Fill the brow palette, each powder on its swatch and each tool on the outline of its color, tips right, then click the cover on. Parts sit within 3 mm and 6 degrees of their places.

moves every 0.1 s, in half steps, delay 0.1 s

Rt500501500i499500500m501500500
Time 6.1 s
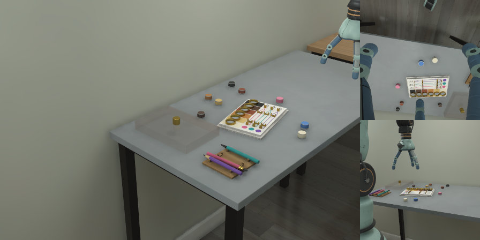C527 R629626584500600499409500459142t500418647i571541647m429541647e691531531

R493510500t500512500i490494500m510494500
R483524500
R466546500t500511499i491495499m509495499
R448568500t500507499i491495499m509495499
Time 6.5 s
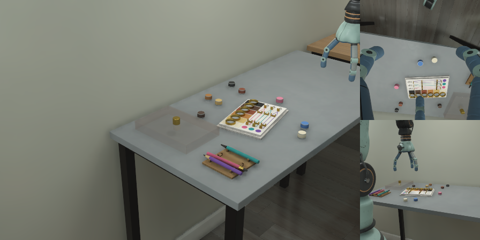C527 R625632584500600499409500459124t500430647i561535647m439535647e687532535

R437586501t500506500i490495500m510495500
R428598499t500505500i490494500m510494500
R426602499501500502500t500506500i489494500m511494500
R428604499t500507500i490494500m510494500
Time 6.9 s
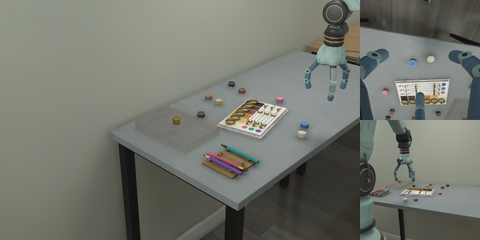C527 R611652583501600499409501459101t500438647i549529647m451529647e670538546

R436602499t500508500i490494500m510494500
R444598498t500508500i490494500m510494500
R461580501t500508500i490494500m510494500
R481556501t500509500i490494500m510494500
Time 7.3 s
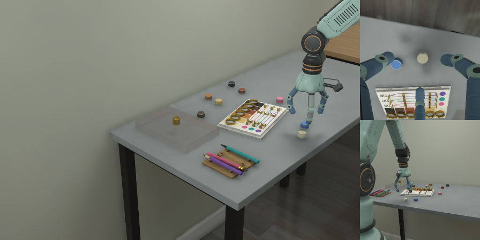C527 R599672583501600500409501459077t500447646i537522647m463522647e654548554

R494532499t500510500i490494500m510494500
R500512500t500512500i490494500m510494500
Rt500512500i496497500m504497500
Rt500512500i496497500m504497500
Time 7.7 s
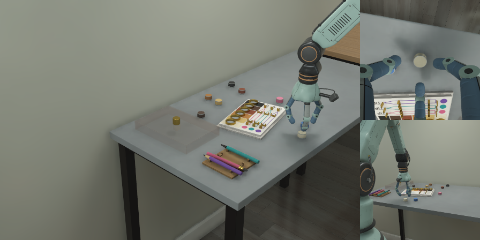C527 R598677583500600500409500459054t500459647i527516647m473516647e651550555

Rt500512500i497498500m503498500
Rt500503499i493496498m507496498
Rt500509497i483491494m517491494
Rt500502499i497499499m503499499
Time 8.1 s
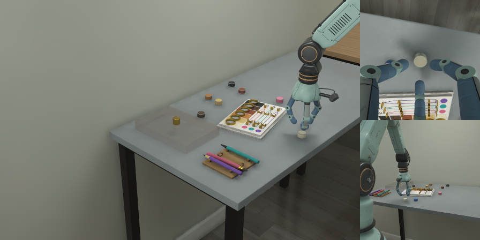C527 R598677583500600500409500459038t500470646i522513646m478513646e652550555

Rt500510498i492495497m508495497
Rt500499502i508505503m492505503
hold
hold
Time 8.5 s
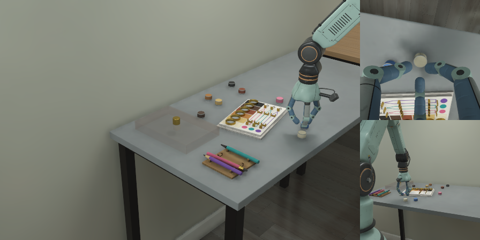C527 R598677583500600500409500459027t500476645i518510645m482510645e652550555

R500514497
R502530496t500501500i500500501m500500501
R502536496t500505498i495497498m505497498
R502534499t500505500i497498500m503498500
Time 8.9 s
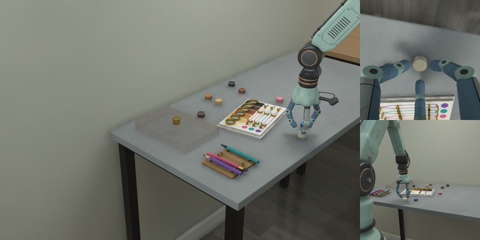C527 R599681582500600500409500459037t500473647i523513647m477513647e650552556

R502526499i496498500m504498500
R500516500t500503501i498499501m502499501
Rt500504500i497498500m503498500
R500502500t500505498i494496497m506496497
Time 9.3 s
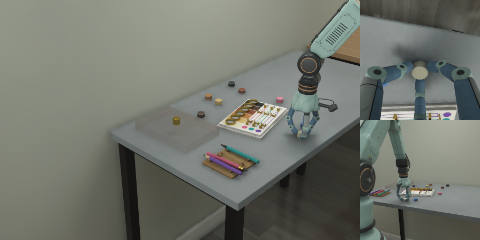C527 R599686582500600500409500459027t500479647i518511646m482511646e647554558

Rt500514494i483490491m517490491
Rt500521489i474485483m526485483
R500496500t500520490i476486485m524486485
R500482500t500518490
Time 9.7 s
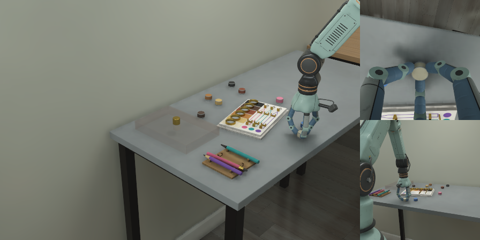C527 R599685582500600500409500459022t500481646i516509645m484510645e647554558

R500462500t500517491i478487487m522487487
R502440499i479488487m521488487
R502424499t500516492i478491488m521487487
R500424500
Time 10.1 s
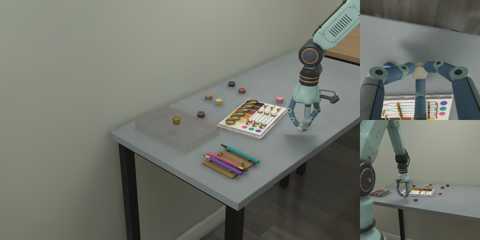C527 R599674582500600500409500459000t500491641i506503640m494504640e653548554

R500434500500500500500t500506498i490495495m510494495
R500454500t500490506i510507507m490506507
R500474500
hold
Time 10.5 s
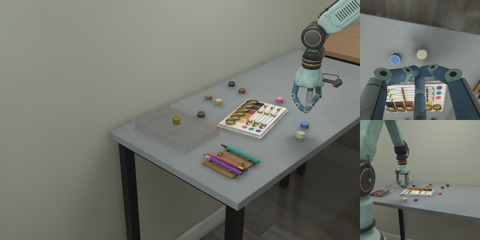C527 R599663582500600500409500459005t500488644i508504643m491505643e658545551

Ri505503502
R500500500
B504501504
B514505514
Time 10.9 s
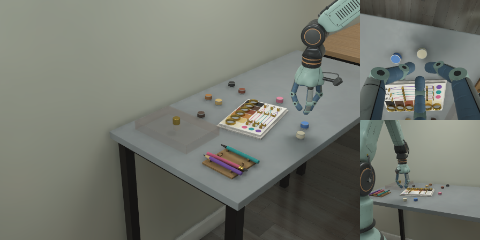C527 R599663582500600500409500459020t500482647i516509647m485509647e659544551

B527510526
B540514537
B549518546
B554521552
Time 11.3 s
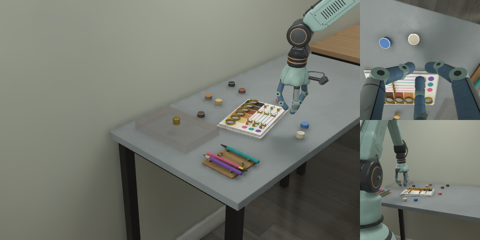C527 R582663584500600500414500449020t500482647i516509647m484509647e644544559

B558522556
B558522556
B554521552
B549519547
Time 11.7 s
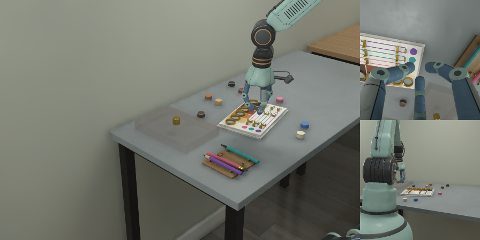C527 R557663583500600500422500437020t500482647i516509647m484509647e626544566

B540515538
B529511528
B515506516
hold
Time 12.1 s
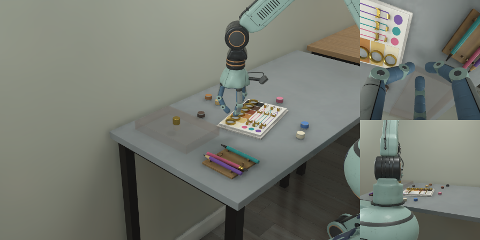C527 R539663581500600500429500429020t500482647i516509647m484509647e608544571

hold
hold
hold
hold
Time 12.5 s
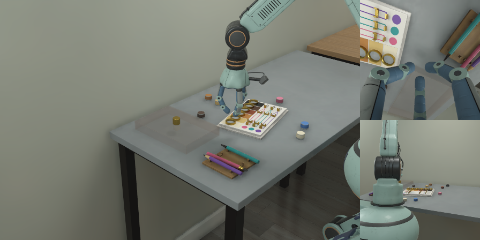C527 R540663580500600500429500429020t500482647i516509647m484509647e607544571

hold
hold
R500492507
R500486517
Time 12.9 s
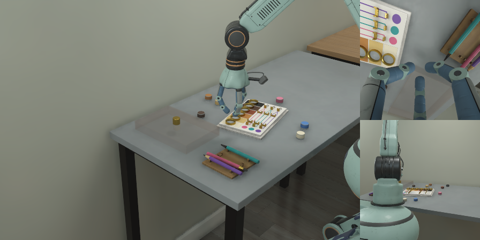C527 R540663580500600500429500429020t500482647i516509647m484509647e607544571

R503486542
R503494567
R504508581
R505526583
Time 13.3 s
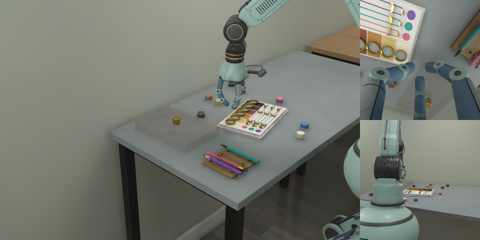C527 R540661593500600500429500429020t500482647i516509647m484509647e607545576

R502548562
R502566540
R500560517
R499542506
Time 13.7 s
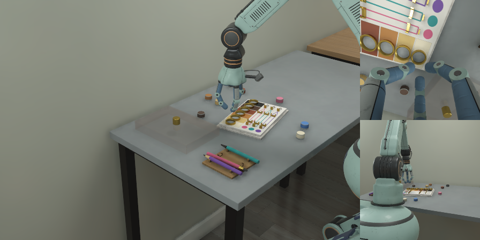C527 R541672603500600499429500429020t500482647i516509647m484509647e603550581

R500520500
R500506500
hold
hold
R499494508t500491500i508504500m492505500
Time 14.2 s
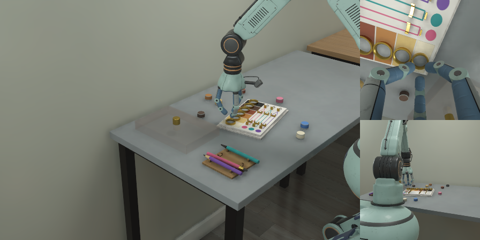C527 R540676603500600500429500429020t500482647i516509647m484509647e600552582

R498490521
R495490548
R489494574i503502500
R485498599
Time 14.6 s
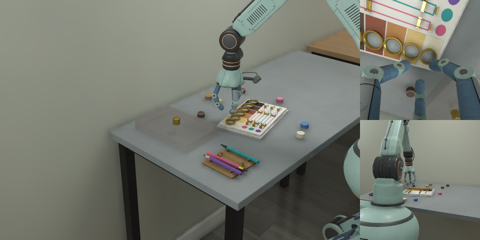C527 R539674612500600500429500429037t500473647i523513647m477513647e599554586

R482500613
R483502618
R483504618
R486508598
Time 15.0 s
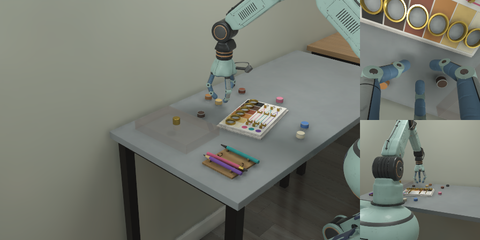C527 R535674634500600499429499429038t500473647i523513647m477514647e597561594

R489514574
R493520542
R497522517
R500514503
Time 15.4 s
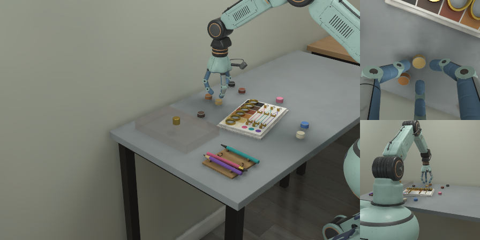C527 R533678648500600499429499429038t500473647i523513647m476514647e594570603

R500506500
hold
hold
R502510499
R502522499t500501500i499500500m501499500
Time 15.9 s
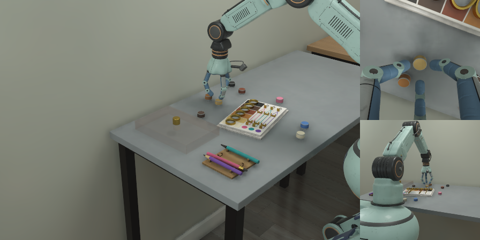C527 R533679648500600500429500429038t500473647i523513647m476514647e593571603

R502528499t500505499i494497498m506496498
R500526500t500505500i496498500m504497500
R500520500t500505500i496498500m504498500
R500512500t500504501i498499501m503499501
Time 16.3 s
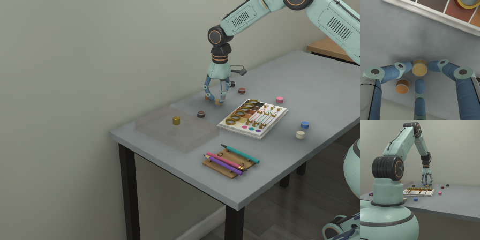C527 R533684648500600500429500429029t500477646i520511646m480511646e592574604

Rt500504500i497498500m503498500
R500502500t500508496i490494495m511494495
Rt500516492i480488489m520488488
Rt500518490i478487486m523487485
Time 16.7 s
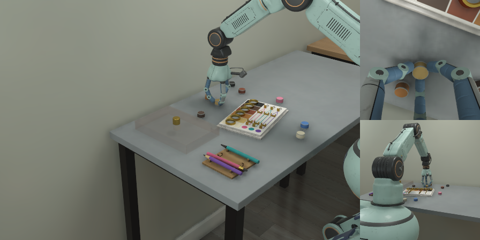C527 R533686648500600500429500429023t500481646i517510646m483510646e592574604

R500496500t500515492i480489488m520488487
R500482497m520489488
R501466494t500516492i479489488m521488488
R507452478t500517492i478488487m522488487
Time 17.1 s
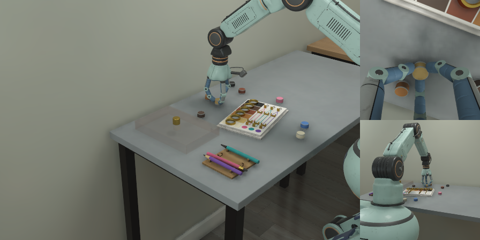C527 R533683648500600500429500429022t500482645i517510645m484509646e593572603

R515444455m522487486
R526456425
R533472401
R534488392t500516492i479488487m522488487
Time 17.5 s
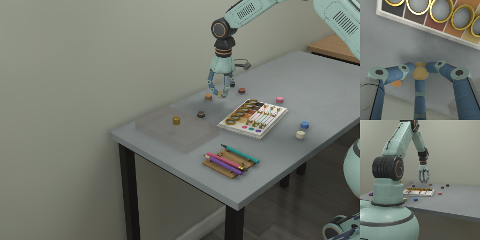C527 R537674638499600500429500429022t500482646i517510645m484509646e597562597

R534498392
R530506408
R523512429
R513518459
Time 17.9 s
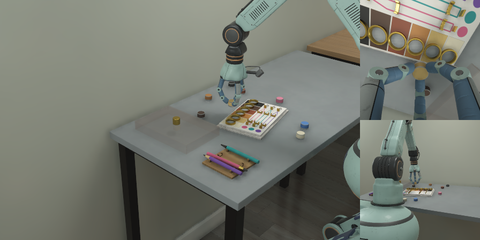C527 R545673614500600500429500429022t500482646i517510645m484510646e603551585

R504522485
R502516496m521488487
hold
hold
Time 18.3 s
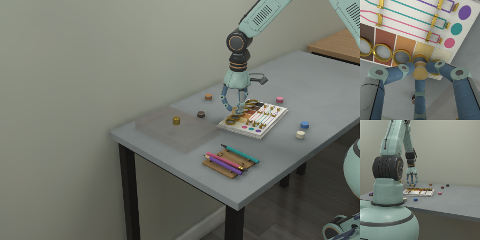C527 R546677611500600500429500429022t500482646i517510645m484510646e602552585

hold
R498500501
R498504501
R500508503
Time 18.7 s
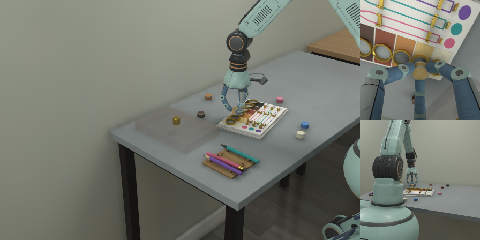C527 R546677611500600500429500429022t500482646i517510645m484510646e602552585

R500508503
R500508500
R500510500
R500510500
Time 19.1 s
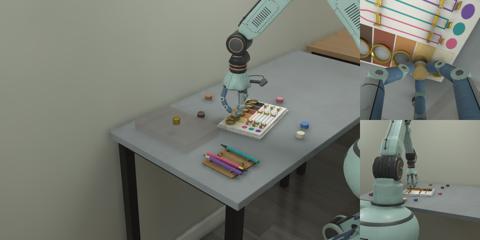C527 R546678611500600500429500429022t500482646i517510645m484510646e601552586

R500508500
R500508500t500512494i484491491m516491491
R500506500t500504499i494497498m506497498
R500504500t500499500i501500500m499500500
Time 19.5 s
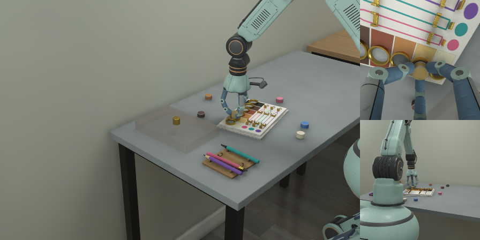C527 R546680611500600500429500429022t500481646i517510646m483510646e600553586

R500504500t500497500i503502500m497502500
hold
hold
Rt500498500
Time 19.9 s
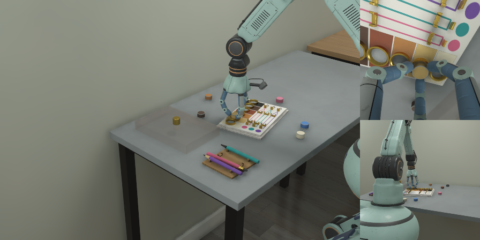C527 R546681611500600500429500429029t500478646i520512646m480512646e600554586

Ri501501500m499501500
Rt500498501i501501501m498501501
R500498500t500498501i501501501
R500486503
R496474508t500497500i502501500m498501500
R486470529i502501500m498501500
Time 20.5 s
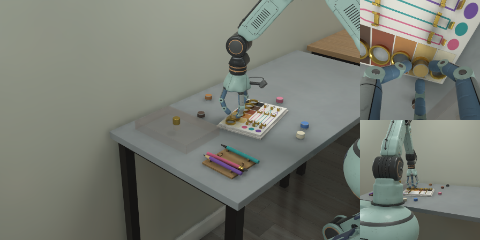C527 R546678612500600500429500429034t500475647i521513647m479513647e601553586

R478474555
R466482583
R457488599
R453494607502500499500
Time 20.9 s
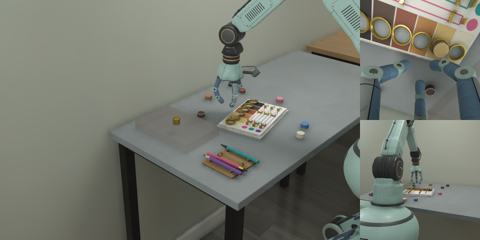C527 R538674628500600499429500429037t500473647i523514647m477513647e598558592

R453498610
R453502607
R455506603
R463510585
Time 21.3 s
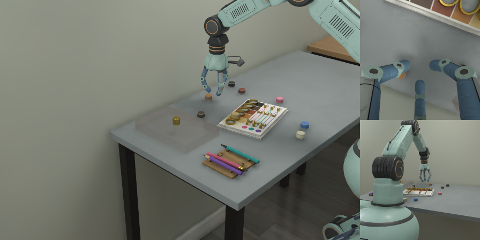C527 R529674648501600500429500429037t500473647i523514647m477513647e593569601

R470516565
R482520537
R492522516
R498514504
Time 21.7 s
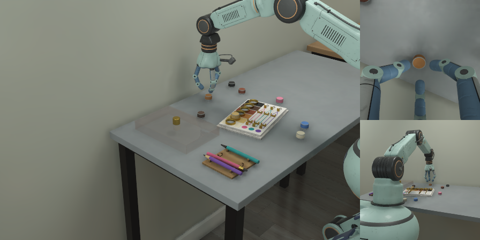C527 R524677660501600500429500429037t500473647i523514647m477513647e588584609

hold
hold
R500500500
R500502500
R502512499
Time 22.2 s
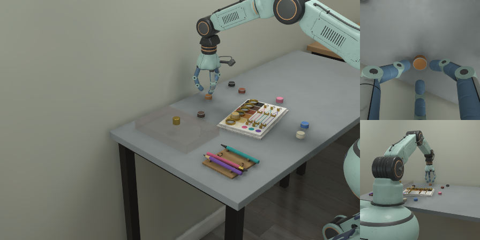C527 R524679660500600500429500429037t500473647i523514647m477513647e588585609

R502522499t500501500i499499500m501499500
R502528499t500504499i495497498m506497498
R500528500t500505500i496497500m504498500
R500520500t500505500i496498500m504498500
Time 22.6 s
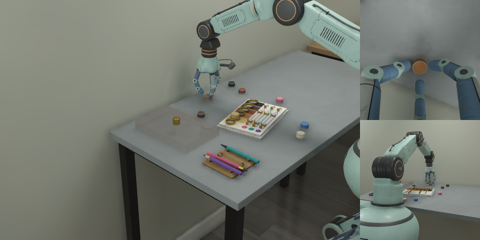C527 R524683660500600500429500429035t500474646i522513646m478513646e587587609

R500512500t500504501i498498501m503498501
Rt500501500i499500500m501499500
Rt500509496i489493494m511493494
Rt500517491i478488487m521488487
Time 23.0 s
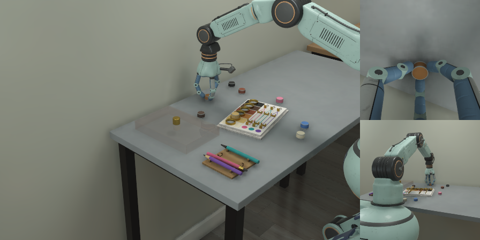C527 R524686660500600500429500429026t500479647i519511647m482511647e587588610

Rt500520489i475486484m525486484
R500496500t500520489i475486484m525486484
R502480499t500521489i475485483m526485483
R505462494
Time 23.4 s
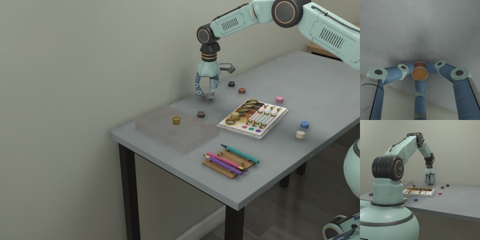C527 R524685660500600500429500429022t500481645i516510645m484510645e587588610

R520446469i474485483
R537442442
R553452413
R567474394
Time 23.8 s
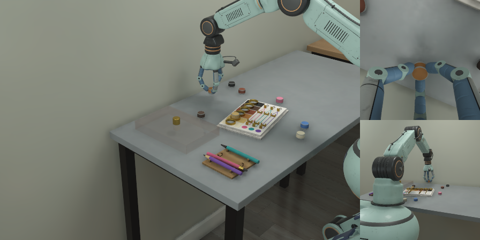C527 R530674651500600501429500429021t500481645i516510645m484510645e594570602

R573490385
R572500387
R564508400
R551512420
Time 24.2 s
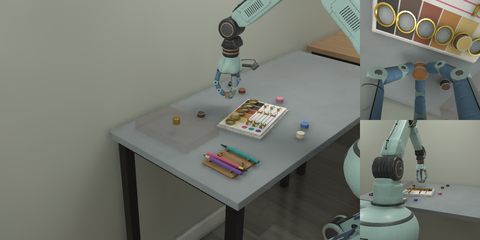C527 R543672630500600501429501429021t500481645i516510645m484510645e602555592

R531520451497500500500
R514524478
R504516495
Ri475485483m525485483
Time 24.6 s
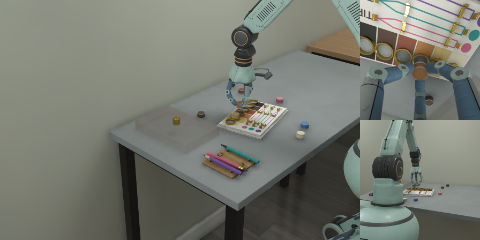C527 R551676619500600500429500429021t500481645i516510645m484510645e605551588

hold
R500500500
R500502500
R500506500
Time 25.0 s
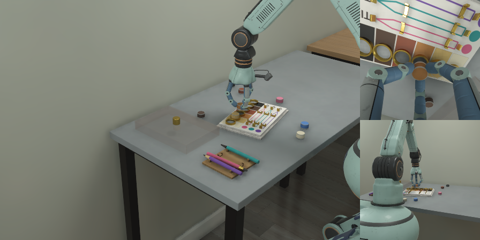C527 R551676619500600500429500429021t500481645i516510645m484509645e605551588

R500508500
R498508501
R498510501
R500510500
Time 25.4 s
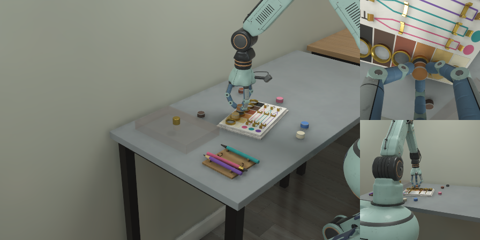C527 R551678619500600500429500429021t500481645i516510645m484509645e604552589

R500510500
R500510500
R500510500t500516492i481488488m519488488
Rt500506498i493496497m507496497
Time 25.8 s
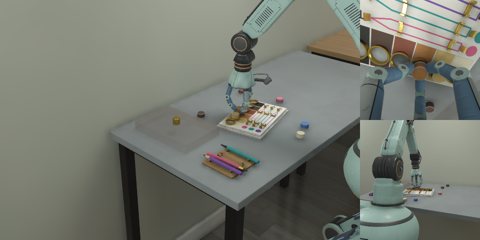C527 R551680619500600500429500429021t500481645i516510645m484509645e603553589

R500504500t500499500i501500500m499500500
Rt500497500i502501500m498501500
R500502500
hold
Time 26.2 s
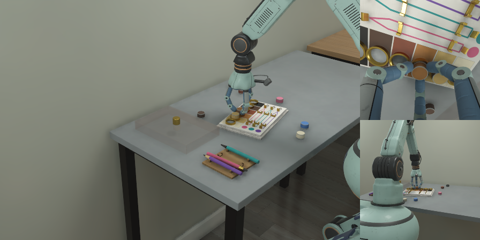C527 R551681619500600500429500429026t500478646i518511646m482511646e602554590

hold
hold
hold
R501486502
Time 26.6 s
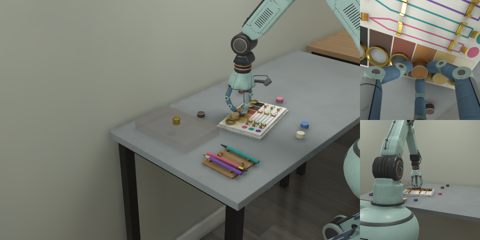C527 R551681619500600500429500429027t500478646i518511645m482511645e602554590

R501472509t500498500i502501500m498501500
R505468535m497502500
R511472563t500497501i503502501m496502501
R516478594i503502501m497502501
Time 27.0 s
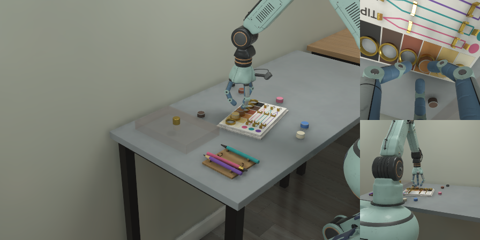C527 R552676624500600500429500429031t500476646i520511645m480512645e604552590

R518488612t500498501
R519494619i502501501m498501501
R520498621502500499500t500499500
R520502618t500499500
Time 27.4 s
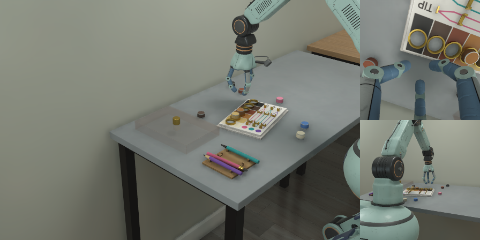C527 R555673648500600499429499429036t500474647i523513646m477513646e606556599

R518506615
R515510597
R512514575
R507520544
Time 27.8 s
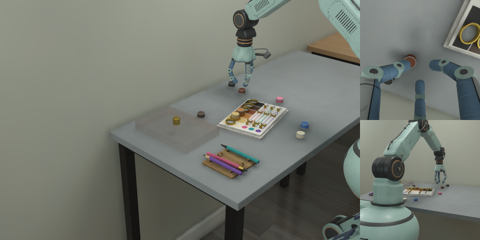C527 R559675672500600499429500429037t500473647i523513647m477513647e606568613

R503524518
R501516504
hold
hold
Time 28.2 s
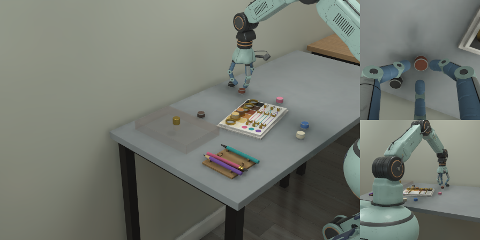C527 R560679674500600500429500429037t500473647i523513647m477513647e605571615

hold
R498510497
R497522495t500501500i499499500m501499500
R498528497t500504499i494497498m506497498
R499526498t500505500i496497500m505497500
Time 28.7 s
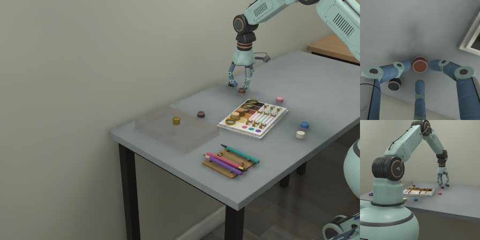C527 R559681674500600500429500429037t500473647i523513647m477513647e605572615

R500520500t500505500i496498500
R500512500t500504501i497498501m503498501
R500506500t500503499i496498498m504498498
Rt500512495i484491492m516491492
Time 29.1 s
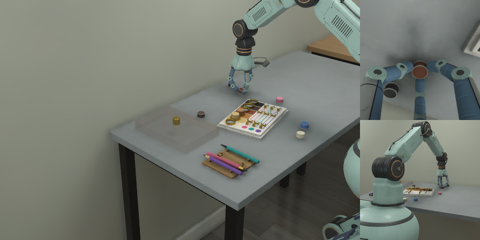C527 R559685674500600500429500429026t500479647i518510647m482511647e604574616

Rt500520489i475486484m525486484
Rt500519490i477487485m523486485
R500496500t500517491i479488487m521488487
R500480497t500516492
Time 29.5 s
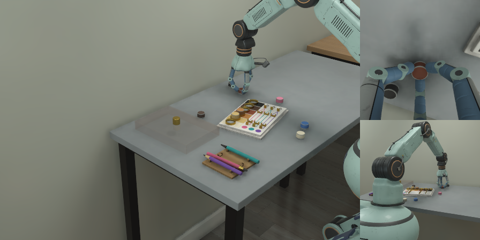C527 R559686674500600500429500429022t500481646i516510645m484509646e604574616

R499462491
R498448467t500517492i479487487m521487487
R496442436
R492454403
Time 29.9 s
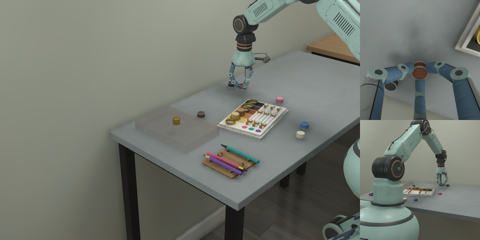C527 R559677669500600500429500429022t500481646i516509645m484509646e606565610

R490474379
R491492369
R492500371
R492506388t500516492i480488488m520488488
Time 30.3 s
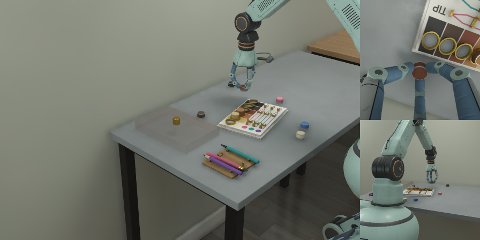C527 R557672643500600501429501429022t500481646i516509645m484509646e608553596

R493512411
R496520446
R498522477
R498516494
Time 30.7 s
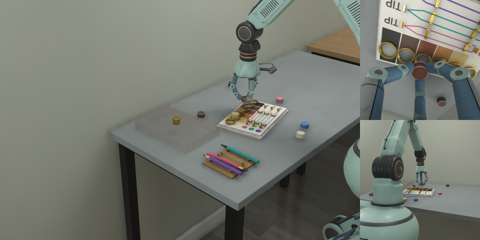C527 R557675627500600501429501429022t500481646i516509645m484509646e607551591

hold
hold
hold
R500502500
R500506500
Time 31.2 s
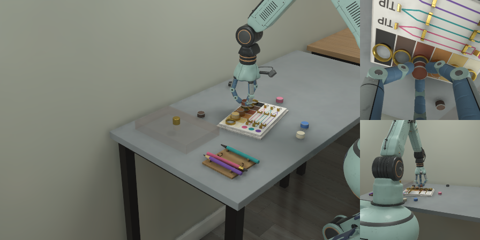C527 R556676627500600500429500429022t500481646i516509645m484509646e607551591

R500510500
R500510500
R500508500
R500508500
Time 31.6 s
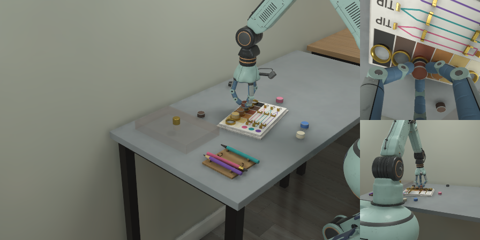C527 R556678626500600500429500429022t500481646i516509645m484509646e606552592

R500510500i481487488
R500510500
R500508500t500509496i490493495m511494495
R500506500t500501500i499500500m500500501
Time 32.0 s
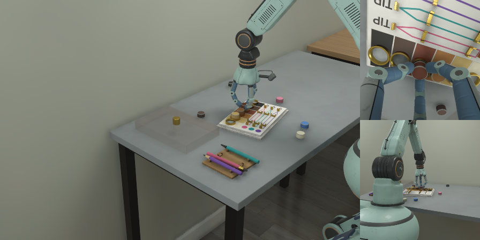C527 R556680626500600500429500429022t500481646i516509645m484509646e605553592

Rt500498500i502501500m498501500
R500502500t500497500i502502500m497501500
R500502500m498501499
hold
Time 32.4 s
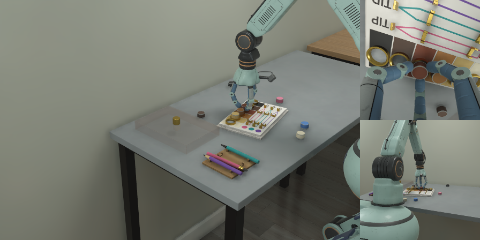C527 R556681627500600500429500429027t500478646i518511646m482511646e605554593

Ri502501500m499501500
Rt500499500m498501500
Ri502501500
R498492501t500498501m498501501
R497480500
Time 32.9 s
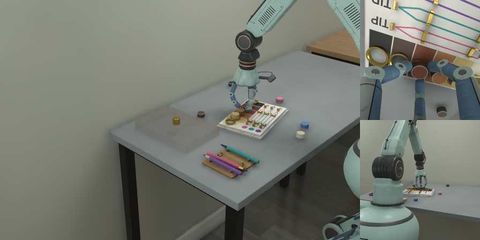C527 R556681627500600500429500429032t500476646i520512646m479512646e604554593

R480470497t500497500i503501500m498502500
R454470494t500498500i503501501m498501500
R423478491
R397486490
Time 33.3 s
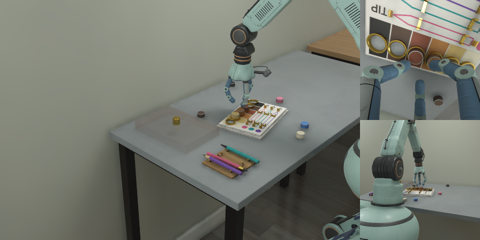C527 R549675626500600500429500429037t500473647i523513646m477513646e604553591

R385494486
R382500486
R393506488500500503500
R413512488
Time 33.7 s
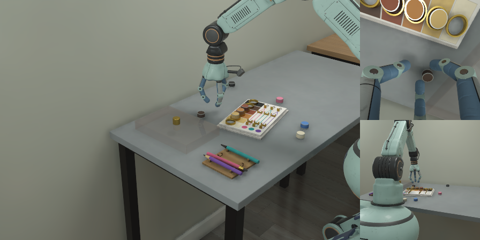C527 R523674622501600500429501429038t500473647i524513647m477513647e589566591

R443516492
R472522498
R490520500
hold
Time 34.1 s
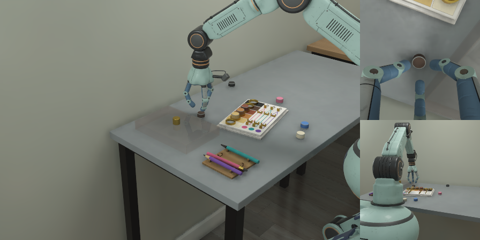C527 R515678621500600500429500429038t500473647i524513647m477513647e584572591

hold
hold
hold
R504512502
R507524503t500501500i498499500m501500500
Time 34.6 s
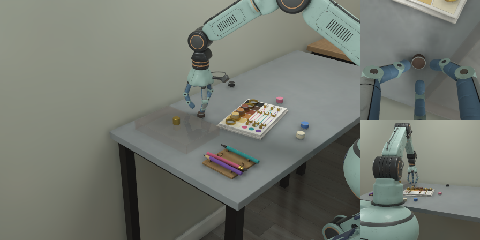C527 R514679621500600500429500429038t500473647i524513647m477513647e584572591

R506528501t500505499i494497498m505497499
R503526500t500505500i495498500m504498500
R500520500t500505500i495498500m504498500
R500512500t500504500i497498500m503498500
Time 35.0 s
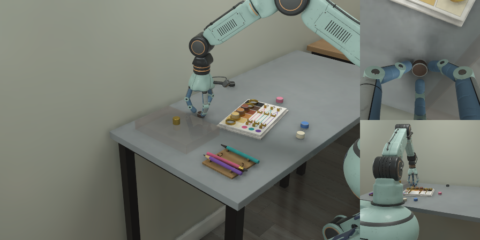C527 R516684621500600500429500429030t500477646i520511646m480512646e583574592

R500506500t500501499m502499499
Rt500510495i487492493m513492493
Rt500518491i477487486m523487486
Rt500522489i473485482m527485483
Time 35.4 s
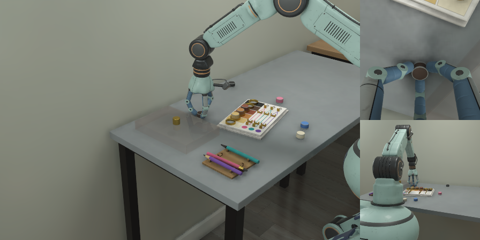C527 R515686621500600500429500429023t500481645i517509646m483510645e583575592

R500496500t500523488i472485481m528484481
R503480500t500522488i473485481m527484482
R508462501t500520489i474485482
R533446508i475485483m525485484
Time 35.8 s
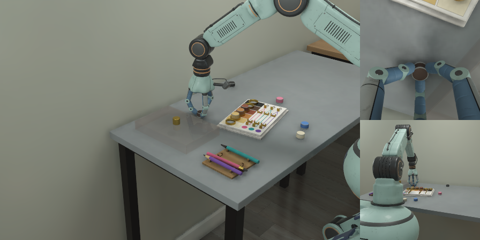C527 R516683621500600500429500429021t500482645i516509645m483510645e584572591

R562440518
R595456526t500519490i475486484
R618474531
R629490536
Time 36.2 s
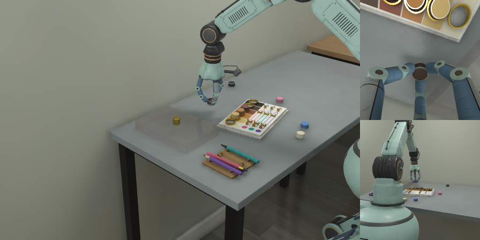C527 R528673625499600500429500429021t500482645i516509645m483510645e593562591

R626500536i476487484m524486485
R610508530
R588512523500500497500
R554518513
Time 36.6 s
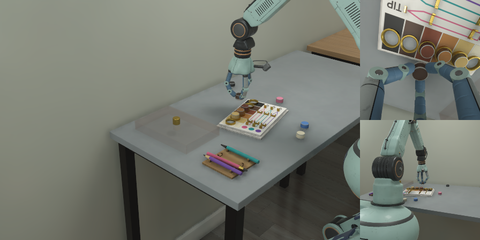C527 R554673632499600500429499429021t500482645i516509645m483510645e607552593

R525522507
R507516503
hold
hold
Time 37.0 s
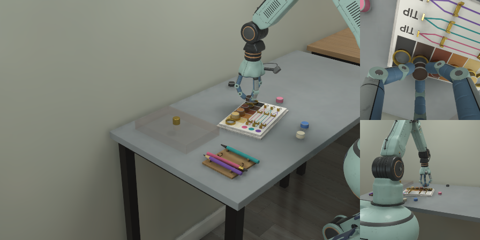C527 R562676635500600500429500429021t500482645i516509645m483510645e609552595

hold
R500502500
R500506500
R500508500
R500510500
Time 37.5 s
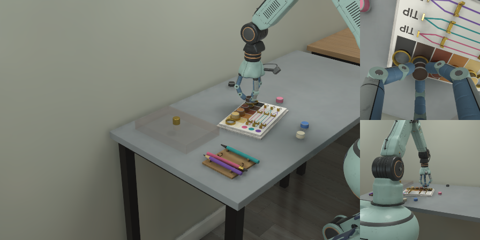C527 R562677634500600500429500429021t500482645i516509645m483510645e609552595

R500510500
R500510500
R500510500
R500510500
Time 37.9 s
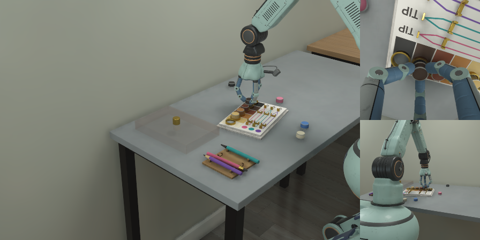C527 R562679634500600500429500429021t500482645i516509645m483510645e607553596

R500508500t500509496i487493494m513492494
Rt500501500i499500500m501500500
R500502500t500498500i502501500m498501500
R500502500t500497500i502501500
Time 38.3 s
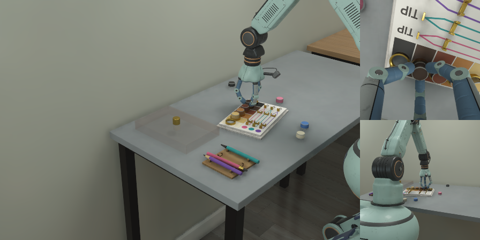C527 R562681634500600500429500429024t500481646i517510646m482511646e607554596

hold
hold
hold
R500486503
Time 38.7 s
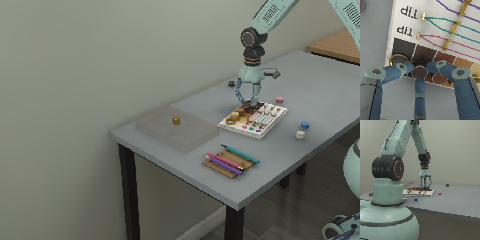C527 R562681634500600500429500429028t500478646i518511646m481511645e607554596

R498472511t500498500i502501500m498501500
R493468539500498500500i503502500
R489474567500496500500t500497500i504502500m497502500
R482482596500492500500t500497501m497501501
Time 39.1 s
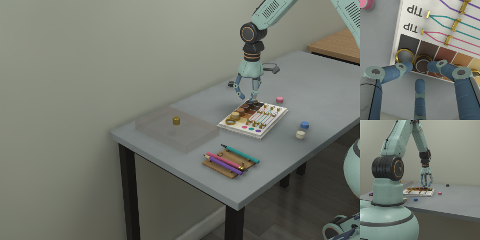C527 R560675640500600500430500428031t500476646i520512646m479512645e608554598

R479488613500490500500m498501501
R479494623500488500500t500498501i502501501
R478498621500486500500
R478502621502488499500
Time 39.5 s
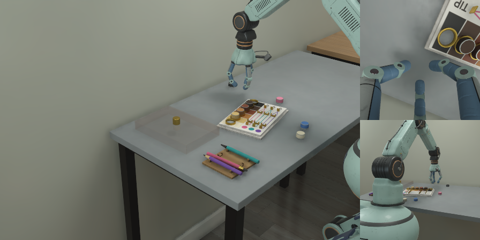C527 R556673661500600499435499424036t500474647i522513646m477513646e605563607

R477506619503490500500
R481512602503492500500
R485516579501494502500
R491520546
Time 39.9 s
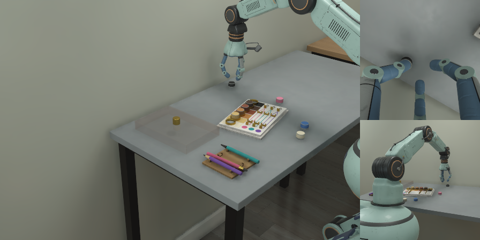C527 R552675686501600499441500419037t500473647i523514647m477513646e602583621

R495524521
R498514504503500500500
R500506500
hold
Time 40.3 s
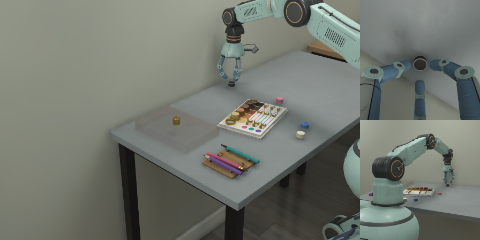C527 R550679692500600500443500418037t500473647i523514647m477513646e600592625

hold
R500510500
R499522498t500501500i499499500
R499528498t500505499i494496498m505497499
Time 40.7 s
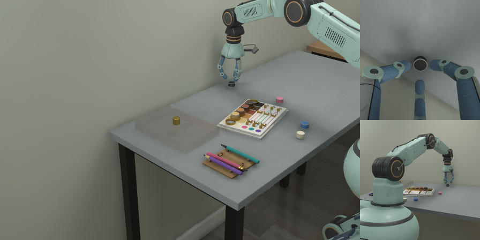C527 R550680692500600500443500418037t500473647i523514647m477513646e600592625

R500526500t500505500i495497500m504498500
R500520500t500505500i495497500
R500512500t500504500i497498500m503498500
Rt500501500i499499500m501500500
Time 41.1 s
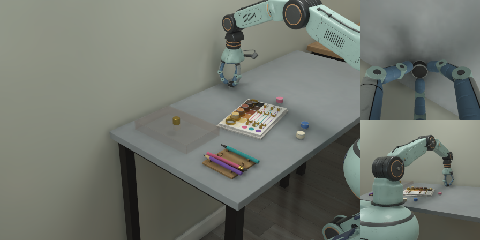C527 R550685692500600500443500418028t500478647i519511647m481511646e600594625

R500502500t500510496i488493494m512493495
Rt500517491i478487486m522488487
Rt500520490i475486484m524486485
R500498500t500517492i478488487m521488487
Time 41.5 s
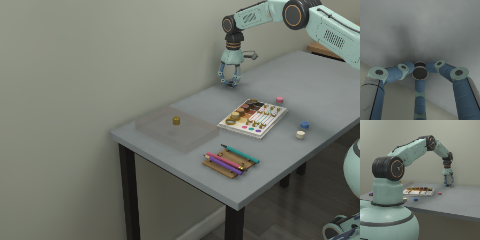C527 R550686691500600500443500418022t500481646i517509646m483510646e600595625

R500484500t500516492
R502468496
R508452477i479489488
R515444452
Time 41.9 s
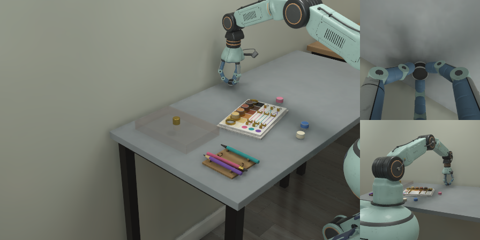C527 R550682691500600500443500418022t500482646i516509645m483510646e600593625

R523452425
R531468402
R534482390
R535494387
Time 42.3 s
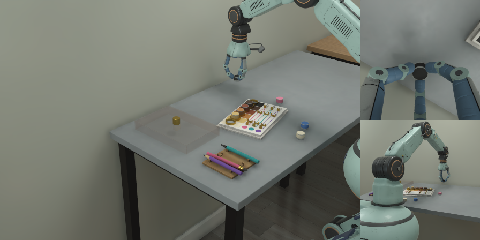C527 R555673676500600501443500418022t500482646i516509646m483510646e604571615

R535502387
R536504391
R530508408
R522512431
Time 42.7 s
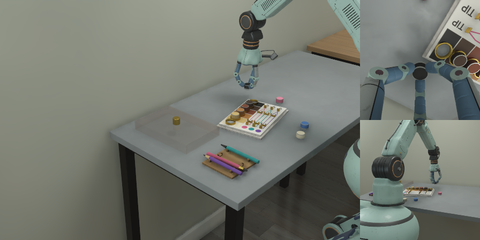C527 R564672650500600501443501418022t500482646i516509646m483510646e611553599

R513518459
R506522484
R500516497
hold
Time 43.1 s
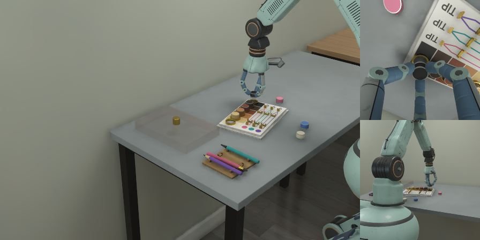C527 R567676642500600500442500418022t500482646i516509646m483510646e611552598

hold
hold
R500502500
R501506502
R501508502
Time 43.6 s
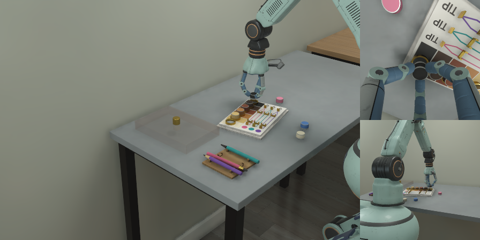C527 R567677643500600500443500418022t500482646i516509646m483510646e611553598

R500510500
R500510500
R500510500
R500508500
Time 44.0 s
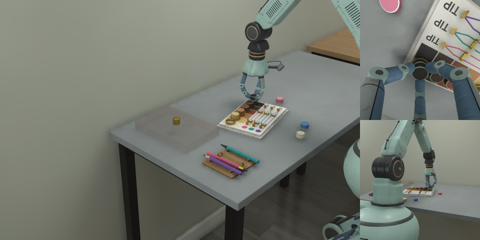C527 R567679643500600500443500418022t500482646i516509646m483510646e610554599

R500508500
R500508500t500508497i489494495m511493495
R500506500t500499500i499500500m501500500
R500504500t500498500i502501500m498501500
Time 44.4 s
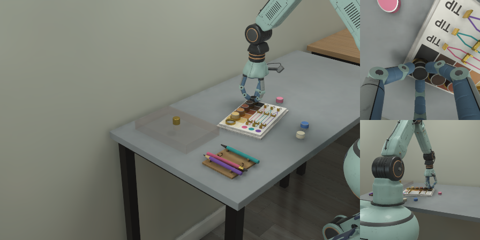C527 R567681643500600500443500418023t500481646i517509646m483510646e609555600

Rt500497500i503502500m497502500
R500502500
hold
Rt500498500i501501500
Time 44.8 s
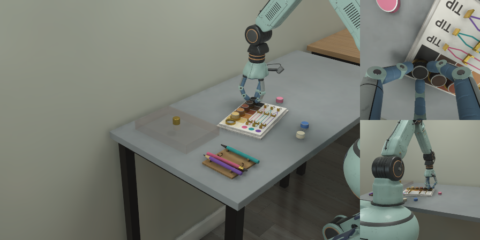C527 R567681643500600500443500418029t500478646i519511646m480512646e609555600

Rt500498500i502501500
Rm499500500
R500492500t500499500
R500478500
R500460500t500499500
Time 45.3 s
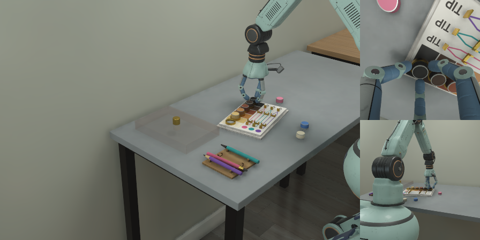C527 R567680643500600500443500418033t500476646i521512646m479512646e609555600

R500444500
R502438499
R500442500
R500454500
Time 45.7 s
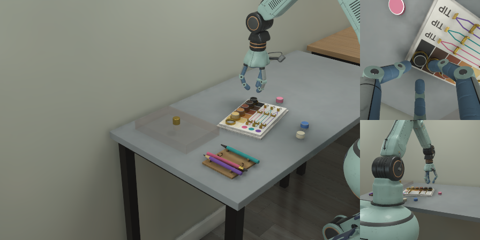C527 R567668643500600500443500418033t500475646i521512646m479512646e613550595

R500470500
R500484500
hold
hold
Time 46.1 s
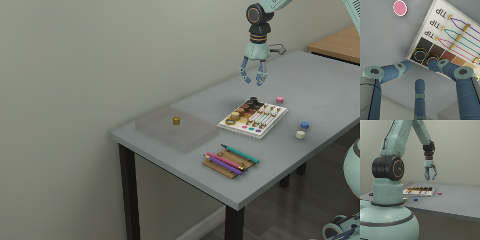C527 R567662643500600500443500418033t500475646i521512646m479512646e616547593

hold
B499501500
B497505500
B493512500
B490518500
B487523499
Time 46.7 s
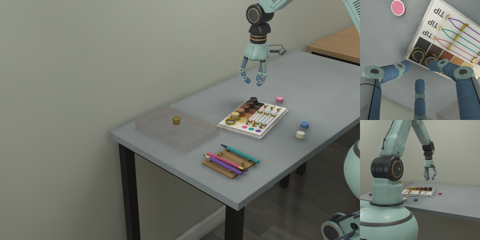C527 R566663641500600500443500418033t500475646i521512646m479512646e615547590

B485528499
B483532500
B482534500
B482535499
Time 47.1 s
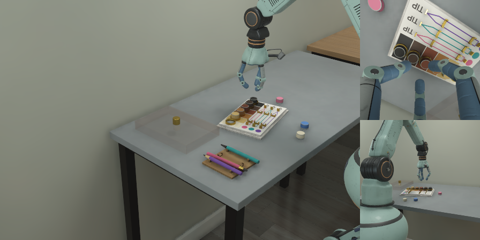C527 R563663628500600500442500418033t500475646i521512646m479512646e611547578

B481536499
B481535500
B482533500
B484529500
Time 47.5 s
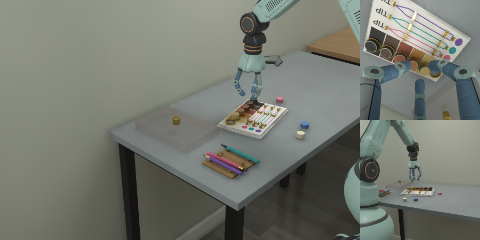C527 R557662611500600500442500418033t500475646i521512646m479512646e606547561

B486526499
B489521499
B492516500
B495510500
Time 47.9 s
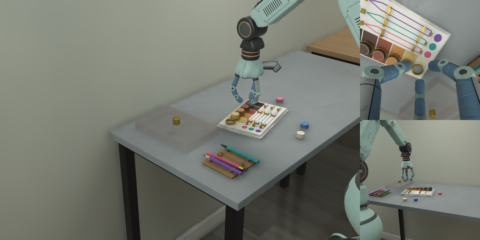C527 R554662599500600500442500418033t500475646i521512646m479512646e602547549

hold
hold
hold
R514502495500506500500t500498500i502501500m498502500 B500501500
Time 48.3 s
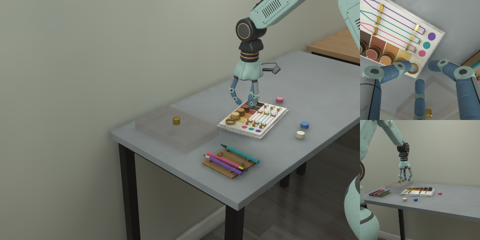C527 R553662596500600500442500418033t500475646i521512646m479512646e601547546

R532504487500512500500
R559508480500526500500
R582512474500542500500
R598514469500560500500
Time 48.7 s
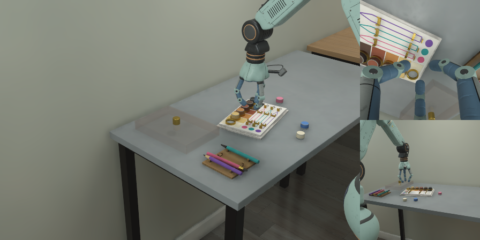C527 R559663594500600500434500425037t500473646i523513646m477514646e605545544

R608518465500570500500
R609524464500572500500
R607530464500568500500
R591538470499550498500
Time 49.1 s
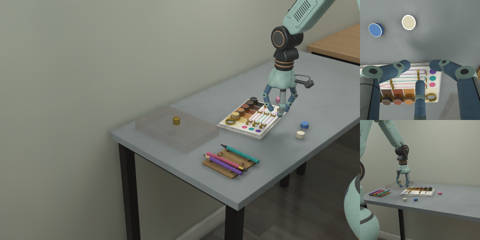C527 R585668586499600500404500471038t500473646i523513646m477514646e616538538

R568544479499532498500
R540544487499518498500
R514536495
R502520499
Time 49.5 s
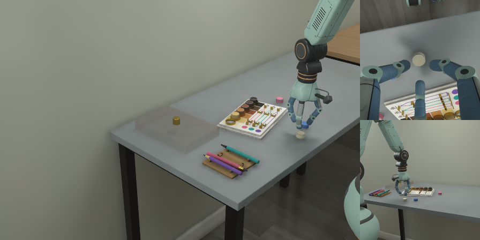C527 R597676582500600500400500492038t500473646i523513646m477514646e616539540

R500506500
hold
hold
R500510500
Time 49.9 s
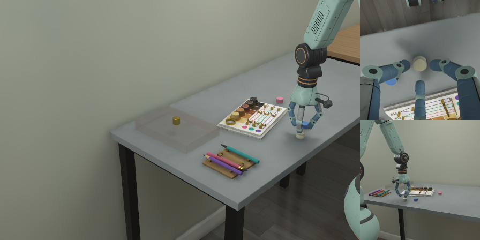C527 R598679582500600500400500492038t500473646i523513646m477514646e615540543

R500520500m499500500
R500526500t500505499i494497498m506496498
R500526500t500504500i497498500m503498500
R498518501i497498501m503498501
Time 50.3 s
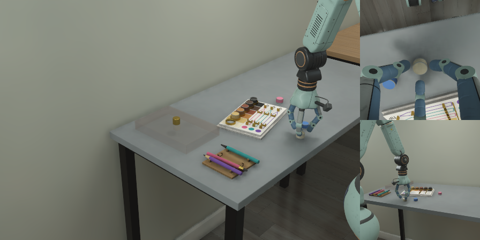C527 R598683582500600500400500492033t500475646i521512645m479512645e613543547

R500510500t500503501i498499501m502499501
R500504500t500503501i497498501m503498501
Rt500504500i496498500m504498500
Rt500508497i489494496m510494496
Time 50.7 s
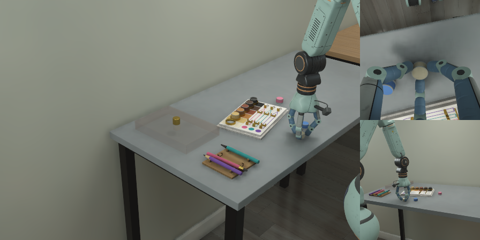C527 R598685582500600500400500492026t500479647i518510647m482511647e612543548

Rt500514493i481489489m519489489
R500498500t500514493i481489489m519489489
R498482501t500512494i484491490m517491490
R492464503i484491491m516491491
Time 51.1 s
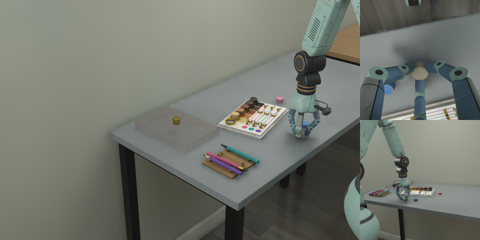C527 R597684582500600500400500492022t500481646i516509646m483510646e613543547

R469448512
R442444522t500513494i483491490m517490490
R409456535i482490490m518490490
R388472543t500514493
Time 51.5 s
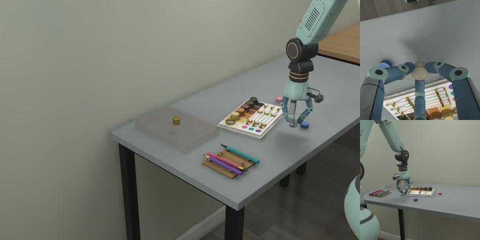C527 R589674585500600500400500492022t500481646i516509646m483510646e614540541

R380486546
R379496547
R379502547
R379504547i482490489m519489489
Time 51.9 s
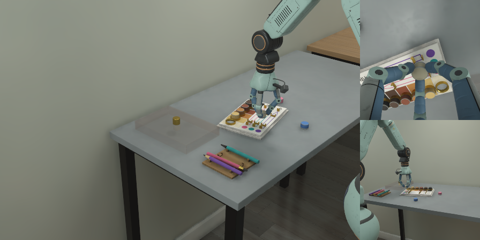C527 R563671595501600500400501492022t500481646i516509646m483510646e604546547

R394508541
R417514532
R452520519
R480524509
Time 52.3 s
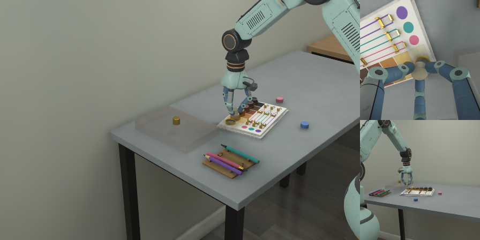C527 R542674602501600499400501492022t500481646i516509646m483510646e592557554

R495516503
hold
R502500499501500502500
hold
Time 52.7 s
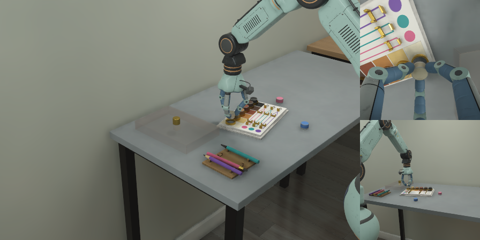C527 R540676603500600500400500492022t500481646i516509646m483510646e590560555

hold
hold
R500504500
R500508500
R500510500
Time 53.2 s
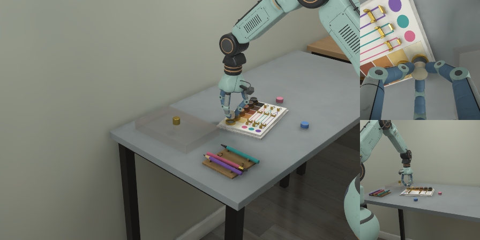C527 R541677603500600500400500492022t500481646i516509646m483510646e590560555

R500508500
R500508500
R500510500
R500510500
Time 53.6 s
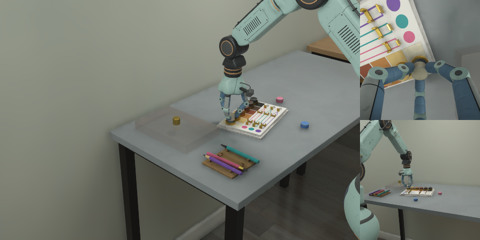C527 R541679603500600500400500492022t500481646i516509646m483510646e589561556

R500508500t500511495i486492492m515491492
R500506500t500504499i495497498m505497498
R500504500t500499500i501500500m499500500
R500504500t500497500i502502500m497502500
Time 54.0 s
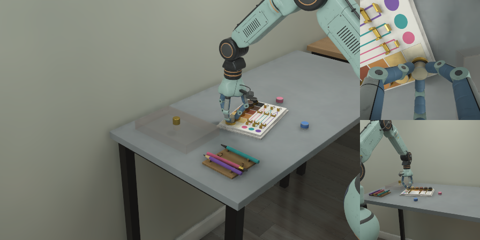C527 R541680603500600500400500492023t500481646i517509646m483510646e589561556

R500504500t500497500i502502500
hold
Rt500499500i502501500m499501500
Rt500499500i502501500m499501500
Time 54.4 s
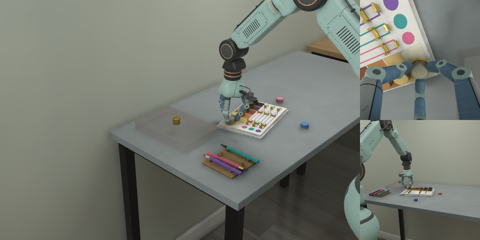C527 R541681603500600500400500492030t500477646i520511646m480512646e589562557

Rt500499500m499501500
R500498500t500498500
R500486497i501501500
R497472490500498500500t500499500
R493468463500492500500
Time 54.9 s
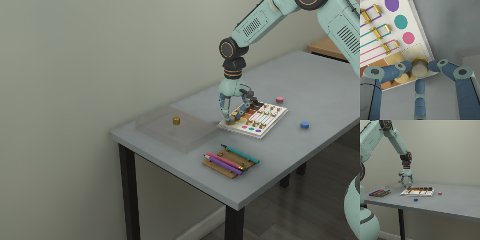C527 R541679602500600500400500492033t500475646i521512646m479512646e589561556

R487470433500486500500
R480478406500476500500
R476488390500468500500
R476494380499462498500
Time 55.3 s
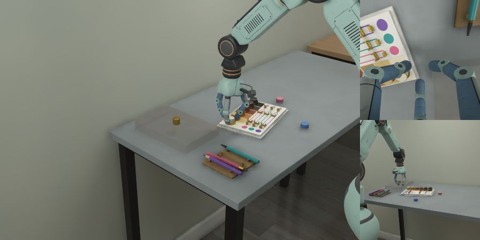C527 R537673583500600501403500475033t500475646i521513646m479512646e591553545

R476498380499458498500
R475500378497456500500
R476502380498458501500
R476504380498460501500
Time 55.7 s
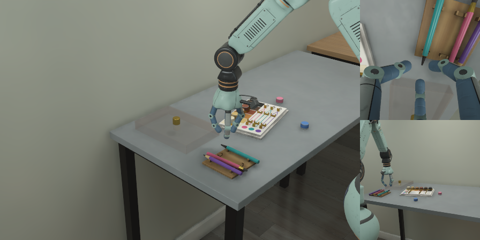C527 R532673560500600501414500449033t500475646i521513646m479512646e590549537

R478506386497466500500
R479510402497474500500
R484516423500482500500
R492520457
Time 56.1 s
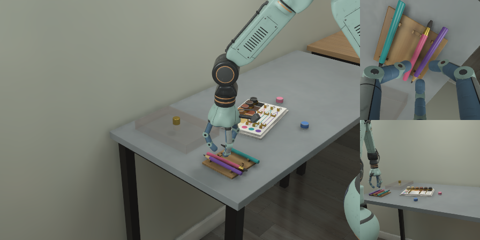C527 R528675535500600501429501430033t500475646i521513646m479512646e587548527

R497524482498498501500
R499516496
hold
hold
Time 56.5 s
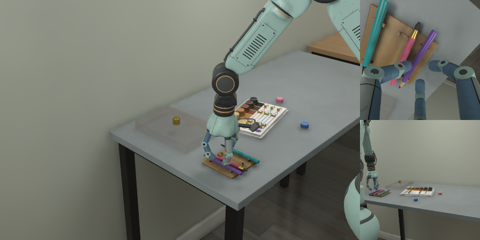C527 R528678533500600500430500429033t500475646i521513646m479512646e585550526

Rt500503500i497498500m502498500
Rt500505498i493496497m507496497
Rt500503500i498498500m502499500
Rt500507497i491495496m509495496
Rt500500502i502501502m498501502
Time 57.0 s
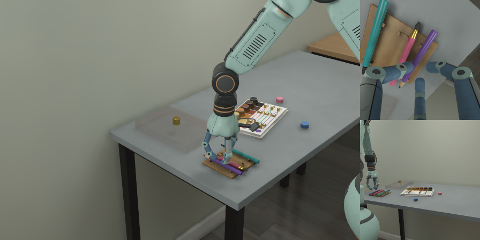C527 R528678533500600500430500429025t500479645i517510645m483510645e585549526

Rt500505498i493496497m507496497
Rt500496502i504502502m496502502
Rt500497501m497502502
hold
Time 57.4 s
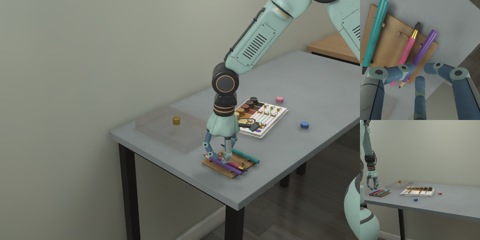C527 R528678533500600500430500429019t500481645i515509645m485509645e585549526

hold
R502512503i501501501
R505522507
R505528507
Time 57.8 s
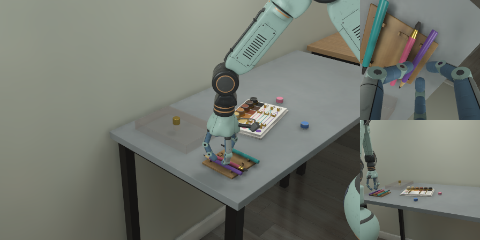C527 R528679533500600500430500429026t500478646i518510646m482511647e584550526

R502526503500502500500t500506500i495497500m505497500
R500520500t500511500i491495500
R500512500t500505500i495497500
Rt500499500i495497500m505497500
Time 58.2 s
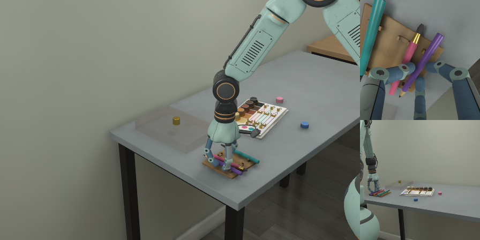C527 R528685534500600500429500430019t500483647i515509647m485509647e581552528

Rt500503498i498497498m503497498
Rt500508497i494495496m506495496
R500502500t500511496i491493494m509494494
Rt500512495m508493495
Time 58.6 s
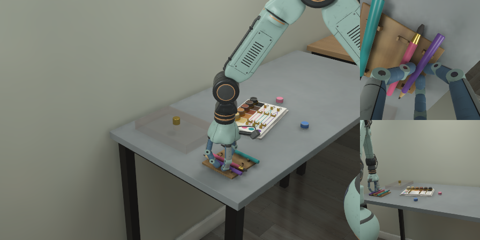C527 R528685534500600500429500430014t500483647i511508646m488508646e581553528

Ri493493496m506493496
R500498500t500510495i496492496m503493497
R501482502i493494496m506494496
R505466507500502500500
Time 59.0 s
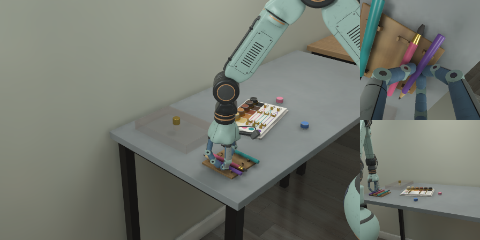C527 R529685534500600500429500430009t500484647i508507645m492507645e581553528

R518454529500510500500
R534450554500520500500
R551460579500534500500
R564476597499546498500
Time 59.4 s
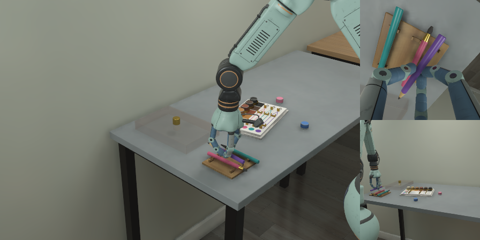C527 R532676540499600500424500435008t500485647i506508644m492508644e589547529

R568488606499558498500
R568496606502564499500
R569498608502570499500
R569500608502572499500
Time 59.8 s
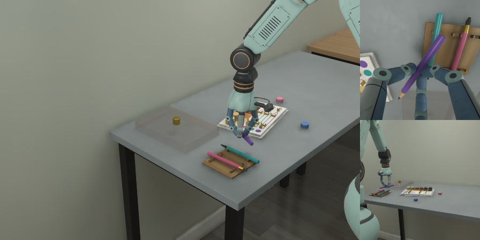C527 R546673562500600500404500471008t500485647i506508644m492508644e598544536

R569502608502570499500
R570502605500568500500
R571504607500562500500
R566506603502554499500
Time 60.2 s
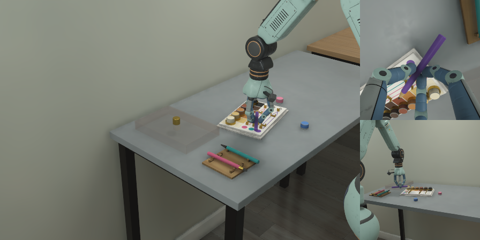C527 R561673586499600499403500523008t500485647i506508644m492508644e603545544

R557512590502542499500
R544518569502528499500
R526526540502514499500
R510528517
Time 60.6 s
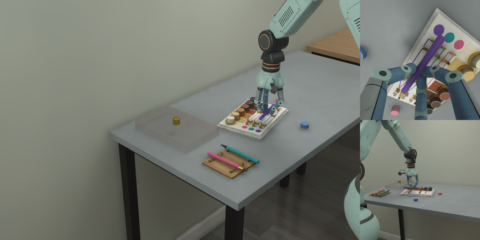C527 R573675605499600499415500553008t500485647i506508644m492508644e605550554

R501516504502502499500
R500504500
hold
R500500500t500510496i496493496
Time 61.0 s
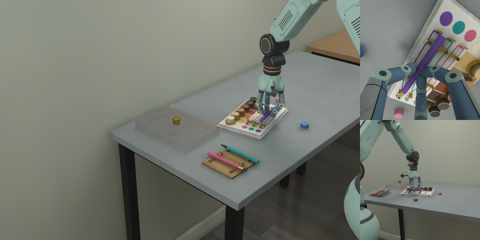C527 R574679607500600500416500555008t500485647i506508644m492508644e605552556

R500502500500498500500
R500504500500496500500
R500506500500496500500
R500508500498496501500
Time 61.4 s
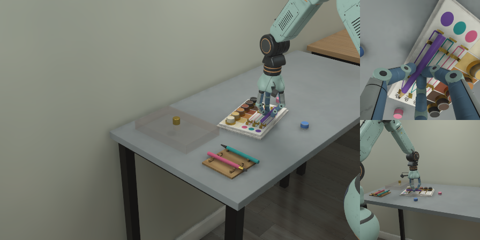C527 R574679607500600500416500554008t500484647i507507644m493507644e604552557

R500510500
R500510500
R500510500
R499510498
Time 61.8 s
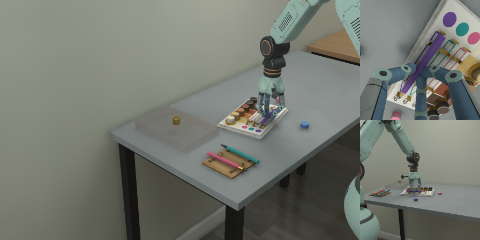C527 R574681607499600499415500552008t500484647i507507644m493507644e604553558

R500508500
R500504500t500507496i499496498m501496498
Rt500500498i506500501m495500501
Rt500496499i510502502m490503502
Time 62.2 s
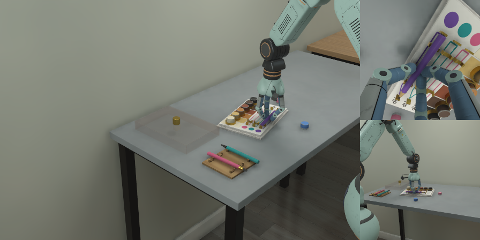C527 R574683607499600499415500552008t500484647i507507644m493507644e604554559

Rt500496500i511503503m490503503
Rt500496500i510503502m491503502
Rt500498500i505502501m496501501
Ri501500500m499500500
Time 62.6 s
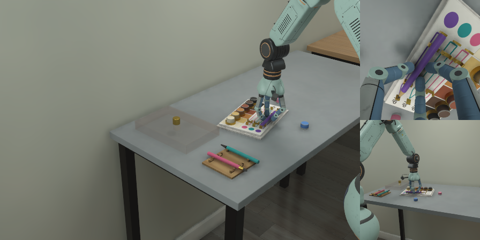C527 R574683607499600499415500552024t500480646i517510646m483510646e603554559

hold
hold
R499482496
R495466489500496500500t500497500i503502500m497502500
R479460461500480500500
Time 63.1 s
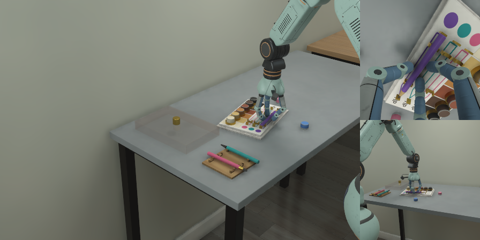C527 R574680607499600499415500552026t500479646i518510647m482510647e604552556

R462464429499464498500
R445474402500440500500
R437488388500422500500
R435496384500412500500
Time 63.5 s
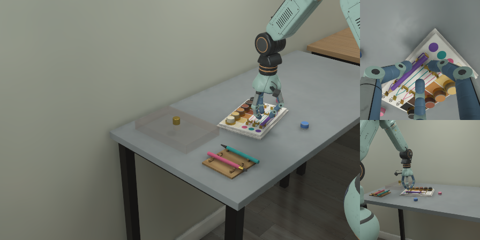C527 R567674593500600499404500527032t500476646i521512647m479512647e604547548

R436498386500408500500
R435500384500408500500
R437504383499416498500
R441510397497432500500
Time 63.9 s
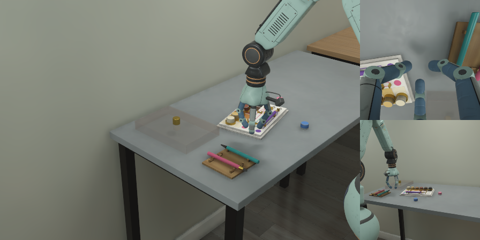C527 R552673565500600501411501454033t500476646i521512647m479512647e599544535

R453514416498452501500
R471520449498474501500
R488526476498490501500
R497518495
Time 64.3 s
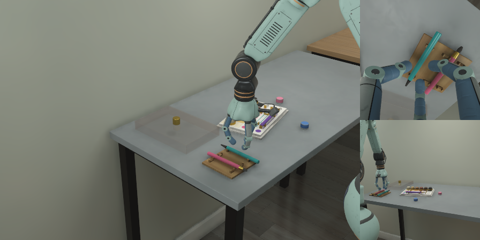C527 R544676550501600501429501430033t500476646i521512647m479512647e595545532

hold
R500500500
hold
R500502500
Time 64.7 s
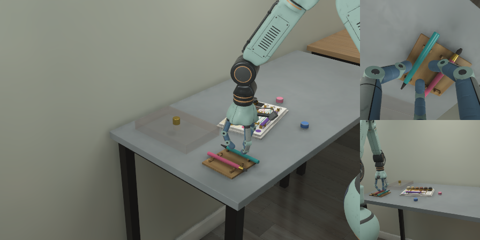C527 R543678549500600500429500429033t500476646i521512647m479512647e593546532

R498512501
R498522501
R498526501
R500526500t500505500i495497500m505497500
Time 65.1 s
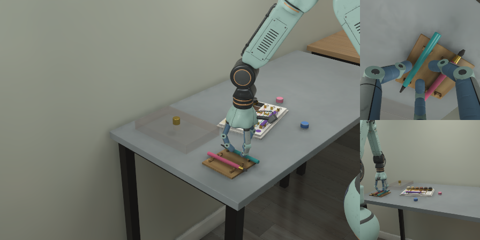C527 R543682549500600500429500429033t500476646i521512647m479512647e590548533

R500520500t500511500i490494500m511494500
R500512500t500511500i490494500
Rt500501500i497498499m503498499
R500502500t500503497i495497496m504497496
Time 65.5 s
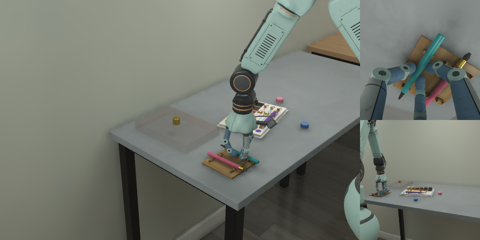C527 R543685549500600500429500430016t500484647i514508647m487508647e589549534

Rt500507495i492495494m507494494
Rt500508496i492495495m508494495
hold
hold
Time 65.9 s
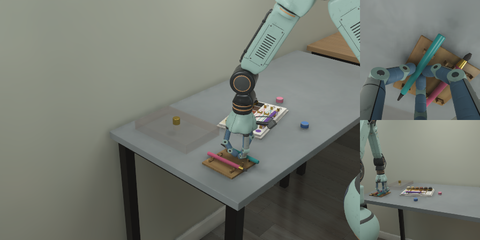C527 R543685549500600500429500430009t500483646i507507643m492507643e588549534

R501484502t500508497i498496499m502496498
R502466506500504500500i499496499
R511456526502512499500t500507497i497496498m503496498
R523452553502524496500
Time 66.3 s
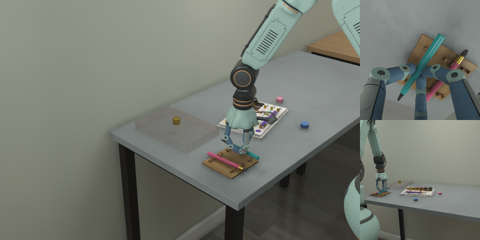C527 R543681550500600500427500431009t500484646i507507643m492507643e591548534

R535462581503544493500
R542476600506562491500
R544488611506574488500
R544496611505580487500
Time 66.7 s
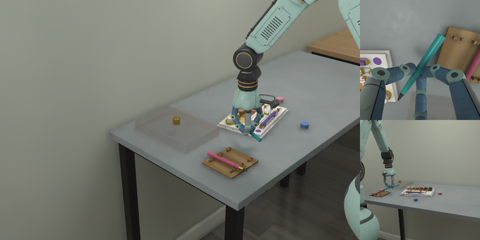C527 R551673569506600502408506462009t500484646i507507643m492507643e597545537

R546500610502582486500
R546502610500582486500
R543504609498576487500
R545508608498570487500
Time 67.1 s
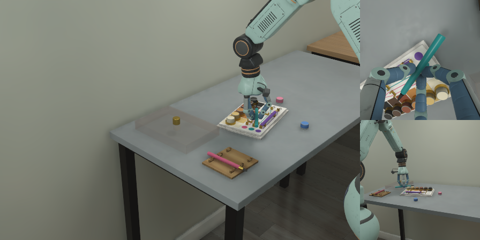C527 R561673592516599495404516521009t500484646i507507643m492507643e596551548

R539512593499552491500
R530518570498534494500
R517522537500516497500
R506524515502506499500
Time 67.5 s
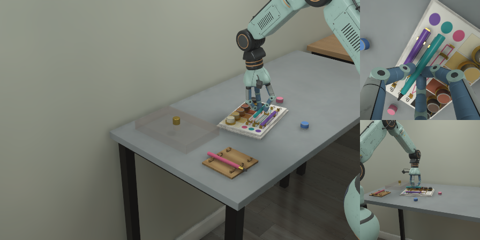C527 R568676610519597487418523552009t500484646i507507643m492507643e596560562

R502516503
R500506500
hold
hold
R499502498
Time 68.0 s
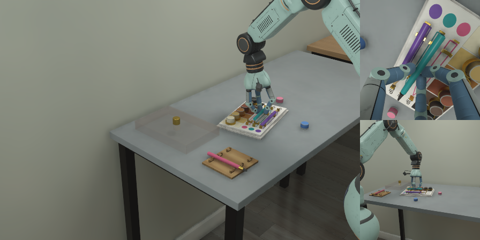C527 R568679611519597487418523553009t500484646i507507643m492507643e596563564

R499506498500498500500
R500510500
R500512500498498501500
R500512500
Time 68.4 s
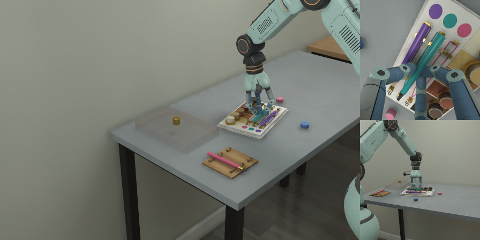C527 R568681611519597488418523552009t500484646i507507643m492507643e595563564

R502510499
R502508499t500504498i499498499m502498499
Rt500501500i499500500m501500500
R500500500t500498500i502501500m498501500
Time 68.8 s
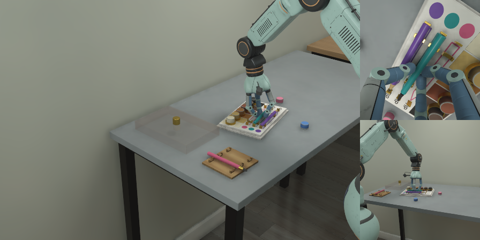C527 R568683611519597487418523552009t500483646i507507643m492507643e595564565

Rt500497500m497501500
Ri502501500
hold
hold
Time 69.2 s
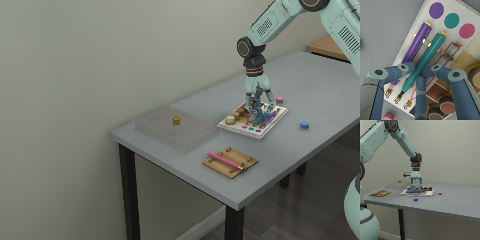C527 R568683611519597487417523552014t500480646i509508643m490508643e595564565

hold
hold
hold
R497486500
R492470496500504500500t500496500i506502501m495502501
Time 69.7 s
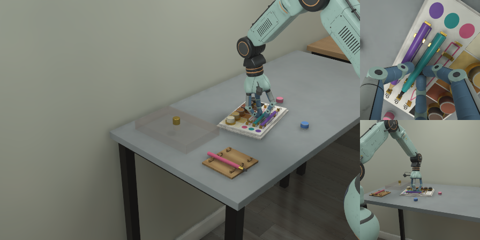C527 R568682611519597487418523552015t500480646i509509643m489509644e595564565

R481462474501514502500i508503502m492503502
R471464449502528503500i509503502m492503502
R459472421505548504500t500498501i507502502m494502502
R448482402506566505500
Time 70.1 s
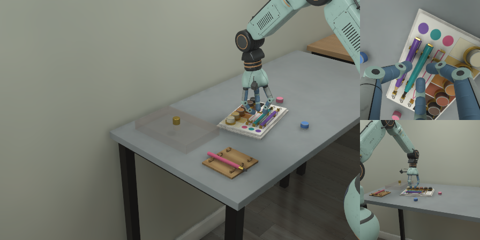C527 R564675603515598486426520564027t500477646i517511645m482511645e596559560

R447490398507578507500i503501501m497501501
R449496401509584506500
R452500404508584504500
R451500407510584503500
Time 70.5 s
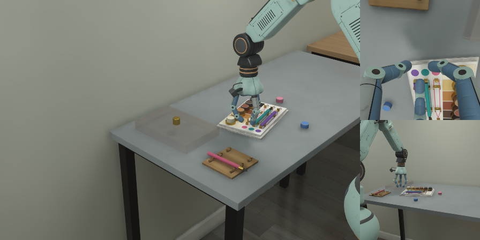C527 R552673582504599488473513595032t500475647i520512646m479512646e597551548

R450500405510586500500
R449500404510586500500
R447504398509582499500
R447508398506576498500
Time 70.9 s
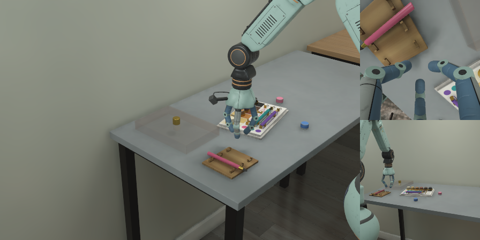C527 R540673558499600497542503591033t500475647i521512646m479512646e594546535

R452516412503560498500
R461522432503540498500
R478528459502522499500
R491528484
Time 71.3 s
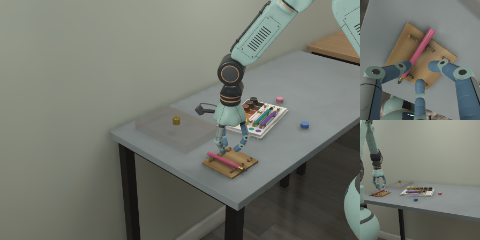C527 R532678543500600501568499573033t500475647i521512646m479512646e588548530

R498518497498502501500
R500506500
hold
hold
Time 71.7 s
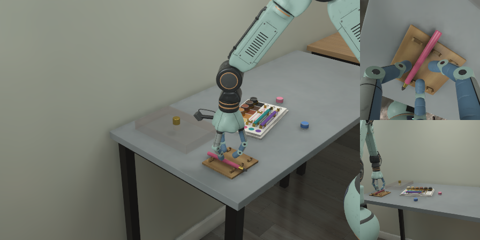C527 R532680542500600500569500572033t500475647i521512646m479512646e586550530

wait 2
R500506500
R501510502
R501512502
R500512500
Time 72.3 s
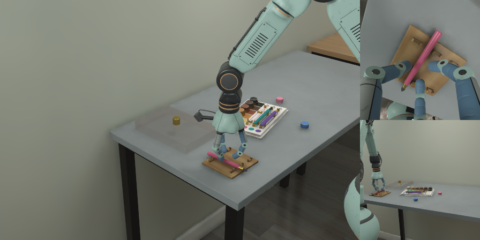C527 R532681542500600500569500572033t500475647i521512646m479512646e586550531

R500514500
R500514500
R500512500
R500508500
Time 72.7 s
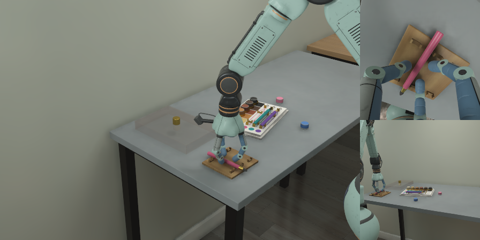C527 R532684542500600500569500572033t500475647i521512646m479512646e584552531

R500506500
hold
R500500500
Rt500507499i496497500m505497500
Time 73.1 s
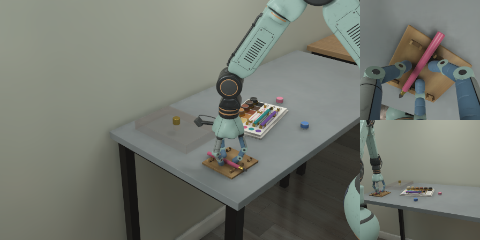C527 R532685542500600500569500572033t500476647i521512646m479512646e583552531

Rt500513499i491494500m510494500
Rt500512500i490494500m510494500
Rt500501500i498499499m502498499
Rt500503498i496497497m505497497
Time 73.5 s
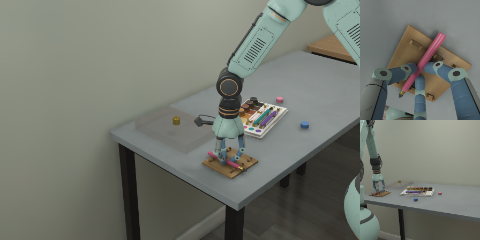C527 R532685542500600500569500572016t500485647i513509647m487508647e583552531

Rt500506496i493495495m508495495
Rt500508496i492494495m509494495
Rt500508496i492495496
Rm505495497
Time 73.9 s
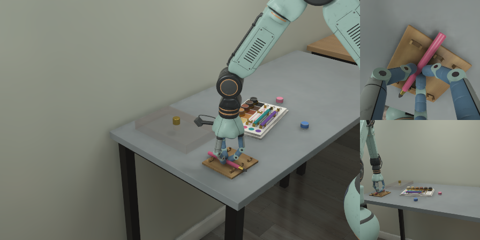C527 R532685542500600500569500572008t500485646i509507643m492507644e583552531

hold
Ri497495498
hold
hold
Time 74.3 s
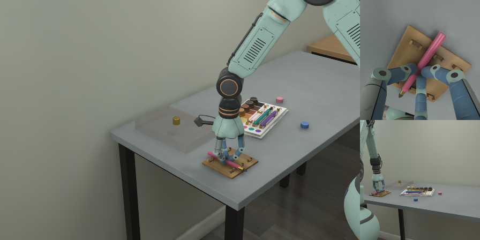C527 R532685542500600500569500572007t500486645i507507643m493507644e583552531

R501484502t500506498i499496499m503496498
R503466508500496500500t500504499i502498501m500498500
R512454528498486501500
R524450554498474501500
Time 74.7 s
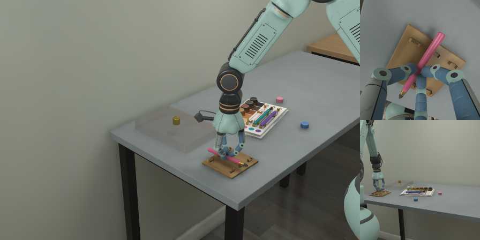C527 R533680544500600500567500574008t500486646i508507644m492507644e585550531

R536460582495454503500t500505498i499497499m501496499
R546474602492436503500
R548488608491424501500
R545494608491416501500
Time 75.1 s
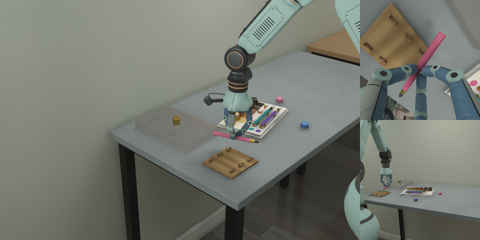C527 R542673565498600493528507596008t500486646i508507644m492507645e595547539

R543500602490414500500
R545502601490412500500
R544500604490412497500
R543500602491414494500
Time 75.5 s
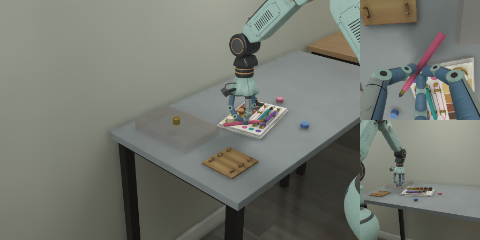C527 R550673585503599486472514595008t500486646i508507644m492507645e596551547

R545504605493418493500
R545506605495426493500
R539512593497442495500
R530516570497462495500
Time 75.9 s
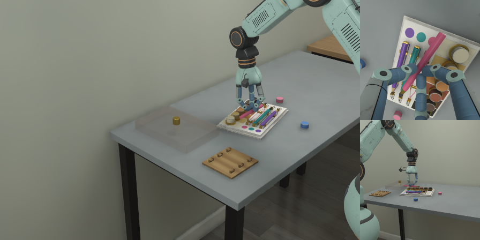C527 R561674609516598486424521561008t500486646i508507644m492507645e594562562

R516522540500480497500
R506524515502492499500
R502516503
hold
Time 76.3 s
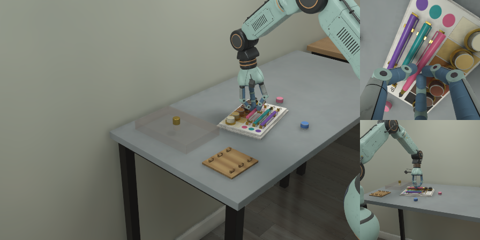C527 R563678615519597487419523553008t500486646i508507644m492507645e594566565

R500502500502500499500
hold
hold
hold
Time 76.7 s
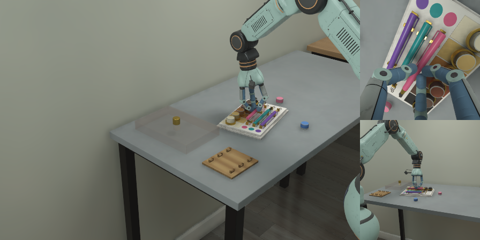C527 R563678615519597488419523553008t500486646i508507644m492507645e593566566

R500504500498498501500
R500508500497496502500
R498510501
R498510501
R500510500
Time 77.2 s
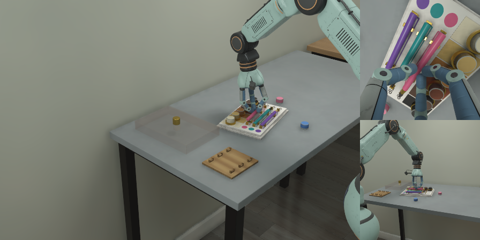C527 R563680615519597487417523552008t500486646i508507644m492507645e593568567

R500510500
Rt500502499i501498500m499498500
Rt500497500i506501501m494501501
Rt500494500i509503502m490503502
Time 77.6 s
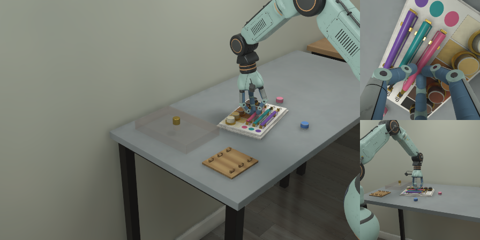C527 R563682615519597487417523552008t500486646i508507644m492507645e593568567

Rt500494501i509503502
hold
hold
hold
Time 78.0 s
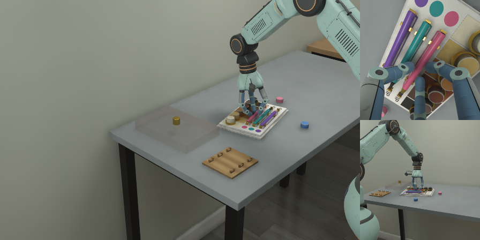C527 R563682615518597487417523552023t500480647i517510646m483510646e593568567

R498482501
R490464500t500494500i505503500m495503500
R465448493501504502500
R438444482502508503500
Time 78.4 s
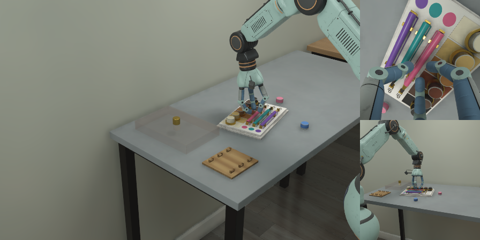C527 R562678615518597487417523552027t500479647i519510646m482510647e593567566

R410456470505516507500
R390472466506522508500m499501500
R377486462507528510500
R376496460510532510500
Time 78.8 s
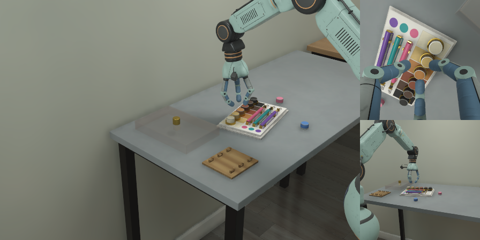C527 R541668608512599489424517563036t500474647i523513646m478513647e586567560

R378500459511532509500
R376500460511532509500
R379502461510530510500
R380502463509526509500
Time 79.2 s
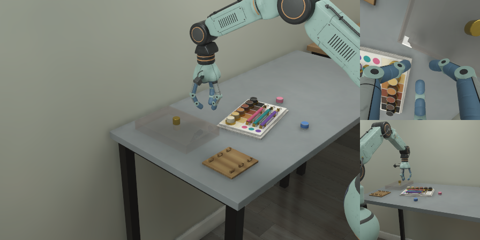C527 R514668599504600495441507581036t500474647i523513646m477513647e575574555

R396502468509520506500
R418504475506514505500
R452510485
R478516493501502502500
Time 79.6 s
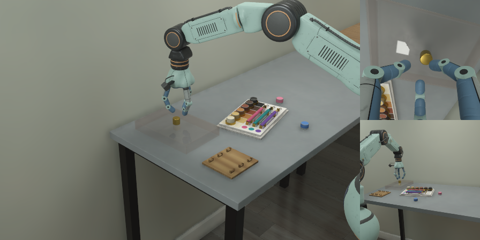C527 R495668593501600499452501588036t500474647i523513646m477513647e568582552

R494512499
hold
hold
hold
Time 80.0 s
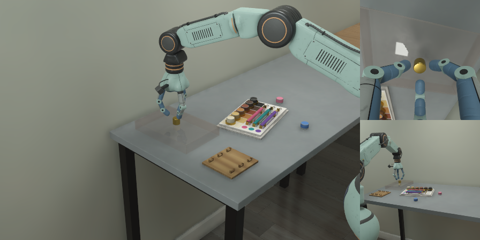C527 R492670592500600500453500588036t500474647i523513646m477513647e566585552

hold
hold
R501500502
hold
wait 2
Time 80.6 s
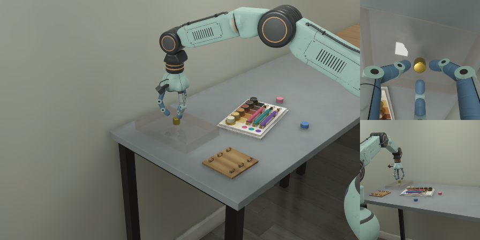C527 R492670592500600500453500588036t500474647i523513646m477513647e566585552

R501510502
R502522503t500501500i499500500m501499500
R502528503t500505498i495497498m505497498
R501526502t500505500i496498500m504498500
R501520502t500504500i497498500m503498500
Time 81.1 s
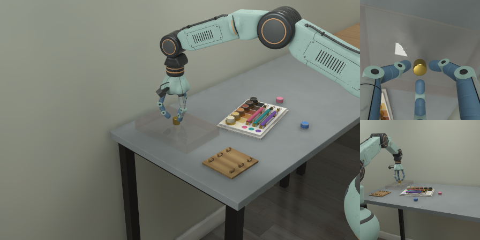C527 R493675593500600500453500588031t500476646i520512646m480512646e565587552

R500512500t500508497i490494496m510494496
R500506500t500504500i497498500m503498500
Rt500501501i498499501m498501501
Rt500505498i494497497m507496497
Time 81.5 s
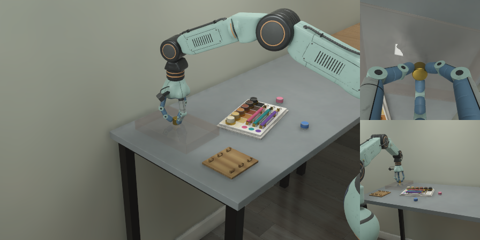C527 R493677593500600500453500588022t500481645i516509645m483510645e565587553

Rt500515492i481490489m520488488
Rt500520489i476486484m526485483
Rt500518490
R500490500t500518490i477487484
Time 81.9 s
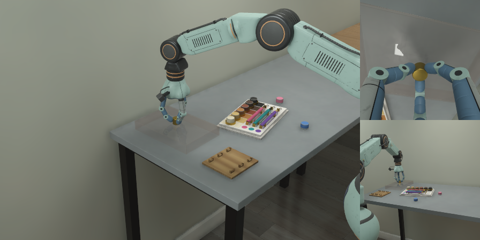C527 R493677593500600500453500588019t500483645i515508645m484509645e565587553

R503472500m525486483
R515452504500506500500t500520488i475486482m527485481
R537438511500514500500t500521488i474486481m528484480
R561440520500524500500
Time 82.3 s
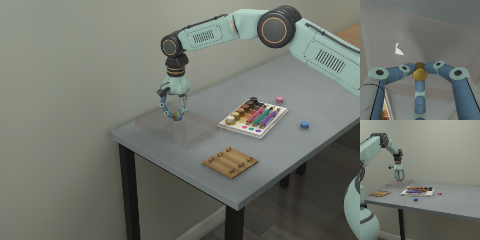C527 R495671594500600500456500590019t500483645i515508645m484509645e569581552

R583454527500538500500
R595472530500550500500
R596486528500556500500
R593492527499560498500
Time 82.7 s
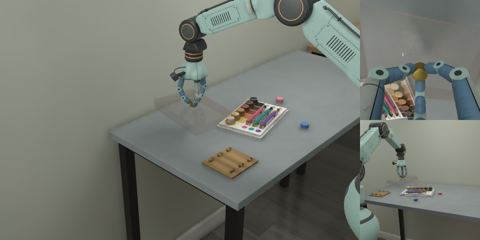C527 R510663599499600500479500598019t500483645i515508645m484509645e578569553

R589496528499562498500
R586498527500560500500
R589498528500560500500
R591498528499560498500
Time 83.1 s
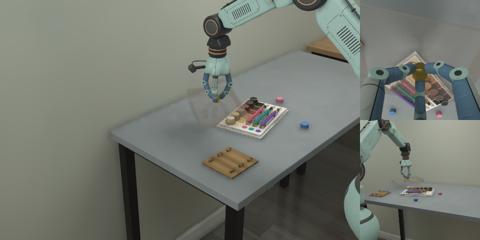C527 R532662606499600500530500595019t500483645i515508645m484509645e591558554

R594500529499560498500
R595502530500556500500
R595504530500550500500
R582512525502538499500
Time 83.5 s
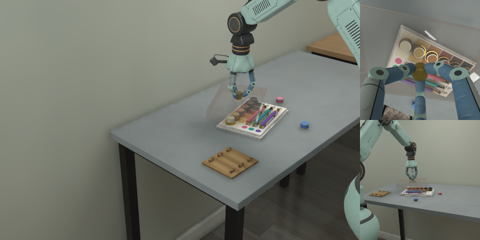C527 R553662613499600500568501574019t500483645i515508645m484509645e600553555

R554520518500522497500
R529528509499510498500
R511532505500504500500i473487481
R503526500
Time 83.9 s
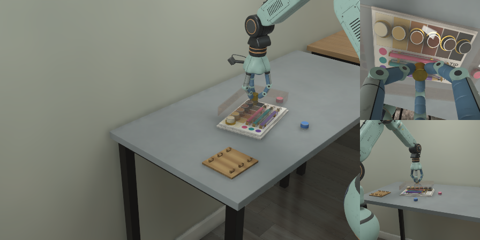C527 R563667616500600500578500563019t500483645i515508645m484509645e602553557

hold
R499502498
hold
R500498500
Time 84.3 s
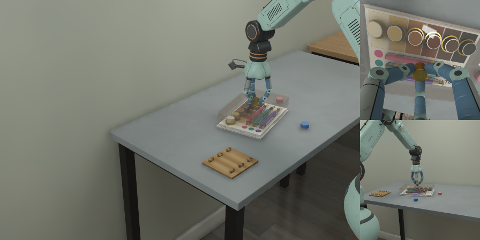C527 R563670616500600500578500562019t500483645i514508645m484509645e602555558

R500500500
R498506501499502498500
R498510501498502497500
R498510501
R500508500
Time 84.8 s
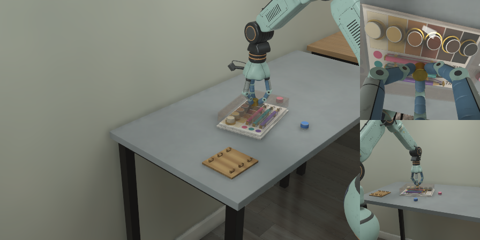C527 R563672617501600499579500562019t500483645i514508645m484509645e600556560

R500508500
R500510500
R500512500
R500510500
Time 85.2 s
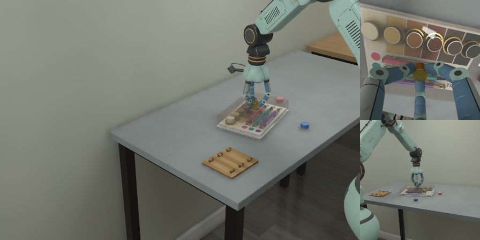C527 R563674617501600499579500562019t500483645i514508645m484509645e600557560

R500510500
R500512500
R500516500
R500520500
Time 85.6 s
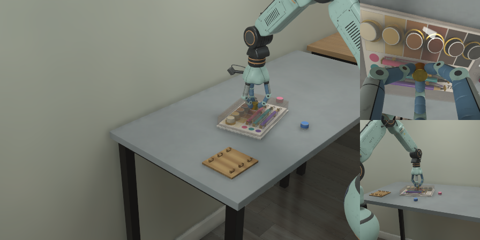C527 R563675617501600499579500562018t500483645i514508644m484509645e600558561

R502522499i475485482m527484481
R502522499
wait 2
R500530500499500498500
R500536500
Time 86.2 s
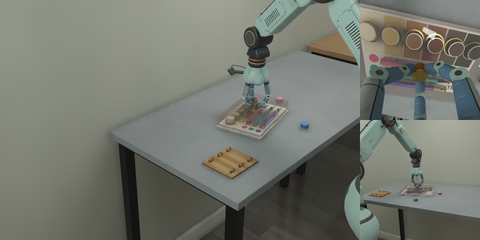C527 R563676617501600500579500562018t500483644i514508644m484509644e599558561

R500540500
R500544500
hold
hold
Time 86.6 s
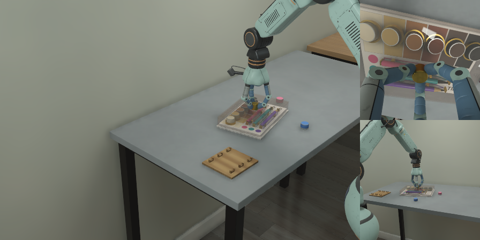C527 R563676617501600500579499562018t500484644i514508643m484509643e599558561

hold
R502522499
R502506499
R502500499
R502496499
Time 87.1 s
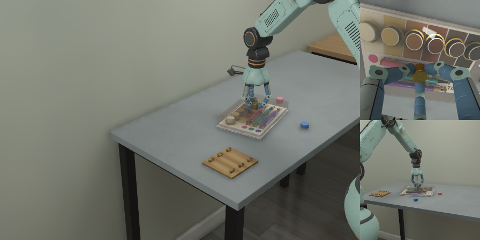C527 R563676617501600499579499562019t500483644i514508643m484509644e600558561

R500496500
hold
hold
R500496500
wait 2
Rt500511495i486492493m515492493
R500498500t500501500i499500500m501500500
Rt500498500i502501500m498501500
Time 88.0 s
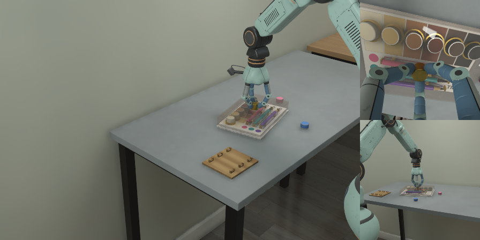C527 R563675617502600499579499562020t500482645i515508644m483509645e600558561

Rt500497500i503501500m498501500
Rt500498499i502501499
hold
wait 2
R500498500t500491501i508505501m492505500
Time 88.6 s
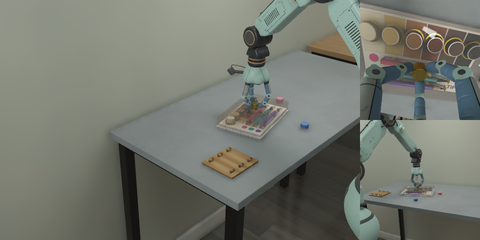C527 R563675617502600499579499562026t500479645i518509644m481510645e600558561

R502496499t500490501i509506502m491506501
R502484499t500491501i509506502m492505501
R500466500t500495501
R502442496i503502501
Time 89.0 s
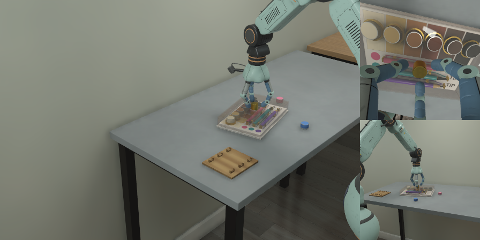C527 R563671617502600499579499562046t500469646i527515646m473516646e601556559

R506418491
R512408482
R518410473
R518428473m499501500
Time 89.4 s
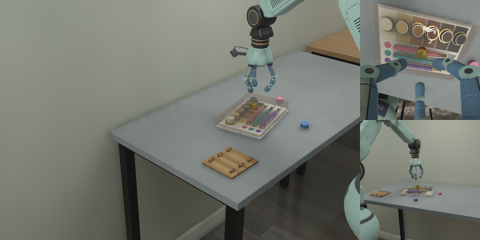C527 R565655614501600499579499562048t500468646i528516646m472516646e605549553

R513454481
R507476490
hold
hold
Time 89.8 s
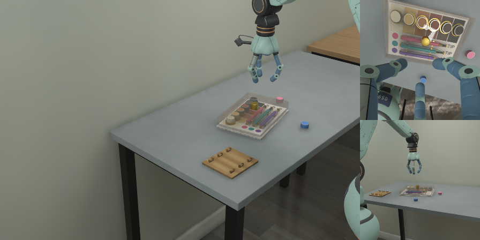C527 R567646610501600499579499562049t500468646i528516646m471517646e609544546

hold
hold
hold
hold
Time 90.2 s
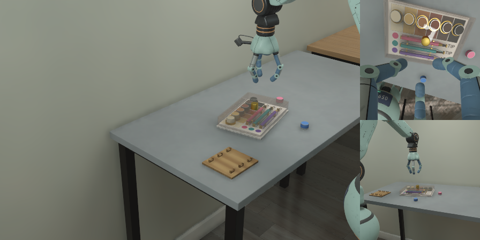C527 R567646610502600499579499562049t500468646i528516646m471517646e609544546

hold
hold
hold
hold
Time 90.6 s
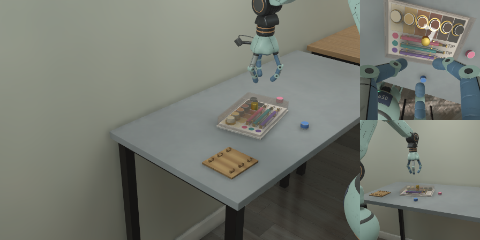C527 R567646610502600499579499562049t500468646i528516646m471517646e609544546

done
